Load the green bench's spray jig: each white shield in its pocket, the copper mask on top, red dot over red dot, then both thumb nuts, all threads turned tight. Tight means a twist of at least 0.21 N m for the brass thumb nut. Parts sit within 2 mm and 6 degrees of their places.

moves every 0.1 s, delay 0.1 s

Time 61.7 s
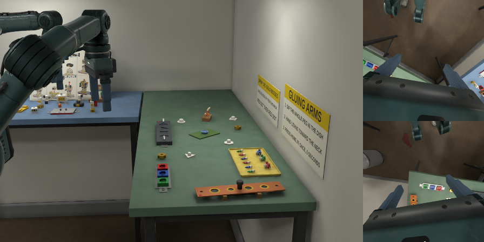C517 R447567516500600500456500590110e431524443 L394570592500600500456499590110e321524610

hold
B501501500
B502503498
B504506496
B507509495
B509511493
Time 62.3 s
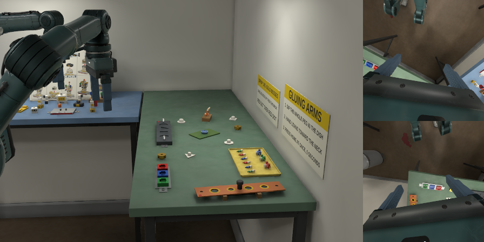C517 R448567517500600500457500590110e431524445 L395569594500600501457499590110e323524613

B511514491
B513517490
B515520489
B518522487
B520524485
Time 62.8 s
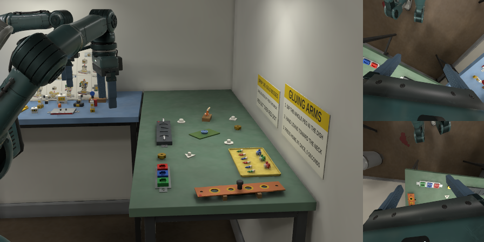C517 R451567525500600500461500592110e432524454 L402569604500600501461499592110e330524626

B521527483
B522529482
B524531482
B525531481
B526533480
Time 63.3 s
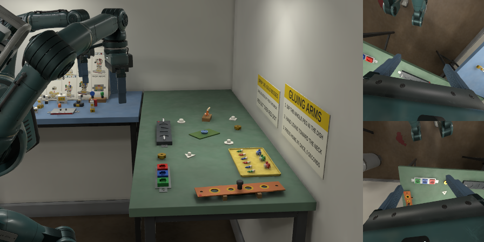C517 R457567538500600500467500594110e433524468 L413570620500600501467499594110e343524647

B527535479
B529536478
B529536477
B530537477
B530538477
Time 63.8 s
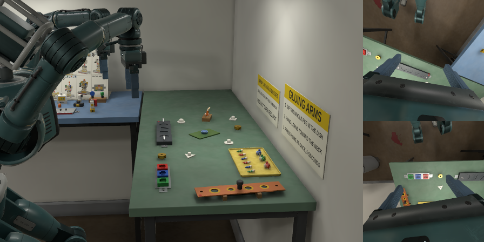C517 R466567553500600500475500597110e436524485 L429570638500600501475499597110e362524671

B530539477
B530538477
B530538477
B530537477
B530537477
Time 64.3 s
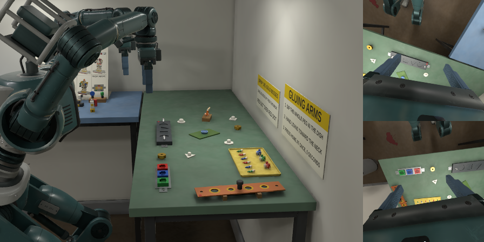C517 R477567568500600500484500599110e441524503 L448570657500600501484499599110e384524695

B529536478
B528535479
B527534480
B525532480
B524530481
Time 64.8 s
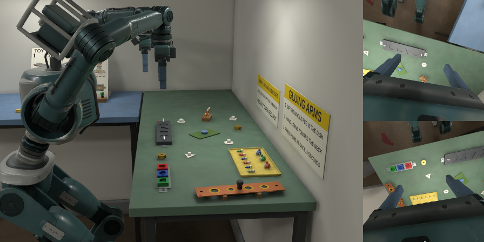C517 R488567581499600500492500600110e446524519 L466570672500600501492499600110e405524715

B523529482
B521528484
B519526485
B518522486
B516520488
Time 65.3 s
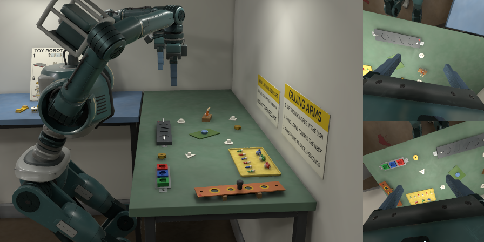C517 R496567590500600500499500600110e451524531 L481570682500600501499499600110e423524729

B514518490
B512515491
B509512492
B507510494
B505507496
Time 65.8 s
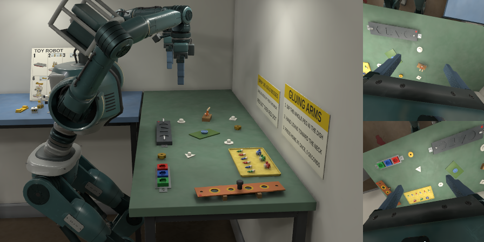C517 R501567595499600500502500600110e454524538 L489570687500600501502499600110e432524736

B503504498
hold
hold
hold
hold
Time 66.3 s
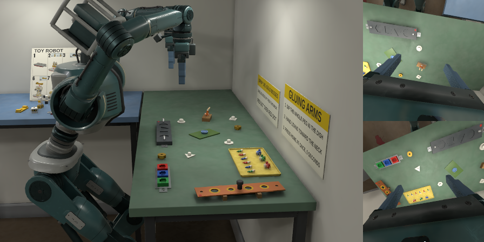C517 R502567596500600500502500600110e455524538 L490570688500600501502499600110e433524737

hold
L500500501
L500499503500499500500
L500499507499497499500
L499498512499495498500
L499498517498494498500e488504508
L498497520498493498500e485506509
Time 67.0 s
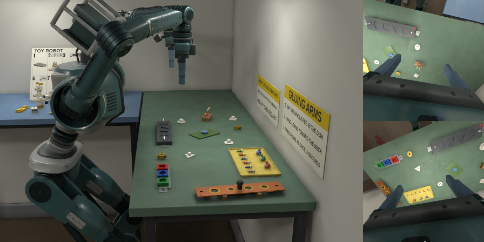C517 R502567596500600500502500600110e455524538 L490569693502600499496501600110e430525740

L497498523497491498500e483509512
L497499527496490498500e482512514
L496500529496489497500e481515516
L494503530495489498500e480519517
L493506530494489498500e480522518
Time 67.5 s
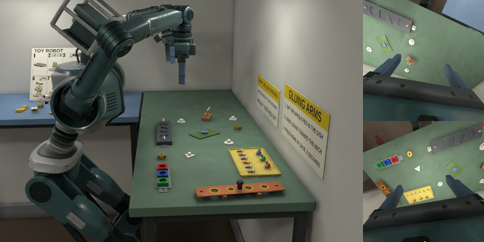C517 R502567596500600500502500600110e455524538 L487569708508599492476510597110e420533749

L493508529493489499500e482526518
L493512527492489499500e484529518
L494516524491491500500e486532517
L495519520491492501500e491534516
L497522514491493501500e496537515
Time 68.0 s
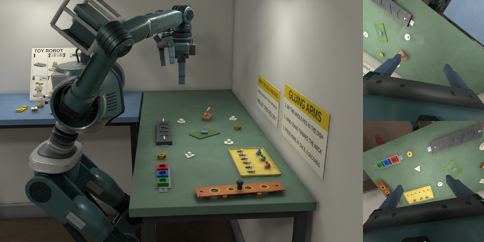C517 R502567596499600500502500600110e455525538 L484576722512597477459526587110e412551759

L500524508491495502500e501539514
L503524502491498502500e507537511
L505525496492500503500e512537509
L507524490493501503500e518536507
L510522484494503503500e523531504
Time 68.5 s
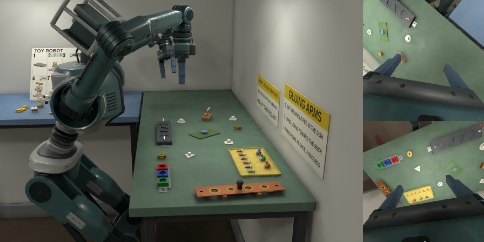C517 R502567596500600500502500600110e455524538 L486589723509592461454539580110e416572765

L511520478496505503500e528527501
Re501500500 L512518474498507503500e532524499
L512513472500508502500e534518497
Re500500499 L513510469502509502500e537511493
L512509468504509502500e538506492
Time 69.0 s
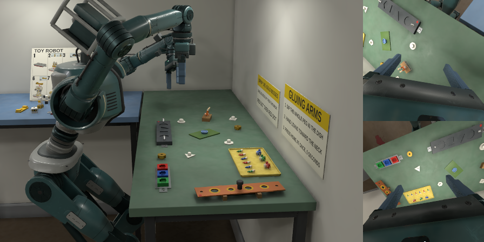C517 R502567596500600500502500600110e455524538 L492598708499591458462539584110e435583763

L510505470505509500500e534501491
L508503472507509499500e533496489
L507501474508508499500e532492488
Re500500500 L506500476509507499500e529487487
L505500479510507498500e525486487
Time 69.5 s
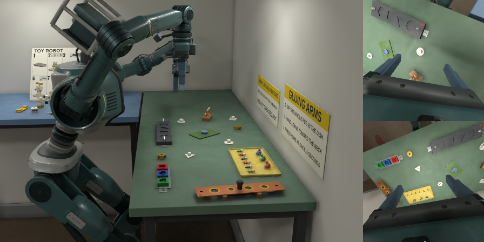C517 R502567596500600500502500600110e455524538 L497600693493596472477526594110e453580756

L504499482510506497500e522483486
L504498484510505497500e519482487
L504497488510504497500e517484487
L502498491509504497500e513483488
L502499492507503498500e509485491
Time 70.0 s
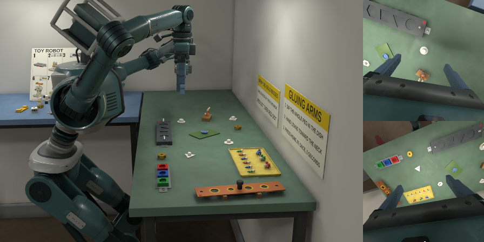C517 R502567596500600500502500600110e455525538 L499599685497600491487508599110e463571749

L502498494506502498500e508487491
L502498496505501498500e506491493
L501498497504501498500e504493495
hold
hold
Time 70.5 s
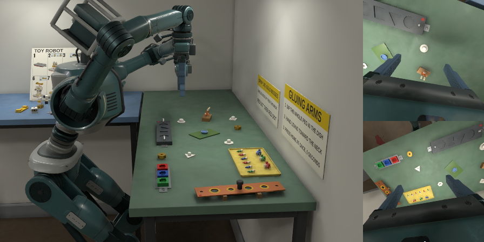C517 R502567596499600500502500600110e455525538 L500598683500600500490500599110e466566746

R506506503500500500460 L500507500501500500460
R514513506500500499460 L500516500501500500460
R522521510500501499460 L501525500500500500460
R529528514500501500460 L500531501500500500460
R536535517500501500460e526511523 L500536500500500500463
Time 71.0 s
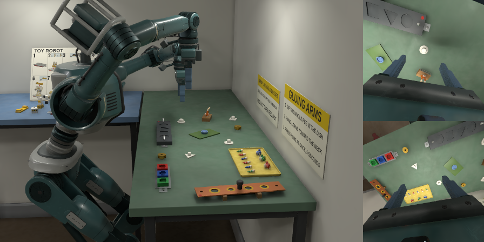C517 R511575600500600500503500600083e462528543 L500608683500600501490499599078e466570747

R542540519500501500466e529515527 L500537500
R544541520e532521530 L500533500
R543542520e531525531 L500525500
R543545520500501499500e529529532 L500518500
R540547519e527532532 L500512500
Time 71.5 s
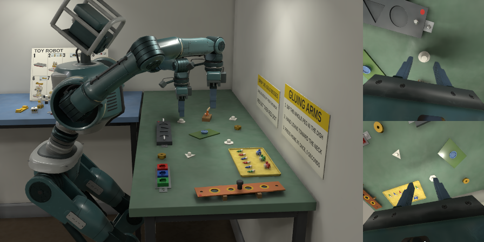C517 R534599611499600499505501600049e479540560 L500624683500600501490499599050e465577748

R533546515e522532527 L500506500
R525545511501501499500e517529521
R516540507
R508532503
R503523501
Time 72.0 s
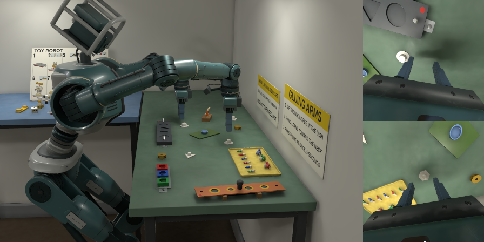C517 R546622616500600500506500600049e487554570 L500626683500600501490499599050e465577748

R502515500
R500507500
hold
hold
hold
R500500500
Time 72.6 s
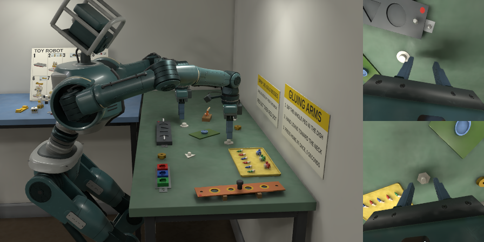C517 R546626616500600500506500600049e488556569 L500626683500600501490499599050e465577748

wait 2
R500504500500500501475 L500494498
R500509500 L502488494
R500512501 L504489483
R500512501 L506494474e520493482
R500510500 L506500474e519495482
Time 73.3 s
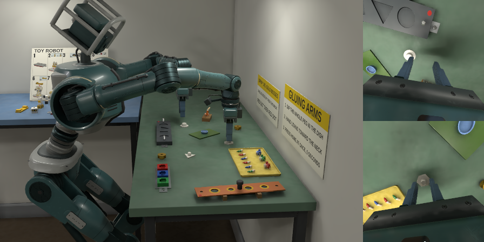C517 R546630616499600500506500600024e489559570 L501622676500600500490500599050e471575743

R500507500 L505504478e516498483
L504507486
R500501500 L502508493
L500505498
L500502500
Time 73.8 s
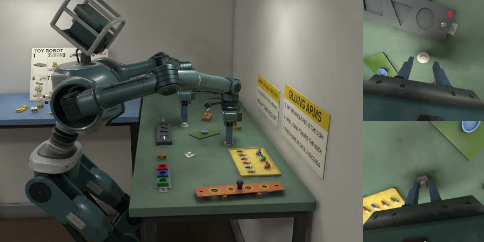C517 R546632616500600500506500600024e489560570 L503625669500600500490500599050e476575738

hold
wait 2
L500504500500500500479
L500508500
L500511500
L499511500
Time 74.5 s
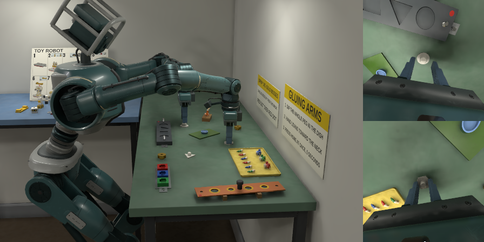C517 R546632616500600500506500600024e489560570 L503627669500600500490500599033e476576738

L499509500
L500507500
hold
hold
R500500500500500500476 L500500500499500499471
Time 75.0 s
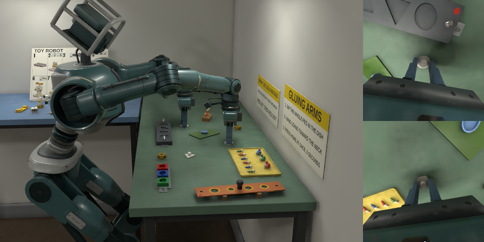C517 R546632616500600500506500600024e489560570 L503631669500600500490500599029e476578739

hold
L500500500500500500500
hold
hold
hold
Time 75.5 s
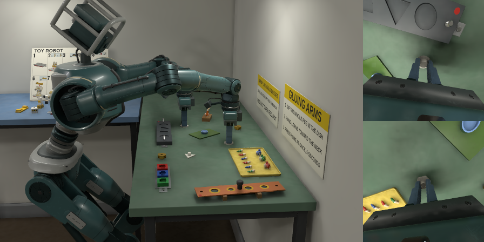C517 R546632616500600500506500600013e489560570 L503631669500600500490500599019e475578739

R500492500
R499483500
R495474500
R487468502500499500500
R472468504500498500500e487469487
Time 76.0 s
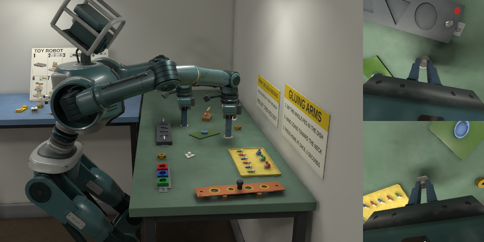C517 R543621617500600500505500600013e487554568 L503631669500600500490500599019e475578739

R457473506499497500500
R448483507499497500500
R443493508500498501500
R441498508500498501500e483478485
R441500508500497501500e483479490
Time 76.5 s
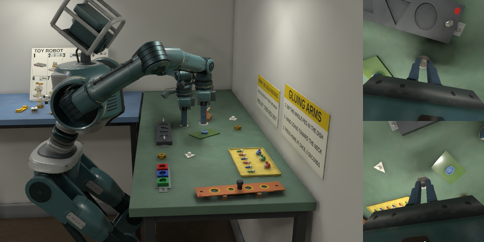C517 R515613621501600500500500600013e478538558 L503631669500600500490500599019e475578739

R442503508e485482494
R444505508500498501500e487485497
R449509507500497501500e491489501
R458513506
R471518504500499500500
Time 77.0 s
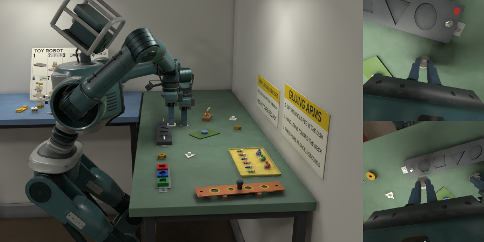C517 R486617625500600499496501600013e471530558 L503631669500600500490500599019e475578739

R483521502500499500500
R493518501
R498513501
R500506500
R500502500
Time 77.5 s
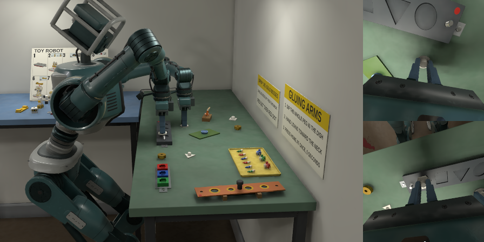C517 R482625625500600499495501600013e473532561 L503631669500600500490500599019e476578739

hold
hold
R500500500
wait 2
R502503501500499507500
R503505502500499514500
R503506502500500510500e510513501
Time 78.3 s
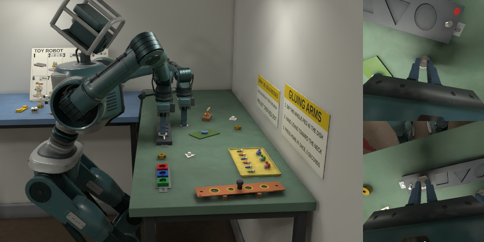C517 R482626626490599499494500600013e477537560 L503631669500600500490500599019e475578739

R501505501
R502503500
R505502500500500499500
R504502500500500494500
R501503500501500489500
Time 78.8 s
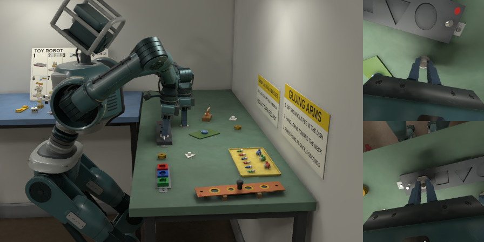C517 R483628626490600499494500600013e477537561 L503631669500600500490500599019e475578739

R500503500501500491500
R499502500500500495500
hold
R499501500500500499500
hold
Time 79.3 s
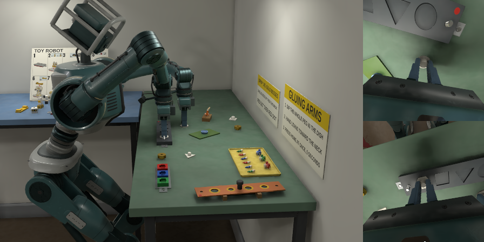C517 R483628626500600500494500600013e475533563 L503631669500600500490500599019e476578739

hold
R500501500500500500510
hold
hold
hold
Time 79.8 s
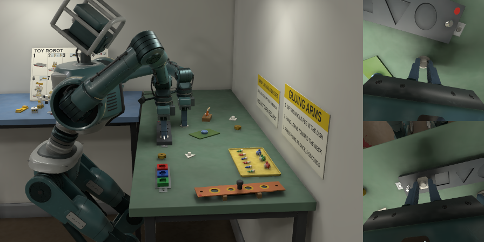C517 R483629626500600500494500600023e475533563 L503631669500600500490500599019e475578739

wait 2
R500491500500500500526 L500492500
R501481498 L499482500
R506472490500498500500 L496472498500501500500
R512469479500496500500e487494472 L490467497
R520475464500494500500e486500461 L475470492500501500500
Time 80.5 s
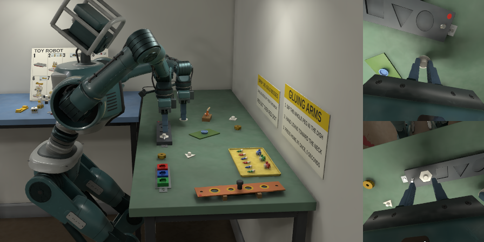C517 R486618621500600500491500600049e471531554 L501619669501600500491500600019e475573739

R527484452500493500500e488509455 L461478488500501500500
R532493446500493501500e488515455 L457493487500502501500
R532500447499493500500e490517461 L461508488500502501500
R529508452499494500500e492518468 L473519492
R525514457500494500500e495518475 L485523496
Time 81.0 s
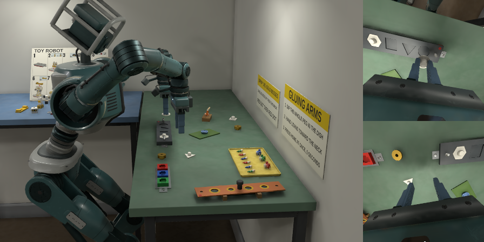C517 R502615593500600501478499598049e465539531 L481618663501600500493500600019e476571737

R518521470499495500500e500519483 L494519498
R511524483499497499500e506523488 L498513500
R505521493500498499500 L500507500
R501515498
R500507500
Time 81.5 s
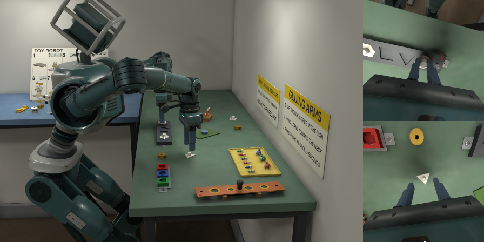C517 R508626584500600501472499596049e466548525 L479624662500600500493500600019e477574737

hold
hold
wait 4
R500504500499500500472 L501502501498500507500
R500508501 L502504502496500513500
R500511501 L502506502497500509500
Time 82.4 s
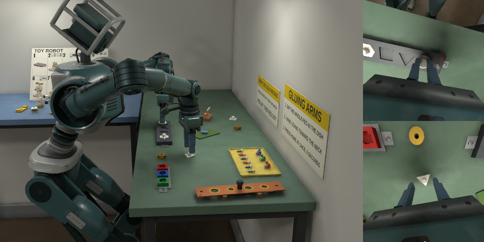C517 R508628584500600499473501596038e467549526 L480625663490599497493502600019e476576738

R499511501 L501505501
R499508501 L503503500
R500506501 L504502501
R500503500 L503502501502500495500
R500501500 L501502500503500490500
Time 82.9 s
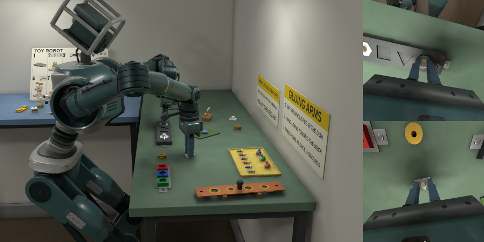C517 R507632585500600499473501596021e468550526 L481627663491600497493502600019e476577738

L500503500503500491500
L499502500502500494500
L499501500
hold
hold
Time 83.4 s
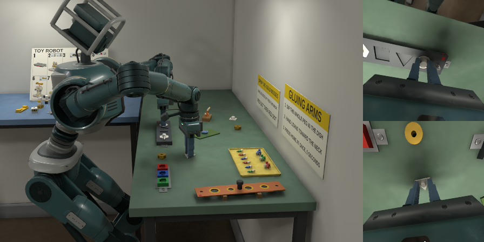C517 R507632585500600499473501596021e468550526 L481628663500600500493500600019e476576737

R500500500500500500478 L500501500500500500510
hold
hold
hold
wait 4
R500491500 L500492500500500500521
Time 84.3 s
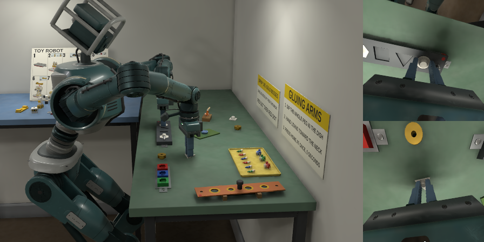C517 R507632585500600499473501596011e468550526 L481628663500600500493500600029e476576738

R499481501 L502482500
R497472507500501500500 L509475503500502500500e497485501
R494467515500503500500 L519472507500505500500
R487469530500504500500e501479518 L534476513500507500500
R481476545500504501500e507478529 L547484518500508501500
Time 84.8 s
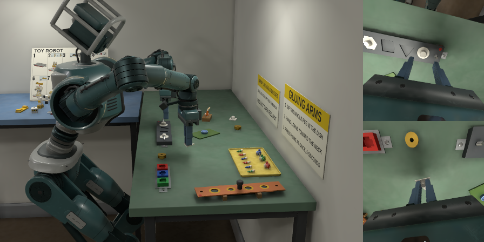C517 R505618590501600500476500597011e467543530 L487616665501600500499500600050e475570739

R478486554500505501500e512481538 L554492521500508500500
R477495557500505500500e514484543 L556497522500509500500
R477499557501505500500e513486546 L557499521501509500500
R477500557501505500500e511489548 L557501521501509499500
R476502557501505500500e509492551 L557501521500509499500
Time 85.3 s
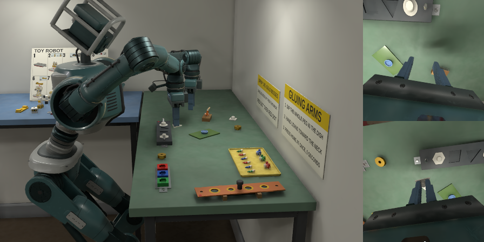C517 R493613620500600499485501599011e473534554 L517613676499600500515500599050e477572737

R477504557501505500500e506495553 L557501522500509499500
R479508552501504500500e504499550 L557502521501509499500
R483513543501504500500e503503543 L555504520501508499500
R489519530501503500500e504506533 L549509518501508499500
R493522518500502500500e504508522 L541515515501507499500
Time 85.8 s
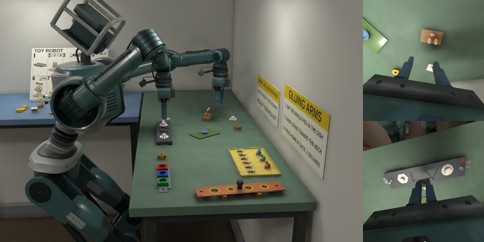C517 R482618648500600500493500600011e476534580 L548614688499600499531501595050e485572724

R497520508e504508513 L529521510501505499500
R499514502e503505505 L517524505500504499500
R500507500e502502501 L508520502
L503514501501501499500
L501507500
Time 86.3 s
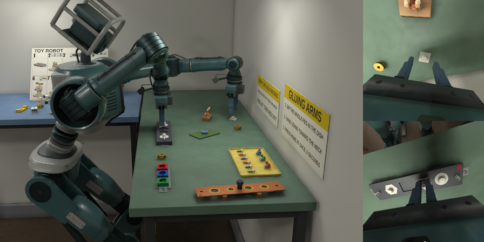C517 R480625651500600500494500600011e477536584 L559624692500600500538500592050e489576718

hold
hold
hold
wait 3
R502501500500501508500 L500504501500500500476
R503503500500501514500 L500507501
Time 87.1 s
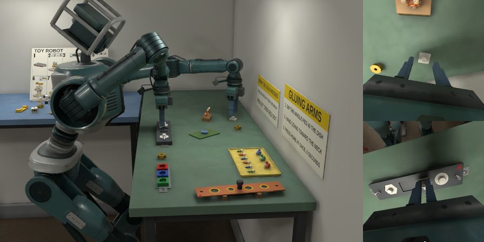C517 R480625651499600499494501600011e479538583 L559626692500600500539500592049e489577718

R502505500500500510500 L500511501
R501505500 L500510501
R503503500 L500508501
R505502500500501499500 L500506501
R503502500500501494500 L500504501
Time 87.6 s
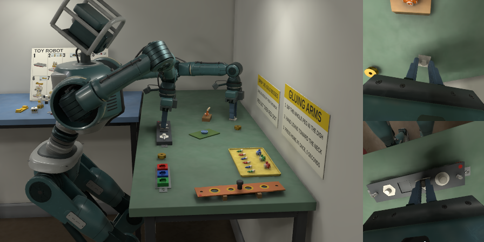C517 R482627651487599500495500600011e482543582 L559631693500600500539500592026e489579718

R501503500500500489500 L500501500
R500503500500500491500
R499503500500500495500
hold
hold
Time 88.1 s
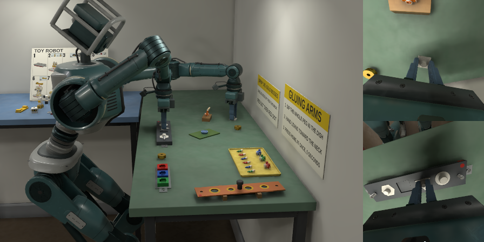C517 R482629651500600500495500600011e479539584 L559631693500600500538500592026e489579718

R499500500500500500510 L500500500500500500475
hold
R500500500
hold
hold
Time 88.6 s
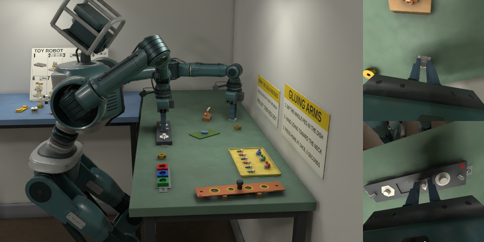C517 R482629651500600500495500600021e479539584 L559631693500600500539500592016e489579718

hold
R500491500500500500525e495493498 L500492500
R501481498500501500500 L499482499
R504473490500505500500 L494472496499498500500
R509470479500510500500 L488468491500496500500
R516475464500513500500 L475470482500494500500e492485514
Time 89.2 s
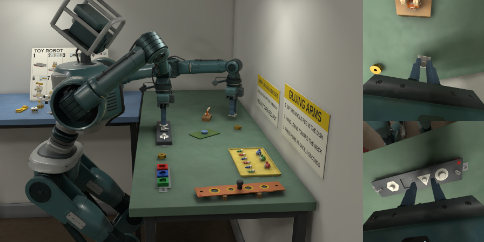C517 R483620648500600500501500600045e476533577 L557622692500600500536500593016e488575720

R522482451500516500500 L462475473500493500500e489487519
R524491445500517500500 L455486469500493501500e489494518
R526497442500517500500 L452495466499493501500e492499514
R526500442500517500500 L450500464499493501500e494500510
R525500443500517500500 L450501465500493501500e496499506
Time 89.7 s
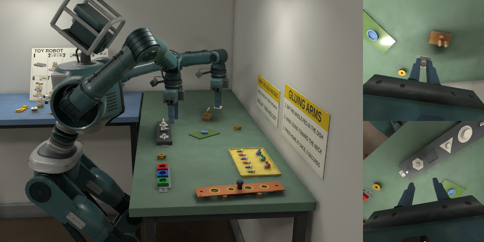C517 R496613619500600501531500595046e470531551 L535613676501600500524500597016e483571728

R526500442499517500500 L450501465500492501500
R526500443499517500500 L451500464499492501500
R527500443500517500500e490521460 L450501464499493501500
R526500443500517500500e491527461 L450501464500493501500
R526500442499517500500e491529465 L451502464500492501500
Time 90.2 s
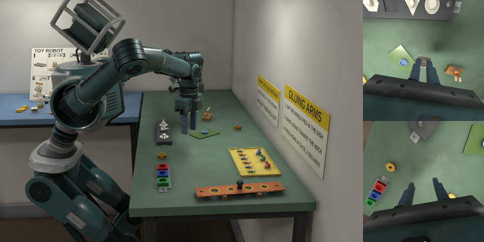C517 R510613587499600501561500580046e464541528 L507613657501600500510500599016e484570725

R526500443499517499500e491524473 L452503465499493500500
R527500443499517499500e491519479 L456508469499494500500
R526499443499517500500e494519483 L464513474500494501500
R526500443500517500500e496516488 L474518481500495501500
R527500443500517500500e499510494 L484521488499497500500
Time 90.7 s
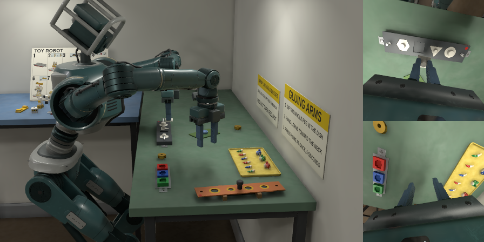C517 R524613555499600500583500555046e459552516 L484617640500600501498499600016e490569713

R527500443499517500500e503507499 L492518495
R526500445499517499500e507507502 L498513499
R524501449500515499500e510511504 L500507500500500501500
R522503455500513499500e514514506
R518507464499511500500
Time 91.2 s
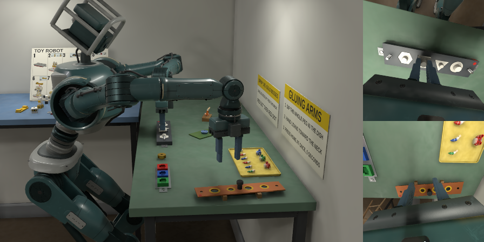C517 R538614524500600501596500526046e464558517 L481625638500600500496500600016e490572712

R514510473499509500500 L500500500
R509511486
R504511495
R502506500
R501502501500500499500
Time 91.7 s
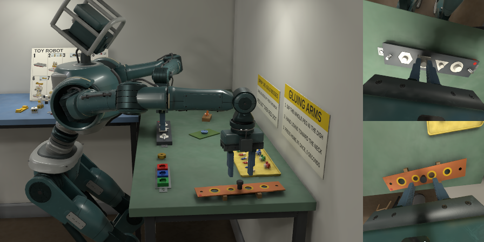C517 R542619514499600500599501516046e468562520 L481624638500600500496500600016e490572712

hold
hold
hold
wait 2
R500504500500500500483 L501501499494500504500
R500509500 L502503498490500508500
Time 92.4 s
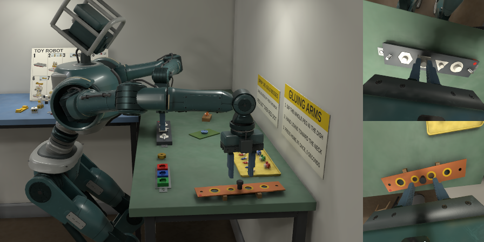C517 R543620514500600500599500516046e467563519 L481624638499600499496501600016e490573714

R499512500 L502505499493500507500
R499513500 L500505500
R499511500 L501503502
R500507500 L503501504501500499500
R500504500 L503502502504500496500e502492493
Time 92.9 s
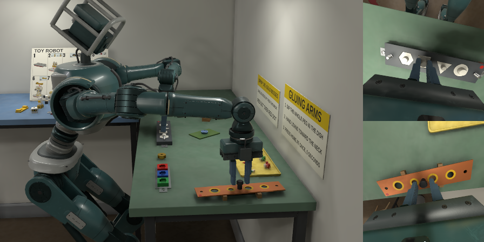C517 R542626514500600500599500516029e467565518 L482626638492599490495509599016e489577718

L503503500508500493500
L501503499507500494500
L499502499504500496500
hold
hold
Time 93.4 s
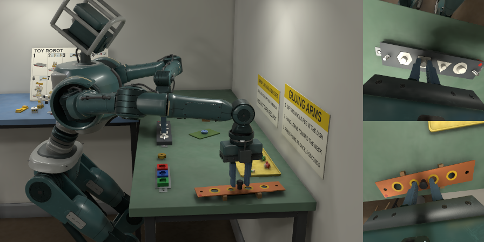C517 R542627514500600500599500516029e467565518 L482628638500600500496500600016e491573712

hold
R500500500500500500470 L500500500500500500510
hold
hold
hold
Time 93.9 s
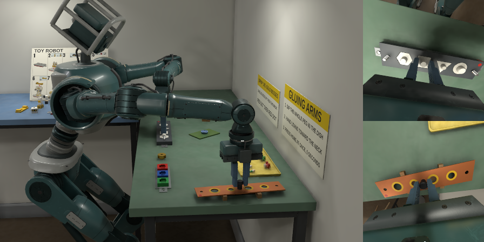C517 R542626514500600500599500516019e467565518 L482628638500600500496500600026e491573712

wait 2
R500491500 L500492500500500500527
R499481502500501500500 L502484500
R495470510500504500500 L508476502
R490466519500507500500 L518473505
R483470533500513500500 L533476508500499500500
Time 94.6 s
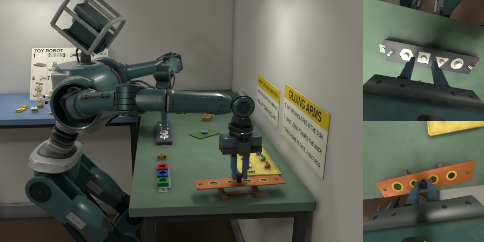C517 R541617517500600500599500512019e465560518 L485620638500600500496500600051e490569713

R476480546500518500500 L546483511
R472489553500520500500e484486493 L554491514500499500500
R471496555501520501500e488487497 L555497514500498500500
R470499556501520501500e493489500 L556499514
R470500556500520501500e497489503 L557500514501499499500
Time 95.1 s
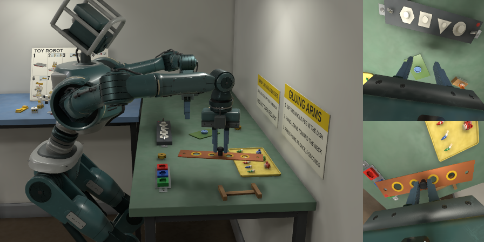C517 R527610543500600500597500477019e457552515 L512613645499600499493501600053e489569715

R470500557501520500500e502488508 L558501515501499499500
R470500558501521500500e504485512 L558501515500499499500
R470499557501521501500 L557502514500499499500
R471499557501521501500 L555504513
R471500556500520500500 L548509511501499499500
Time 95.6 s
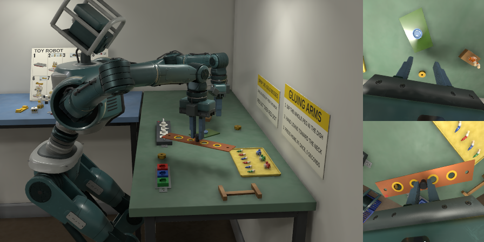C517 R511610574500600500581500441019e460544522 L543613653499600499492500600053e492570704

R471499557500520500500e513478531 L540514509
R471499558501521500500e513477536 L528518506500499498500
R471500557501521501500e512478540 L517521504
R471500557501520501500e511479545 L508518501
R471499557501520500500e508479549 L503513500
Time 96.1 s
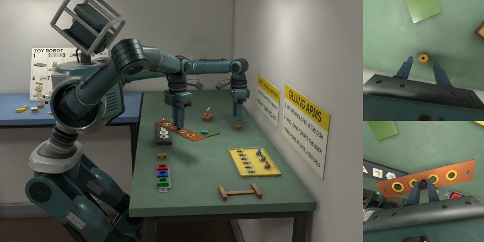C517 R495610606500600499552500414019e466532542 L559622657500600500490500599053e494574693

R471499557501520500500 L501506500
R471500556500520500500 L500502500
R474503551500519500500
R477506546501517500500
R483511536501512500500
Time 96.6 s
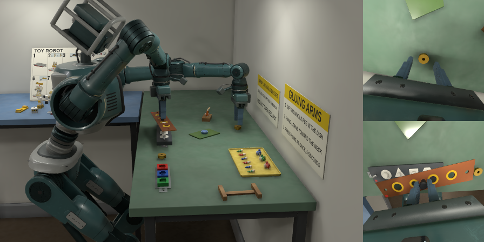C517 R479611635500600499517499401019e467524570 L560625657500600500490500599053e495575693

R488515526501508500500
R494514514
R498511505
R500506501
hold
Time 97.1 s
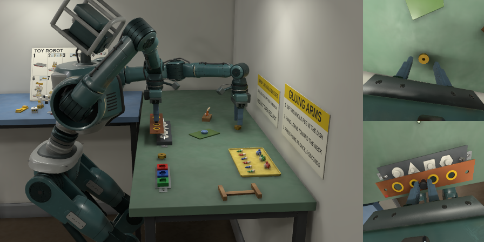C517 R475618644500600500507500400019e468525579 L560625657500600500490500599053e495575693

hold
hold
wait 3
R505500500 L499504500500500500487
R511501500500501500500 L499509500
R514502501 L499512500
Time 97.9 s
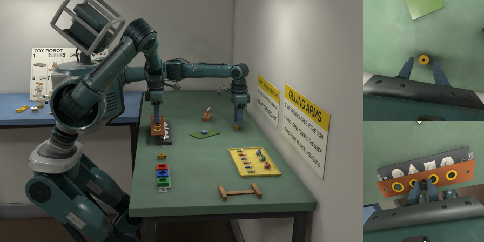C517 R477619644500600500506500400019e469526579 L560627657500600500490500600040e495576694

R513501501 L499512500
R511501501500501500500 L500509500
R508501500 L500507500
R503501500
R500502500
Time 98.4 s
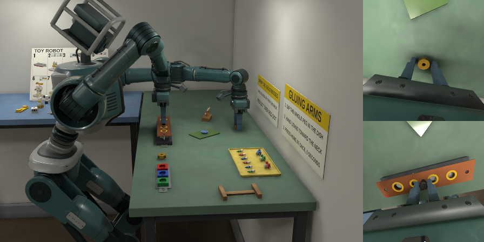C517 R482620644500600500505500400019e471528580 L559631657500600500490500599040e495579695

R499503500
R499503500
hold
R500500500
hold
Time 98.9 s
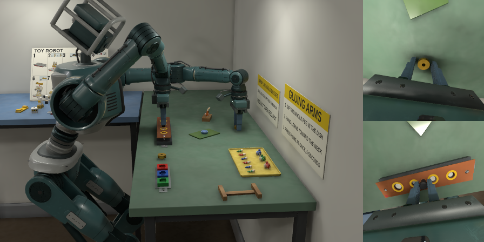C517 R482622644500600500505500400019e472529580 L559631657500600500490500599040e495579695

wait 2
R500501500
R500504500
R500505500500499500500
R499504500
R499503500500499500500
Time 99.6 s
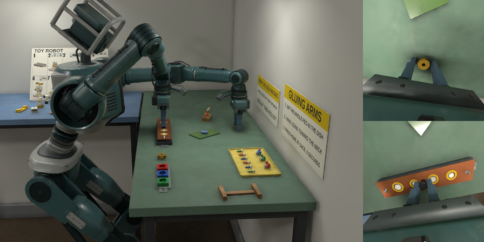C517 R482624644500600500506500400019e472530581 L559631657500600500490500599040e495579695

R500502500500499500500
R500500500500501500500
R500500500500503500500
R500500501
R500500502500500500500
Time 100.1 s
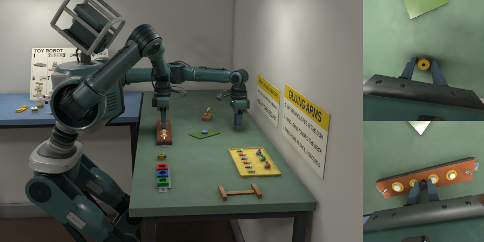C517 R482625644500600500504500400019e472530581 L559631657500600500490500599040e495579695

R500500501500498500500
R500500501500497500500
R500501500500499500500
hold
R500501500500501500500
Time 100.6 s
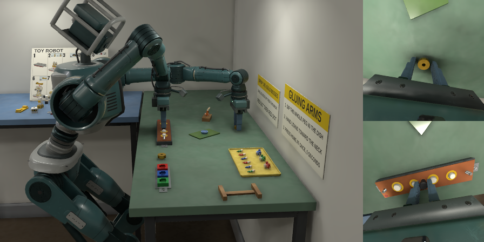C517 R482625644500600500506500400019e473530581 L559631657500600500490500599040e495579695

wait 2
R500500499
R500499498
R500499498500499500500
R500499499500498500500
R500499500500501500500
R500499500500504500500
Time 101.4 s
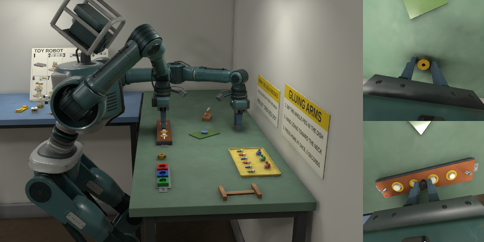C517 R482625644500600500506500400019e472530581 L559631657500600500490500599040e495579695

R500499501500501500500
R500499501500496500500
R500499501500499500500
R500499502500504500500
R500499502500501500500
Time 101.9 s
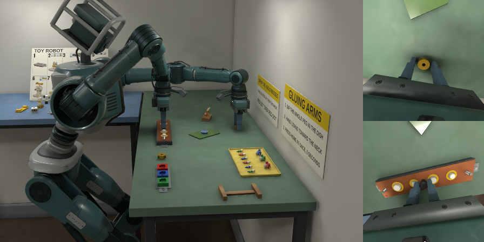C517 R482625644500600500505500400019e472530581 L559631657500600500490500599040e495579695

R500499502500496500500
R500499502501499500500
R500499502501503500500
R500499501501501500500
R500499501500497500500
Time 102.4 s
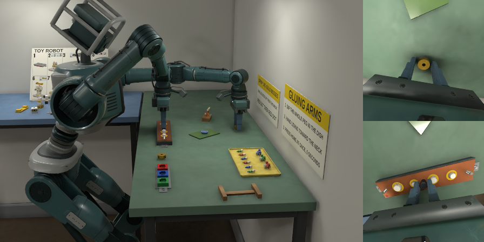C517 R482625645500600500504500400019e473530581 L559631657500600500490500599040e495579695

R500499500500499500500
R500500500501502500500
hold
R500499500500500500500
R500499500500499500500
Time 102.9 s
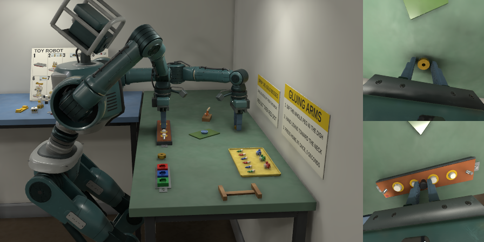C517 R482625644500600500504500400019e473530581 L559631657500600500490500599040e495579695

hold
hold
R500500500500500500510 L500500500500500500460
R500500500500500500509
hold
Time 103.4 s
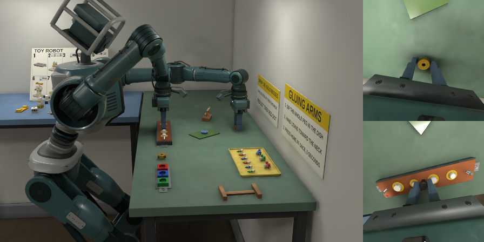C517 R482625645500600500505500400029e473530581 L559631657500600500490500599027e495579695

hold
hold
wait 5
R500491499500500500524 L499492500e501491499
R500482496500498500500e493491492 L498483500500499500500e499488500
R500476484500489500500 L494473501500494500500e498488507
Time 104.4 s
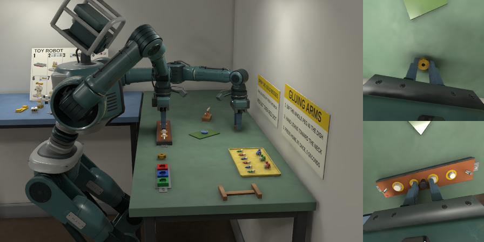C517 R482623644500600500506500400033e471529579 L559629657500600500490500599026e494576695

R500476470500479500500 L487469503500488500500e497485515
R500483455500470500500 L472471506500483500500e493486533
R500489443500465500500 L457476509500479501500e488488545
R501495437499463500500 L447485511500477501500e484492549
R501499436499462500500 L444495511500477501500e482497546
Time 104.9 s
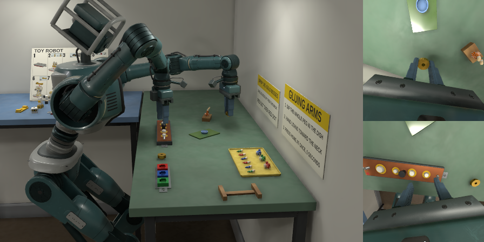C517 R482613621500600501553501415052e468530549 L544614660501600500461500592026e489569714

R501501436499462500500 L442499512499477501500
R500503437499463500500 L441500512499476501500
R500508443499466500500e473530447 L442500512500476501500
R501514450499469500500e474529457 L442500512500476501500
R501519464499474500500e483525472 L443500511500477501500
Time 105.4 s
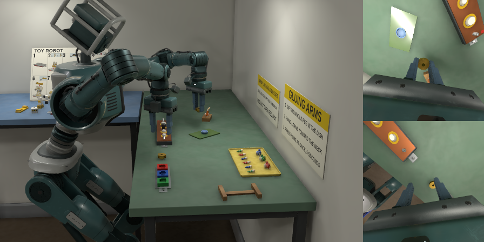C517 R483615588500600501595500469052e455546517 L512613667501600500425501566026e478569734

R501523478499480501500 L444501511500478501500
R501521489499489501500 L449504511500479501500
R500515497 L456506509499481501500e481497518
R500508500 L466509506499485501500e486499512
R500502500 L476512505500490501500
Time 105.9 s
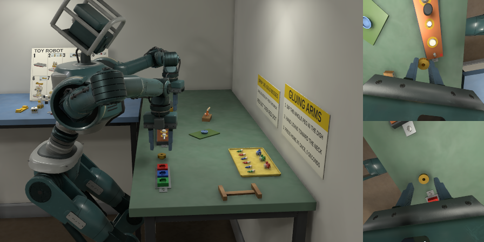C517 R483625579499600500600501493052e454553512 L485615672501600500405501532026e468569745

R500500500 L486513503500495501500
L494511501500498500500
L499506500
hold
hold
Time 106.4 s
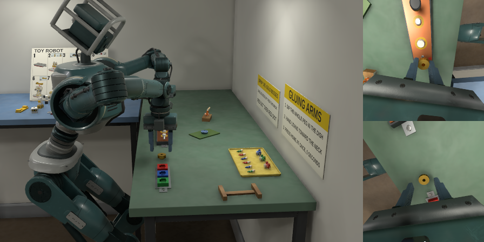C517 R483625579499600500600501493052e454553512 L480620673500600500403500525026e466571747

hold
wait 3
R500504500500500500487 L501502497
R501508501 L501504494
R501511501 L501504496
R501511501 L500503500
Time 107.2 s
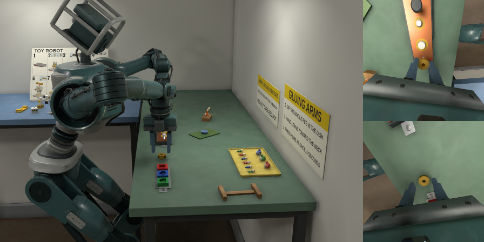C517 R483628580499600500600501493039e455554513 L480621672500600500403500525026e468571745

R500509501 L500504502
R500507500 L500505501
hold
hold
hold
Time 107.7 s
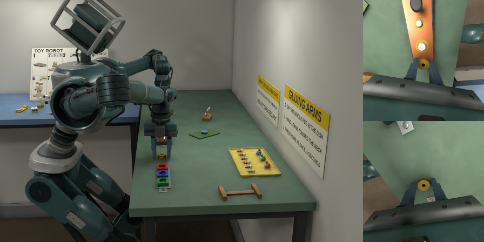C517 R483631580499600500600501493039e456555513 L480623672500600500403500525026e468572746

R501500500500500499461
hold
R500500500500500500500
hold
hold
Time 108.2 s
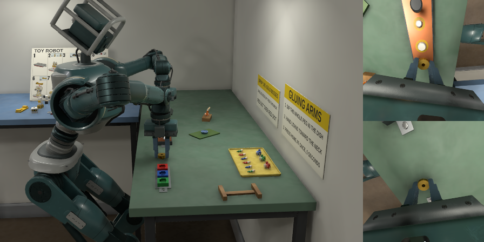C517 R483631580500600500600500493026e456555513 L480623672500600500403500525026e468572746

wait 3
R500491500
R500483501500498500500
R500481502500489500500e495491500
R500482503500478500500e497492501
R500482506500469500500e500494503
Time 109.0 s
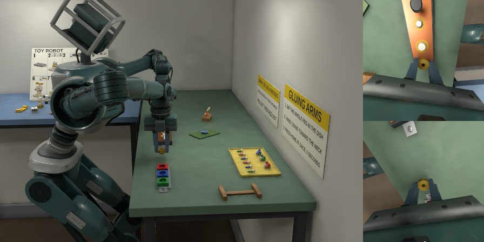C517 R483625580500600500600500505026e454552513 L480623672500600500403500525026e468572746

R500481509500463500500e503495505
R500482513499461500500e508494509
R500486517500460500500e511494512
R500490519500460500500e514496514
R501492521500460500500e516496515
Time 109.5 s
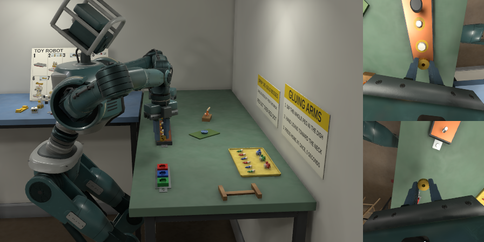C517 R483615587500600500572500570026e459549518 L480623672500600500403500525026e468572746

R501494522500459500500e517497517
R501497522500459500500e517499517
R501498522500460500500e517500518
R501500523500459500500e518502519
R501501523500459500500e517503520
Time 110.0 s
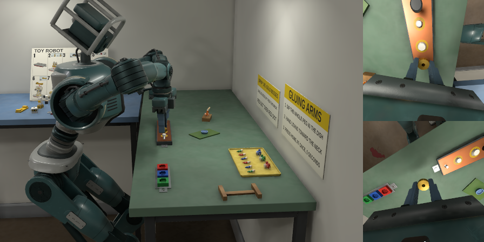C517 R484613600500600500502500600026e469548528 L480623672500600500403500525026e468572746

R501501523500460500500e517504520
R501502522500460500500e516505520
R500504521500461500500e515506519
R500506519500464500500e514508517
R501507517500468500500e512508515
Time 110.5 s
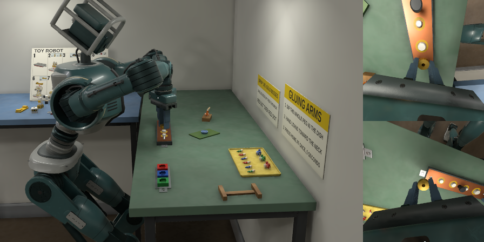C517 R484615612500600500432500573026e478551539 L480623672500600500403500525026e468572746

R501508512500474500500e509507512
R501509508500480500500
R500510505500489500500
R500510502
R500506500
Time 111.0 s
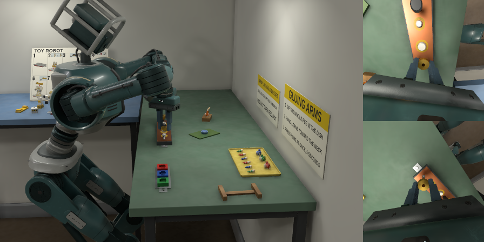C517 R485620617500600500410500543026e481555543 L480623672500600500403500525026e468572746

hold
R500500500
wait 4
R498503498
R497505496
R498505497
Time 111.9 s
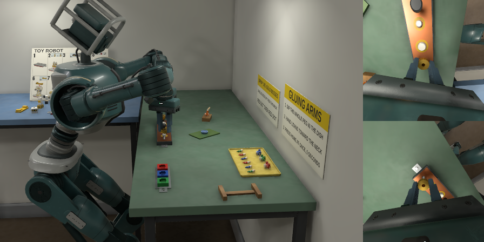C517 R484622617500600500410500543026e481556542 L480623672500600500403500525026e468572746

R500504500
R501504501
R501504500
R500504500
hold
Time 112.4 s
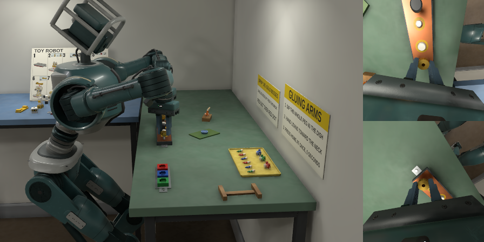C517 R484624617500600500410500543026e482557542 L480623672500600500403500525026e468572746

hold
R500502500 L500502500
R500504500 L500504500
R500504500 L500504500
R500502500500504500500 L500502500500504500500
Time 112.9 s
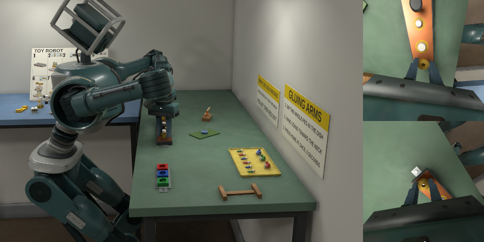C517 R484625616500600500410500543026e482558542 L480624672500600500403500525026e468572746

R501501501500523500500 L500501500500523500500
R501501501501544499500e497491502 L500500500500544501500
R501501501501554499500 L500500500500553501500
R501501501500555500500 L500500499500554501500e501500500
R501501501501555500500 L500500499500555501500
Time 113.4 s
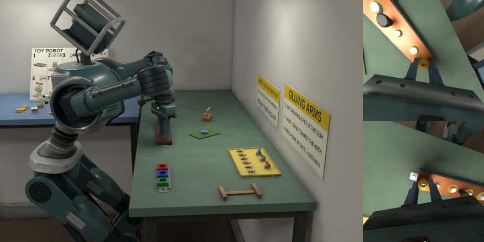C517 R484625616500600500465500594026e481554543 L480625672500600500448500585026e468574746

R501501501501555499500e496488503 L500500499500555501500
R501501501500555499500 L500500499500555501500
R501501501501554500500 L500500499500554501500
R501501501501555500500e496489504 L500500499500555501500
R501501501501556499500 L500500498500555501500
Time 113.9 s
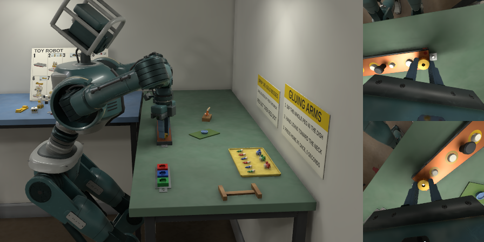C517 R484626616499600500563501578026e479548545 L480625672500600500548500588026e468576746

R501501501501556499500e494486505 L500500498500555501500e501501499
R501501501501555499500 L500500498500554501500
R501501501501555499500 L500500498499555500500
R501501501501555499500e494484508 L500501498499555501500
R501501501500555499500 L500501498500554501500
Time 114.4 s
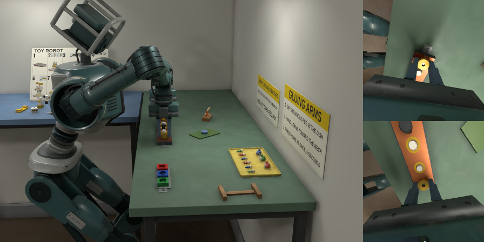C517 R484626616500600500599500484026e476540548 L480625673500600501600500502026e469578746

R501501501500555499500 L499501498499555501500
R501501501501556499500e490483510 L499501498499555501500e501502500
R500501501501556499500 L499501498499555501500
R500501501500556499500 L499501498500555501500
R500501501500555500500 L499501498500555501500
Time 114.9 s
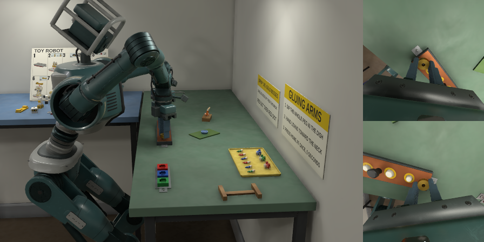C517 R484626616500600500536500407026e471532553 L480625673501600500553500415026e469579746

R500501501501555500500e488481516 L499501498500556502500e501502499
R500501501501555499500 L499500498500554502500
R500501501500556500500 L498500498500555501500
R500501501501555500500 L498500498500555501500
R500501501501555499500 L499500499500555501500e501501499
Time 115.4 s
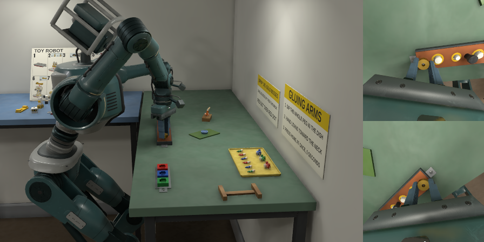C517 R484626616500600500436500423026e464522562 L480625672501600500452501412026e469581745

R501501501501551500500 L499500499500551501500
R501501501501533500500 L499500499500532501500
R501501501500512499500 L499500499500511501500
hold
hold
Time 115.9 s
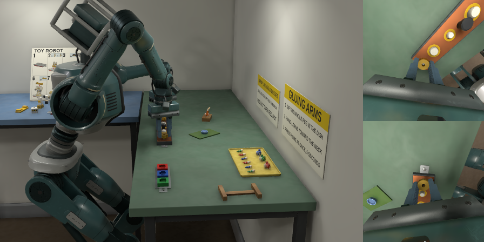C517 R484626616500600500407500462026e460518568 L480625672501600500416501445026e469581745

R501502501500500500511 L499501499500500501511
hold
hold
hold
R499499500500496499500 L500500500500496500500
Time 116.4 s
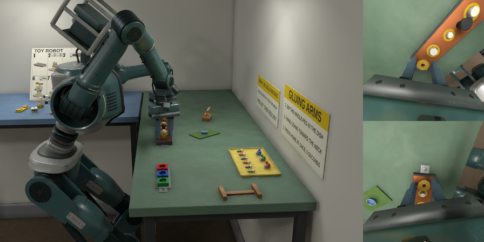C517 R484626617500600500407499462037e460518568 L480625672500600500416500446037e469582745

R499499500500476500500 L500500500500476500500
R500500500500456500500 L500500500500456500500
R501501500500447500500 L500500500500447500500e500496501
R500500500500445500500 L500500500500445500500
R500500500500446500500 L500500500500445499500
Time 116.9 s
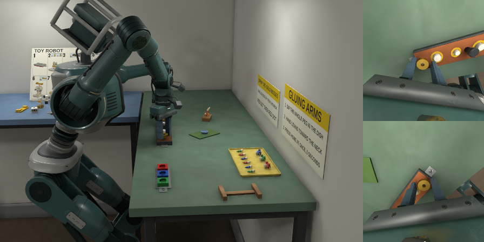C517 R484626617500600500460500408037e467524560 L480625672500600500477500403037e469580745

R500500499500445500500 L500500500500445500500
R500500500500446500500e506510490 L500500500500446500500e499494500
R500500500499446500500e509516488 L500500500500445500500
R500500500499445500500 L500500501500445500500
R500500500500446500500 L500500500501446500500
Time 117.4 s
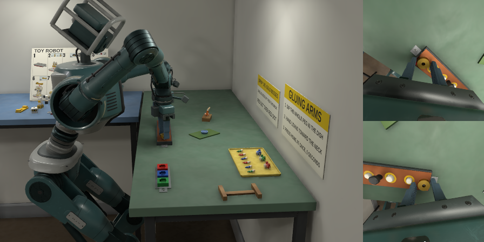C517 R484626617500600500560500420037e473534552 L480625672500600500573500432037e469579746

R500500500500446500500e507514491 L500500500501446500500
R500500500500445500500 L500500500500445499500
R500500500500446500500 L500500500500445499500e499496501
R500500500500445500500 L500500500500444500500
R500500500499445500500e506513495 L500500500500445500500
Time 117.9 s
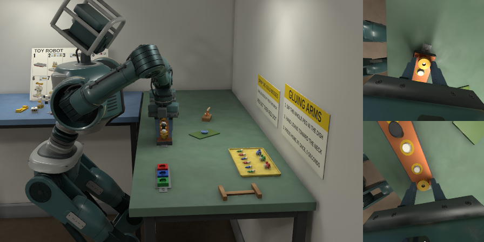C517 R484626617500600500599500511037e477543547 L480625672500600500595500530037e469577745

R500500500499446500500 L500500500500446500500
R500500500500446500500e505511495 L500500500500446500500e498495501
R500500500500445500500 L500500500500445499500
R500500500500445500500 L500500500500445499500
R500500500499446500500e504511497 L500500500500446500500
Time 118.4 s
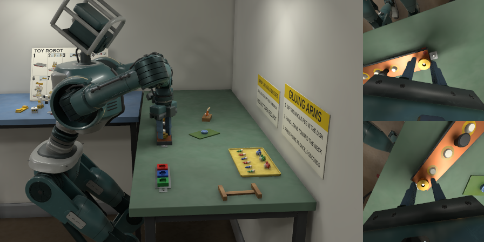C517 R484626617500600500540500592037e480550544 L480625672500600500522500598037e468576746

R500500500499446500500 L500500500500446500500
R500500500499445500500e503509498 L500500500500445500500
R500500500500445500500 L500500500500445500500e498493502
R500500500500445500500 L500500500500445499500
R500500500499445500500 L500500500500445499500
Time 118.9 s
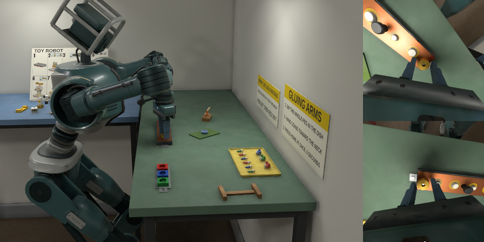C517 R484626617500600500441500581037e481556543 L480625672500600500427500568037e468573746

R500500500499449500500e502507500 L500500500500449500500
R500500500500469500500 L500500500500469500500
R500500500500489500500 L500500500500489500500
hold
R500500500500501500463 L500500500500500500463
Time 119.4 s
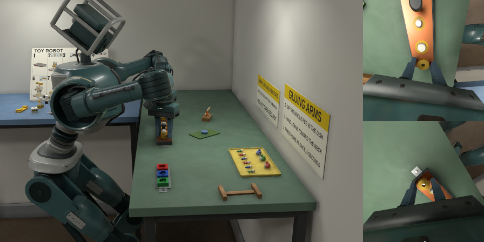C517 R484626617500600500410500543037e482558542 L480625672500600500403500525037e468573746

hold
hold
R500500500
hold
hold
R500500500500523500500 L500500500500524500500
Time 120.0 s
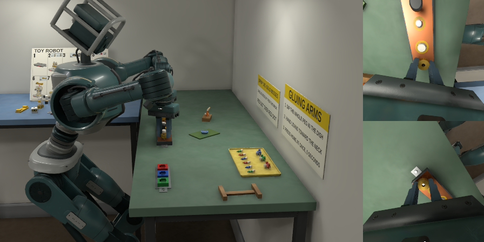C517 R484626617500600500410500544026e482558542 L480625672500600500403500525026e468573746

R500500500500546500500 L500500500500547500500
R500500500500554500500e497489502 L500500500500554500500e500501501
R500500500500554500500 L500500500500554501500
R500500500501555500500 L501500500500555501500
R500500500501555500500e496488502 L501500500500555501500
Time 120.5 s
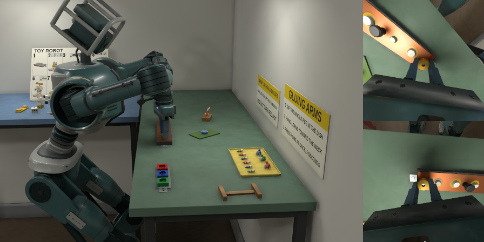C517 R484626616500600500485500599026e481554543 L480625672500600500467500594026e468575746

R500500500501555500500 L501500499500555500500
R500500500501554500500 L501500499500554500500
R500500501501555500500e496488504 L501500499500555501500e501501499
R500500501501555500500 L501500499500555501500
R500500501501554500500 L501500498500555500500
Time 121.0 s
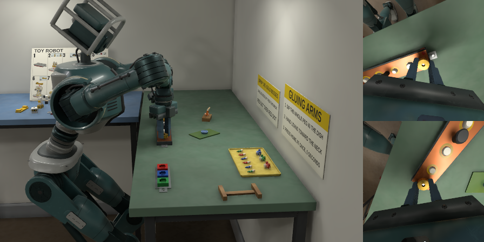C517 R484626616500600499578500563026e479547545 L480625673500600500565500576026e468576746

R500500501501555500500e494487505 L501500498499556500500
R500500501501556499500 L501500498499555501500
R500500501501555499500 L501500498500554501500e502501499
R500500501501554499500 L500500498499555501500
R500500501501555499500e492484508 L500500498499555501500
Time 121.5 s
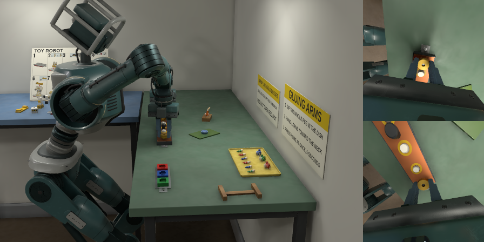C517 R484626616500600500593500464026e476540548 L480625673500600501598500482026e469578746

R501500501501555499500 L500500498499555501500
R501500501500554499500 L500500498499555501500
R501500501500555499500e490482512 L500500498500555501500e501501499
R501500500501555499500 L499500498500556501500
R501500500501555499500 L499500498500555501500
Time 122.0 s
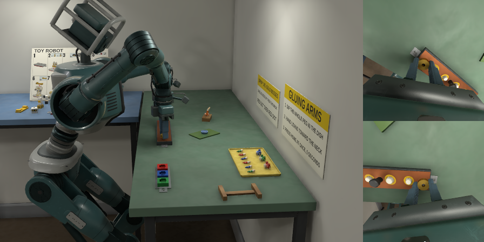C517 R484626616500600500515500401026e470531554 L481625673501600500533500406026e469579746

R501500500500555500500e487481517 L499500499500555501500
R501501500500555500500 L499500499500556501500
R501501500500555499500 L499500499500555501500
R501501500500555499500 L499500499500555501500e501500499
R501501500500551500500 L500500500501551501500
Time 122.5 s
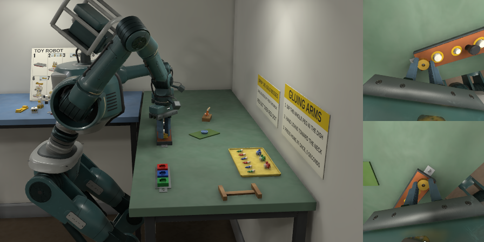C517 R484626616500600500422500438026e463521564 L480625672501600500435500424026e469581746

R501500500500531500500 L500500500501532501500
R500500499500510499500
hold
hold
R500500500500500500511 L500500500500500500511
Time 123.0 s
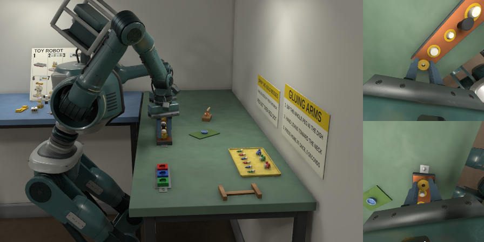C517 R484626616500600500407500462026e460519567 L480625672500600500416500445026e469581745

hold
hold
hold
R500501500500496500500 L500500500500496500500
R500501500500476500500 L500500500500477500500
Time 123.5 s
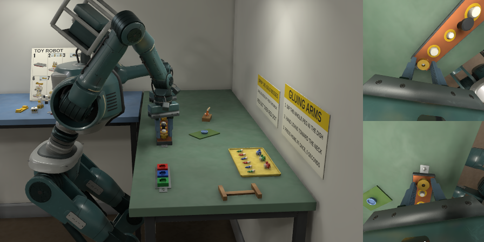C517 R484626616500600500408500460037e461519567 L480625672500600500418500443037e469581745

R500500500500456500500 L500500500500456500500
R500499499500447500500 L500500500500447500500
R500500500500445500500e509510487 L500500500500445500500e500495500
R500500500500445499500e513517484 L500500500500445500500
R500500500499446499500 L500500500500445500500
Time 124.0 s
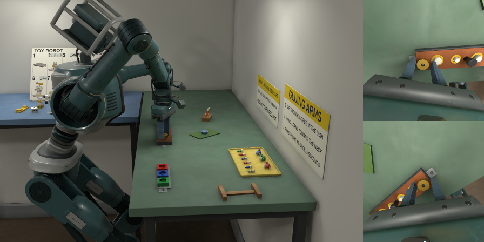C517 R484626617500600500480500402037e468527557 L480625672500600500498500400037e469580745

R501500499499446500500 L500500499500445500500
R500500500500446500500 L500500500500446500500
R500500500500445500500e509516489 L500500500500446500500e499495500
R500500500500446500500 L500500500500446500500
R500500501500445500500 L500500501501445500500
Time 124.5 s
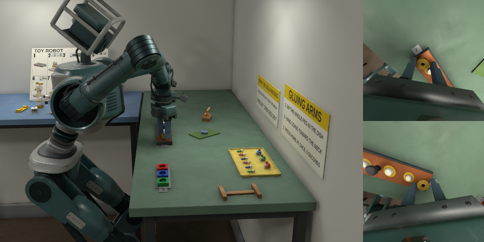C517 R484626616500600500574500433037e474537550 L480625672500600500585500448037e469578746

R500500500500445500500e507514493 L500500500500444500500
R500500500499446500500 L500499500500445499500
R499500500499445500500 L499500500500445499500
R500500500500445500500 L500500500500446500500e499495501
R500500500500446500500 L500500500500446500500
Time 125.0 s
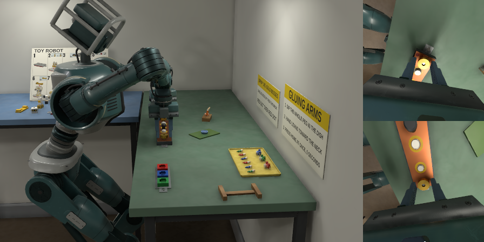C517 R484626616500600500595500532037e478545546 L480625672500600500587500549037e468577746

R500500500500446500500e503509496 L500500500500445500500
R500500500499446500500 L500500500500446500500
R500500500499446500500 L500499500500446500500
R500500500500446501500 L500500500500446500500
R500500500500446500500e503510497 L500500500500445500500e499494500
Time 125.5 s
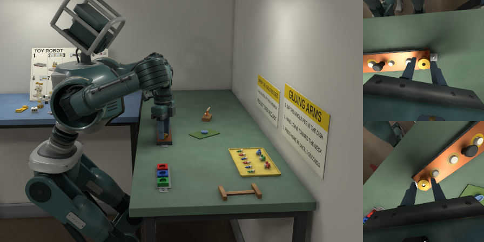C517 R484626616500600500521500598037e480552543 L480625672500600500502500600037e468576746

R500500500500445500500 L500500500500445499500
R500500500499445500500 L500500500500445499500
R500500500499445500500e503508499 L500500500500445500500
R500500500500445500500 L500500500500446500500
R500500500500449500500 L500500500500449500500
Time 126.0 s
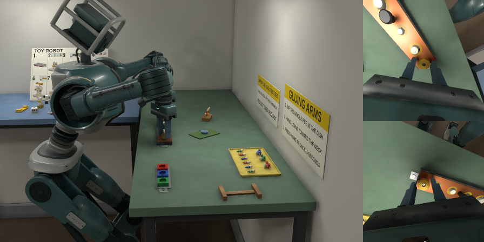C517 R484626616500600500425500566037e482557542 L480625672500600500414500551037e468574746

R500500500500469500500 L500500500500469500500
R500500500500489500500 L500500500500489500500
hold
R500500500500500500463 L500500500500500500463
hold
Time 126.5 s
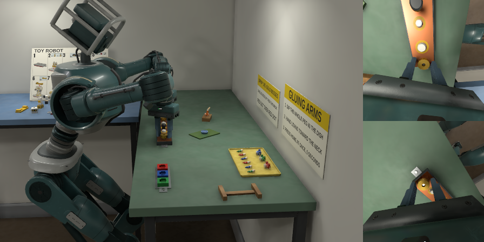C517 R484626616500600500410500543031e482559542 L480625672500600500403500525035e468574746

hold
hold
hold
hold
R500500500500524500500e498492502 L500500500500523500500e500498500
R500500500500547500500 L500500500500547500500
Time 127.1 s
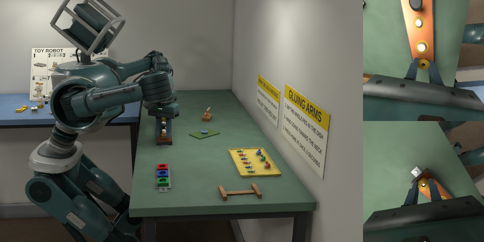C517 R484626616500600500417500556026e482558542 L480625672500600500408500539026e468573746

R500500500500554500500 L500500500500554500500
R500500500500554500500e497489503 L501500499500554500500
R500500500500555500500 L501500499500555501500
R500500500500554500500 L501500499500554501500e501502500
R500500500500555500500 L501500499500555501500
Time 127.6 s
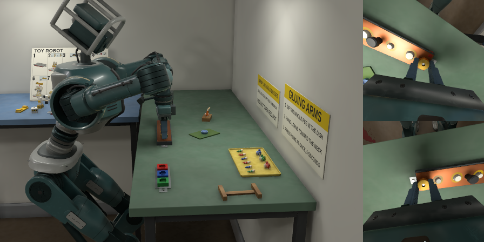C517 R484626616500600500506500600026e481552544 L480625672500600500486500599026e468575746

R500500500501555500500e495487503 L501500499500556500500
R500500500501555500500 L501500499500555500500
R500500500500555500500 L501500499500554501500
R500500500500554500500 L501500499500554501500e501502500
R500500500501554500500 L501500499499555500500
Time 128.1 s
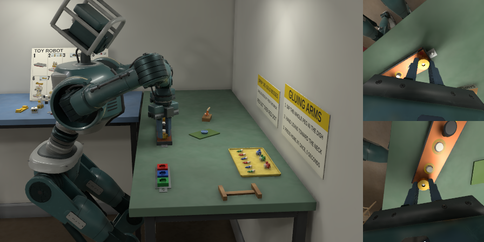C517 R484626617500600500589500545026e478546546 L480625673500600501579500561026e469577746

R500500499500555499500e493485505 L501500498499555500500
R500500499500555500500 L501500498500555500500e501501500
R500500499500554500500 L501500498499555501500
R500500500500555499500 L500500499500555501500
R500500500500556500500e492483509 L500500499500555501500
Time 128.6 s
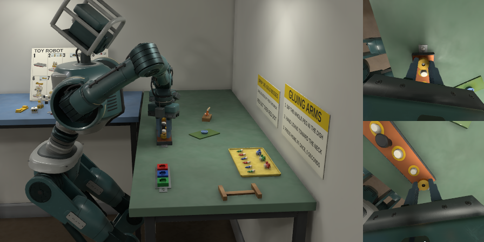C517 R484626616500600500583500445026e475539549 L480625673500600500592500461026e469579746

R500500500500555500500 L500500499500555501500
R500500500500555500500 L500500499500555501500
R500500500500554500500 L500500499500554501500e500499501
R500500500500554499500 L500500499500555501500
R500500500500555499500e487481515 L500500499500555501500
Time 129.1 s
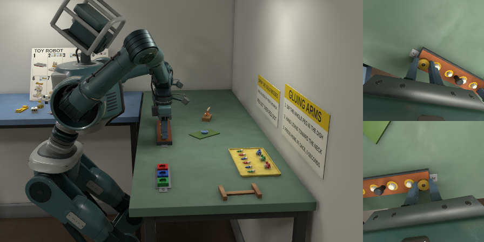C517 R484626616500600500494500400026e470530555 L480625672501600500513500401026e469579746

R500500500501555500500 L500500499500555501500
R500500500501555500500 L500500499500555501500
R500500500500555500500 L500500499500555501500
R500500500500551500500 L500500500500552501500
R500500500500532499500 L500500500500532500500
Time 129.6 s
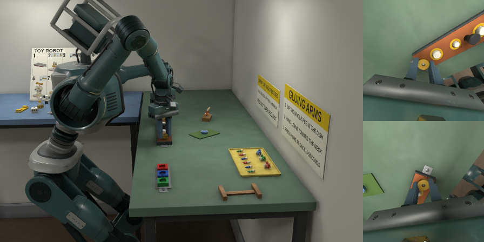C517 R484626616500600500412500453026e463521564 L480625672500600500422500437026e469582745

L500500500500511500500
R500500500500501500500
hold
R500500500500500500511 L500500500500500500511
hold
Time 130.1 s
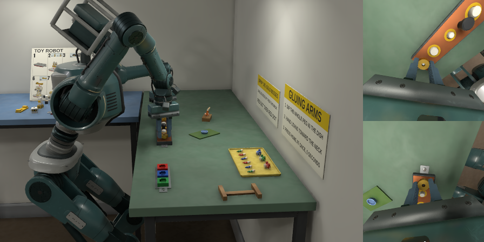C517 R484626616500600500407500462026e462520565 L480625672500600500416500445031e469582745

hold
hold
R500500500500496500500 L500500500500496500500
R500500500500476500500 L500500500500477500500e500496501
R500500500500456500500 L500500500500456500500
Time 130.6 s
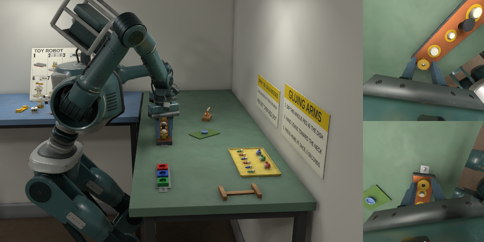C517 R484626616500600500414500448037e463521563 L480625672500600500425500434037e469582745

R500501500500447500500 L500500500500447500500
R500500500500446500500e512515484 L500500500500446500500
R500500500500446500500 L500500500500445500500
R500500500500445500500e507510491 L502500500500444499500e499494500
R500500500500445500500e511517487 L500500500500445500500
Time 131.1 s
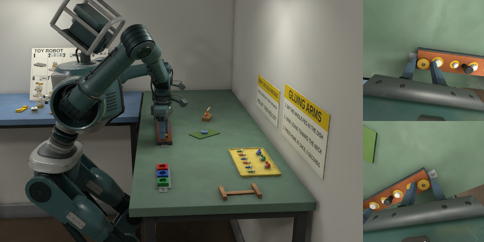C517 R484626616500600500501500400037e469529555 L480625672500600500519500402037e469580746

R500500500500446500500 L500500500500446499500
R501501499500446500500 L501500500501446500500
R500500500499445499500 L500500500500445500500
R499499500499446500500e507513493 L499500500500445499500
R500500500500445500500 L500500500500445500500
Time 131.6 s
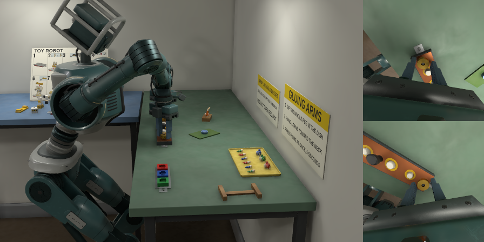C517 R484626616500600500587500450037e475539548 L480625672500600500595500468037e469579746

R501500500500445500500 L500500499500445500500e500495500
R500500500500446500500e505512495 L500500500500445500500
R499500500500445500500 L500499500500445500500
R499500500499445500500 L500500500500445500500
R500500500499445500500e505512497 L500500500500445500500
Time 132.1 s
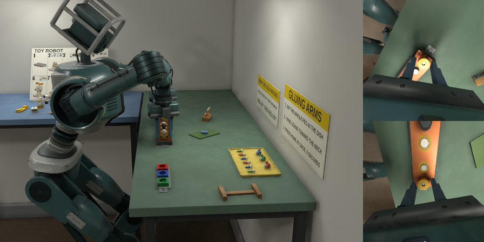C517 R484626616500600500586500550037e479547545 L480625672500600500576500566037e469577746

R501500500500445500500 L500500500500445499500
R500500500500446500500e503511497 L500500500500445499500
R500500500500446500500 L500500500500446500500e499494500
R500500500499446500500 L500500500500446500500
R500500500499445500500 L500500500500445500500
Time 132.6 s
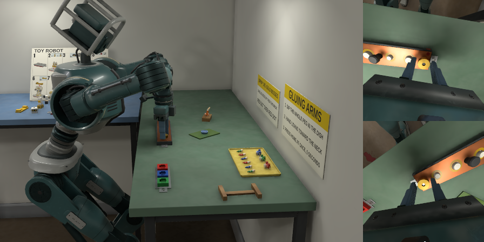C517 R484626616500600500500500600037e481553543 L480625672500600500481500598037e468575746

R500500500500445500500e502507499 L500500500500446500500
R500500500500445500500 L500499500500445500500
R500500500499446500500 L499499500500446499500
R500500500499449500500 L500500500500448499500e499495500
R500500500500469500500 L500500500500469500500
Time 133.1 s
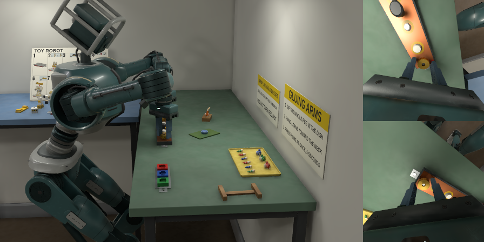C517 R484626616500600500414500552037e482559542 L480625672500600500406500534037e468573746

R500500500500489500500 L500500500500489500500
hold
R500500500500500500463 L500500500500501500463
hold
hold
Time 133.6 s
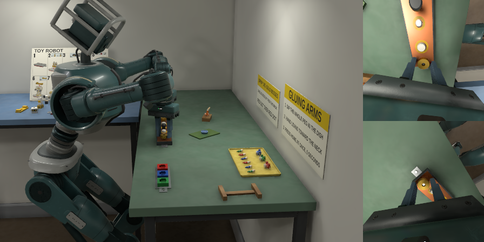C517 R484626616500600500410500543027e482559542 L480625672500600500403500526028e468573746

hold
hold
hold
R500500500500524500500 L500500500500523500500
R500500500500547500500e498491502 L500500500500546500500
R500500500500553500500 L500500500500553501500
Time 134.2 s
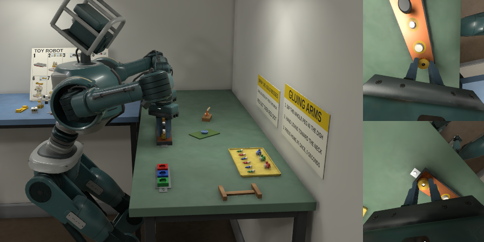C517 R484626616500600500430500572026e482557542 L480625672500600500418500557026e468574746

R500500500500554500500e497489502 L500500500500554501500
R500500500500554500500 L500501500500554501500
R500500500501555500500 L501501500500555501500e500500500
R500500500501555500500e496488502 L501501499500555501500
R500500500501556500500 L501501499500555500500
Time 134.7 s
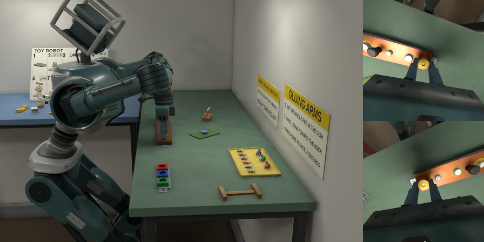C517 R484626616500600500527500596026e480552544 L480625672500600500508500600026e468575746

R500500500500555500500 L501501499500555500500
R500500500501555500500e495488503 L501501499500556500500
R500500500501555500500 L501501499500555500500
R500500500500555500500 L501501499500555501500
R500500499500555500500e494486505 L501501498500555501500
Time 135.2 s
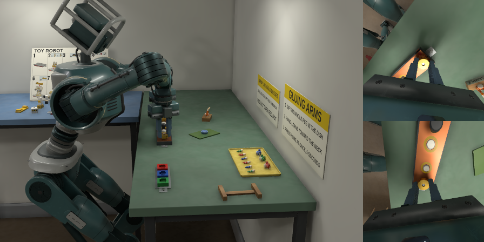C517 R484626617500600500597500525026e478546546 L480625673500600500590500543026e468577746

R500500499500555500500 L501501498500555500500
R500500499500554500500 L500501498499555500500
R500501500500555500500e493485508 L500501498499555501500e500501500
R500501500500555500500 L500501498499555501500
R500501500500555500500 L500501498499555501500
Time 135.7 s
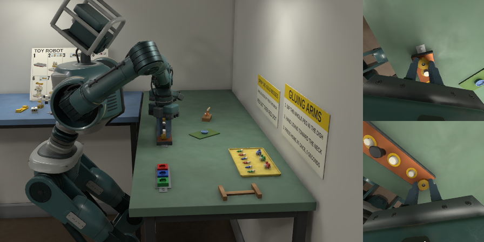C517 R484626616500600500570500429026e474538549 L480625673500600500583500444026e469578746

R500501500500555500500 L500501498500556501500
R500501500500554499500e490482512 L500501498500554501500
R500501500500555499500 L500501499499555501500
R500501500500555500500 L500500499499555501500e500500499
R500501500501554500500 L500501499500554501500
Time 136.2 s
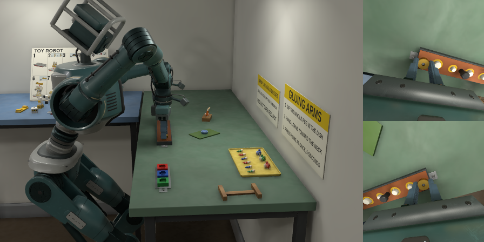C517 R484626616500600500473500404026e469528556 L480625672500600500492500400026e469580745

R500501500501554500500 L500501499500555500500
R500501500500555500500e484482520 L500501499500555500500
R500501500500551500500 L500501499500551501500
R500501500500532500500 L500500500500532501500
L500500500500511500500
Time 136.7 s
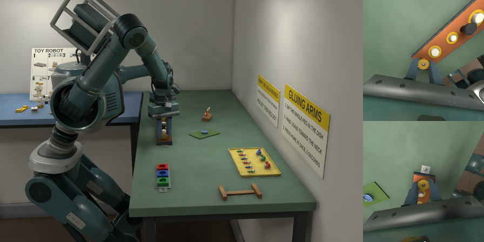C517 R484626616500600500407500462026e462520564 L480625672500600500417500445026e469582745

hold
hold
R500500500500500500511 L500500500500500500511
hold
hold
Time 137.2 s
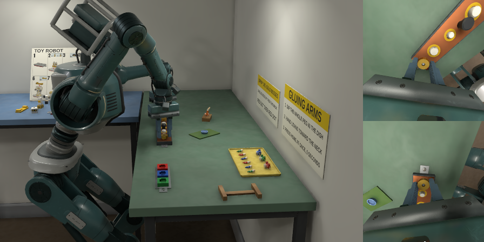C517 R484626616500600500407500463037e462520565 L480625672500600500416500445037e469582745

hold
R500500500500487500500 L500500500500488500500e500496501
R500500500500467500500 L500500500500467500500
R500501500500453500500 L500500500500453500500
R500500500500449500500 L500501500500450500500
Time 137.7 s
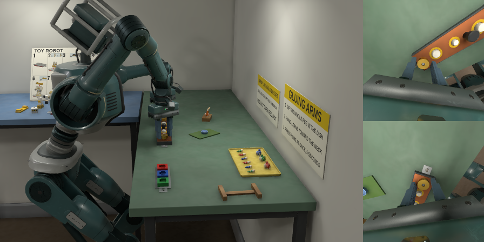C517 R484626616500600500432500427037e466524560 L480625672500600500447500415037e469581745

R500500500500449500500 L500500500500449499500
R500500500500450500500e507510492 L500500500500449499500e499495501
R500500501500449500500e510515488 L500500500500449500500
R500499501500449499500 L500500500500449500500
R500500499500449500500 L500500499500448500500
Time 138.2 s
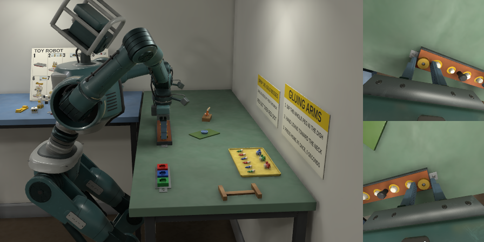C517 R484626617500600500522500402037e472533552 L480625672500600500540500408037e469579745

R500500500499449500500 L500500500500449500500
R500500501500449500500 L500500500500449500500
R500500500500448500500e506513493 L500500500500448499500e499495501
R500500499500450500500 L500500500500450499500
R500500500500449500500 L500500500500449500500
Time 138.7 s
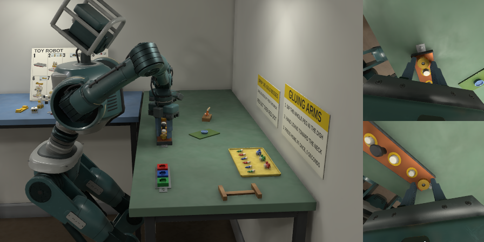C517 R484626616500600500593500464037e476541547 L480625672501600500598499483037e469578746

R500501501500449500500e506512496 L500500500500449500500
R500500500500449500500 L500500500500449500500
R500500500499448500500 L500500500500448500500
R500500500500449500500e504510497 L500500500500449500500e499495500
R500500500500449500500 L500500500500449500500
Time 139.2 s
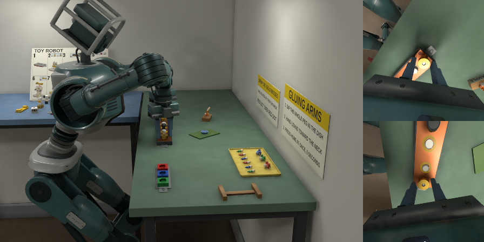C517 R484626617500600500581500558037e479548545 L480625672500600500569500572037e469577746

R500500500500449500500 L499500500500449500500
R500500500500450500500 L500500500500449500500
R500500500499450500500e503509498 L500499500500449499500e500495500
R499500500499448500500 L500499500500449499500
R500500501500449500500e502507499 L500500500500449500500
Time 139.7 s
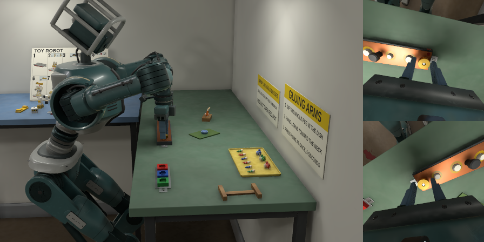C517 R484626617500600500497500600037e481554543 L480625672500600500479500598037e468575746

R500500500500460500500 L500500500500460500500
R500500500500482500500 L500500500500482500500
R500500500500496500500
hold
R500500500500500500463 L500500500500500500463
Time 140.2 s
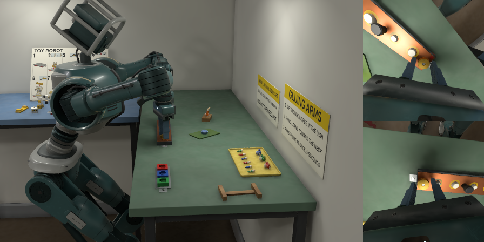C517 R484626617500600500462500592037e481556543 L480625672500600500445500584037e468574746

hold
hold
L500500499
hold
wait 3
R500500501500522500500 L500500499499522500500
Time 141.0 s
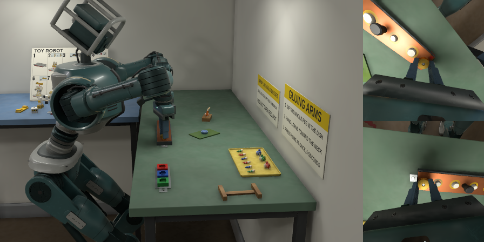C517 R484626616500600500462500592026e481556543 L480625672500600500445500584026e468574746

R500500501500544500500 L500500499499544500500e500502499
R500500500501551500500 L500500499500552500500
R500500500501552500500e496488503 L500500499500553500500
R500500500500553500500 L500500499500553501500
R500500501501552500500 L500500499500552501500
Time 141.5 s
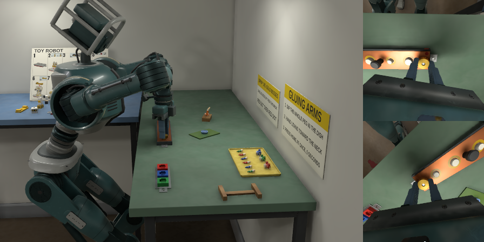C517 R484626616500600500551500586026e480550544 L480625672500600500533500594026e468576746

R500500500501552500500 L500500499500553501500e501501499
R500500500501553500500e494486504 L500500499499554501500
R500500500500553500500 L500500499499554501500
R500500500500551500500 L500500499500552500500
R500500500500552499500 L500500498500553500500
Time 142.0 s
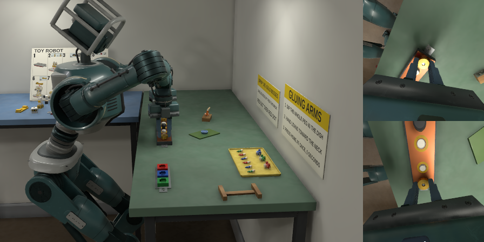C517 R484626616500600500600500504026e478544546 L480625673500600500597500524026e468577746

R500500500500552499500 L500500498500553501500
R500500500501552500500e493485507 L500500498499553501500e500501500
R500500501501551500500 L500500498499552501500
R500500501500551500500 L500500499499553501500
R500501500500552500500 L500500499500553501500
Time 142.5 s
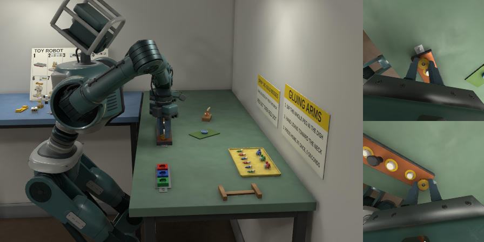C517 R484626616500600500559500419026e474537550 L480625673500600500573500432026e469579746

R500501500500553500500 L500500499500553500500
R500501500500549500500e490484511 L500500499500549501500e500500500
R499500501500530500500 L500500499500531501500
R500500501500512500500 L500500499499512500500
R500500501
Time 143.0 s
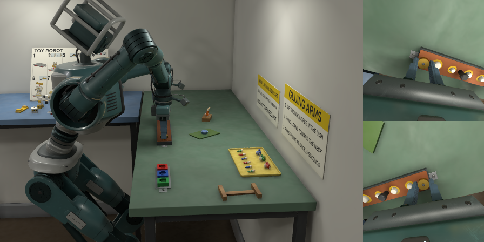C517 R484626616500600500496500400027e471531554 L480625672500600500515500401027e469580745

hold
R500500501500500500510 L500500499500501500510
hold
hold
hold
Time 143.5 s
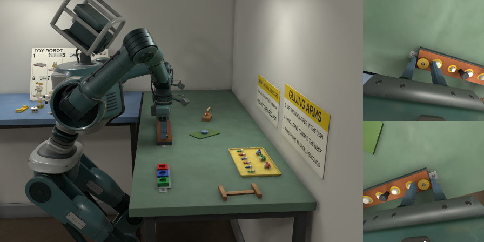C517 R484626617500600500495500400037e471531554 L480625672500600500514500401037e469580745

R500499500 L500499500
R500493500 L500491500
R500486500 L500481500
R500478499 L500470500
R500472500 L500463500
R499468500 L500463500
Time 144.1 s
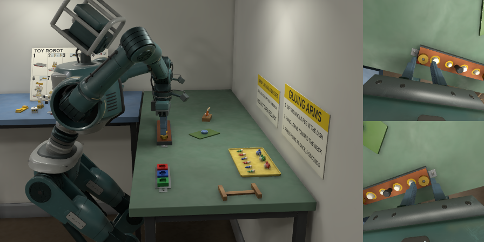C517 R484618617500600500495500400037e467528551 L480615672500600500514500401037e470574744

R499467500 L500468500
R500471500 L500476500e499483498
R500477500500500500500 L500485500e497485500
R500483500 L500493500
R500490500
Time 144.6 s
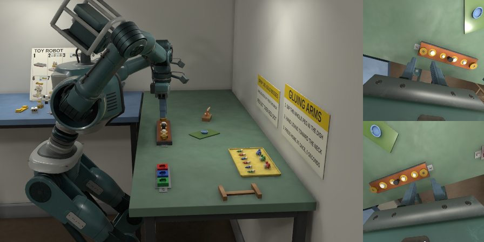C517 R484603617500600500495500400037e462525548 L480601672500600500514500401037e470567743

R500495500 L500500500
hold
hold
hold
hold
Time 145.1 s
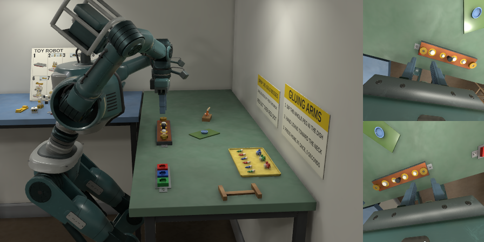C517 R484601617500600500495500400037e462525548 L480601672500600500514500401037e470567743

hold
hold
hold
hold
hold
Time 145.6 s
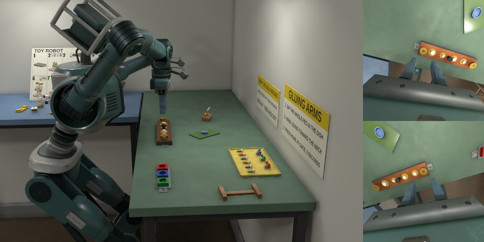C517 R484601617500600500495500400037e462525548 L480601672500600500514500401037e470567743

done
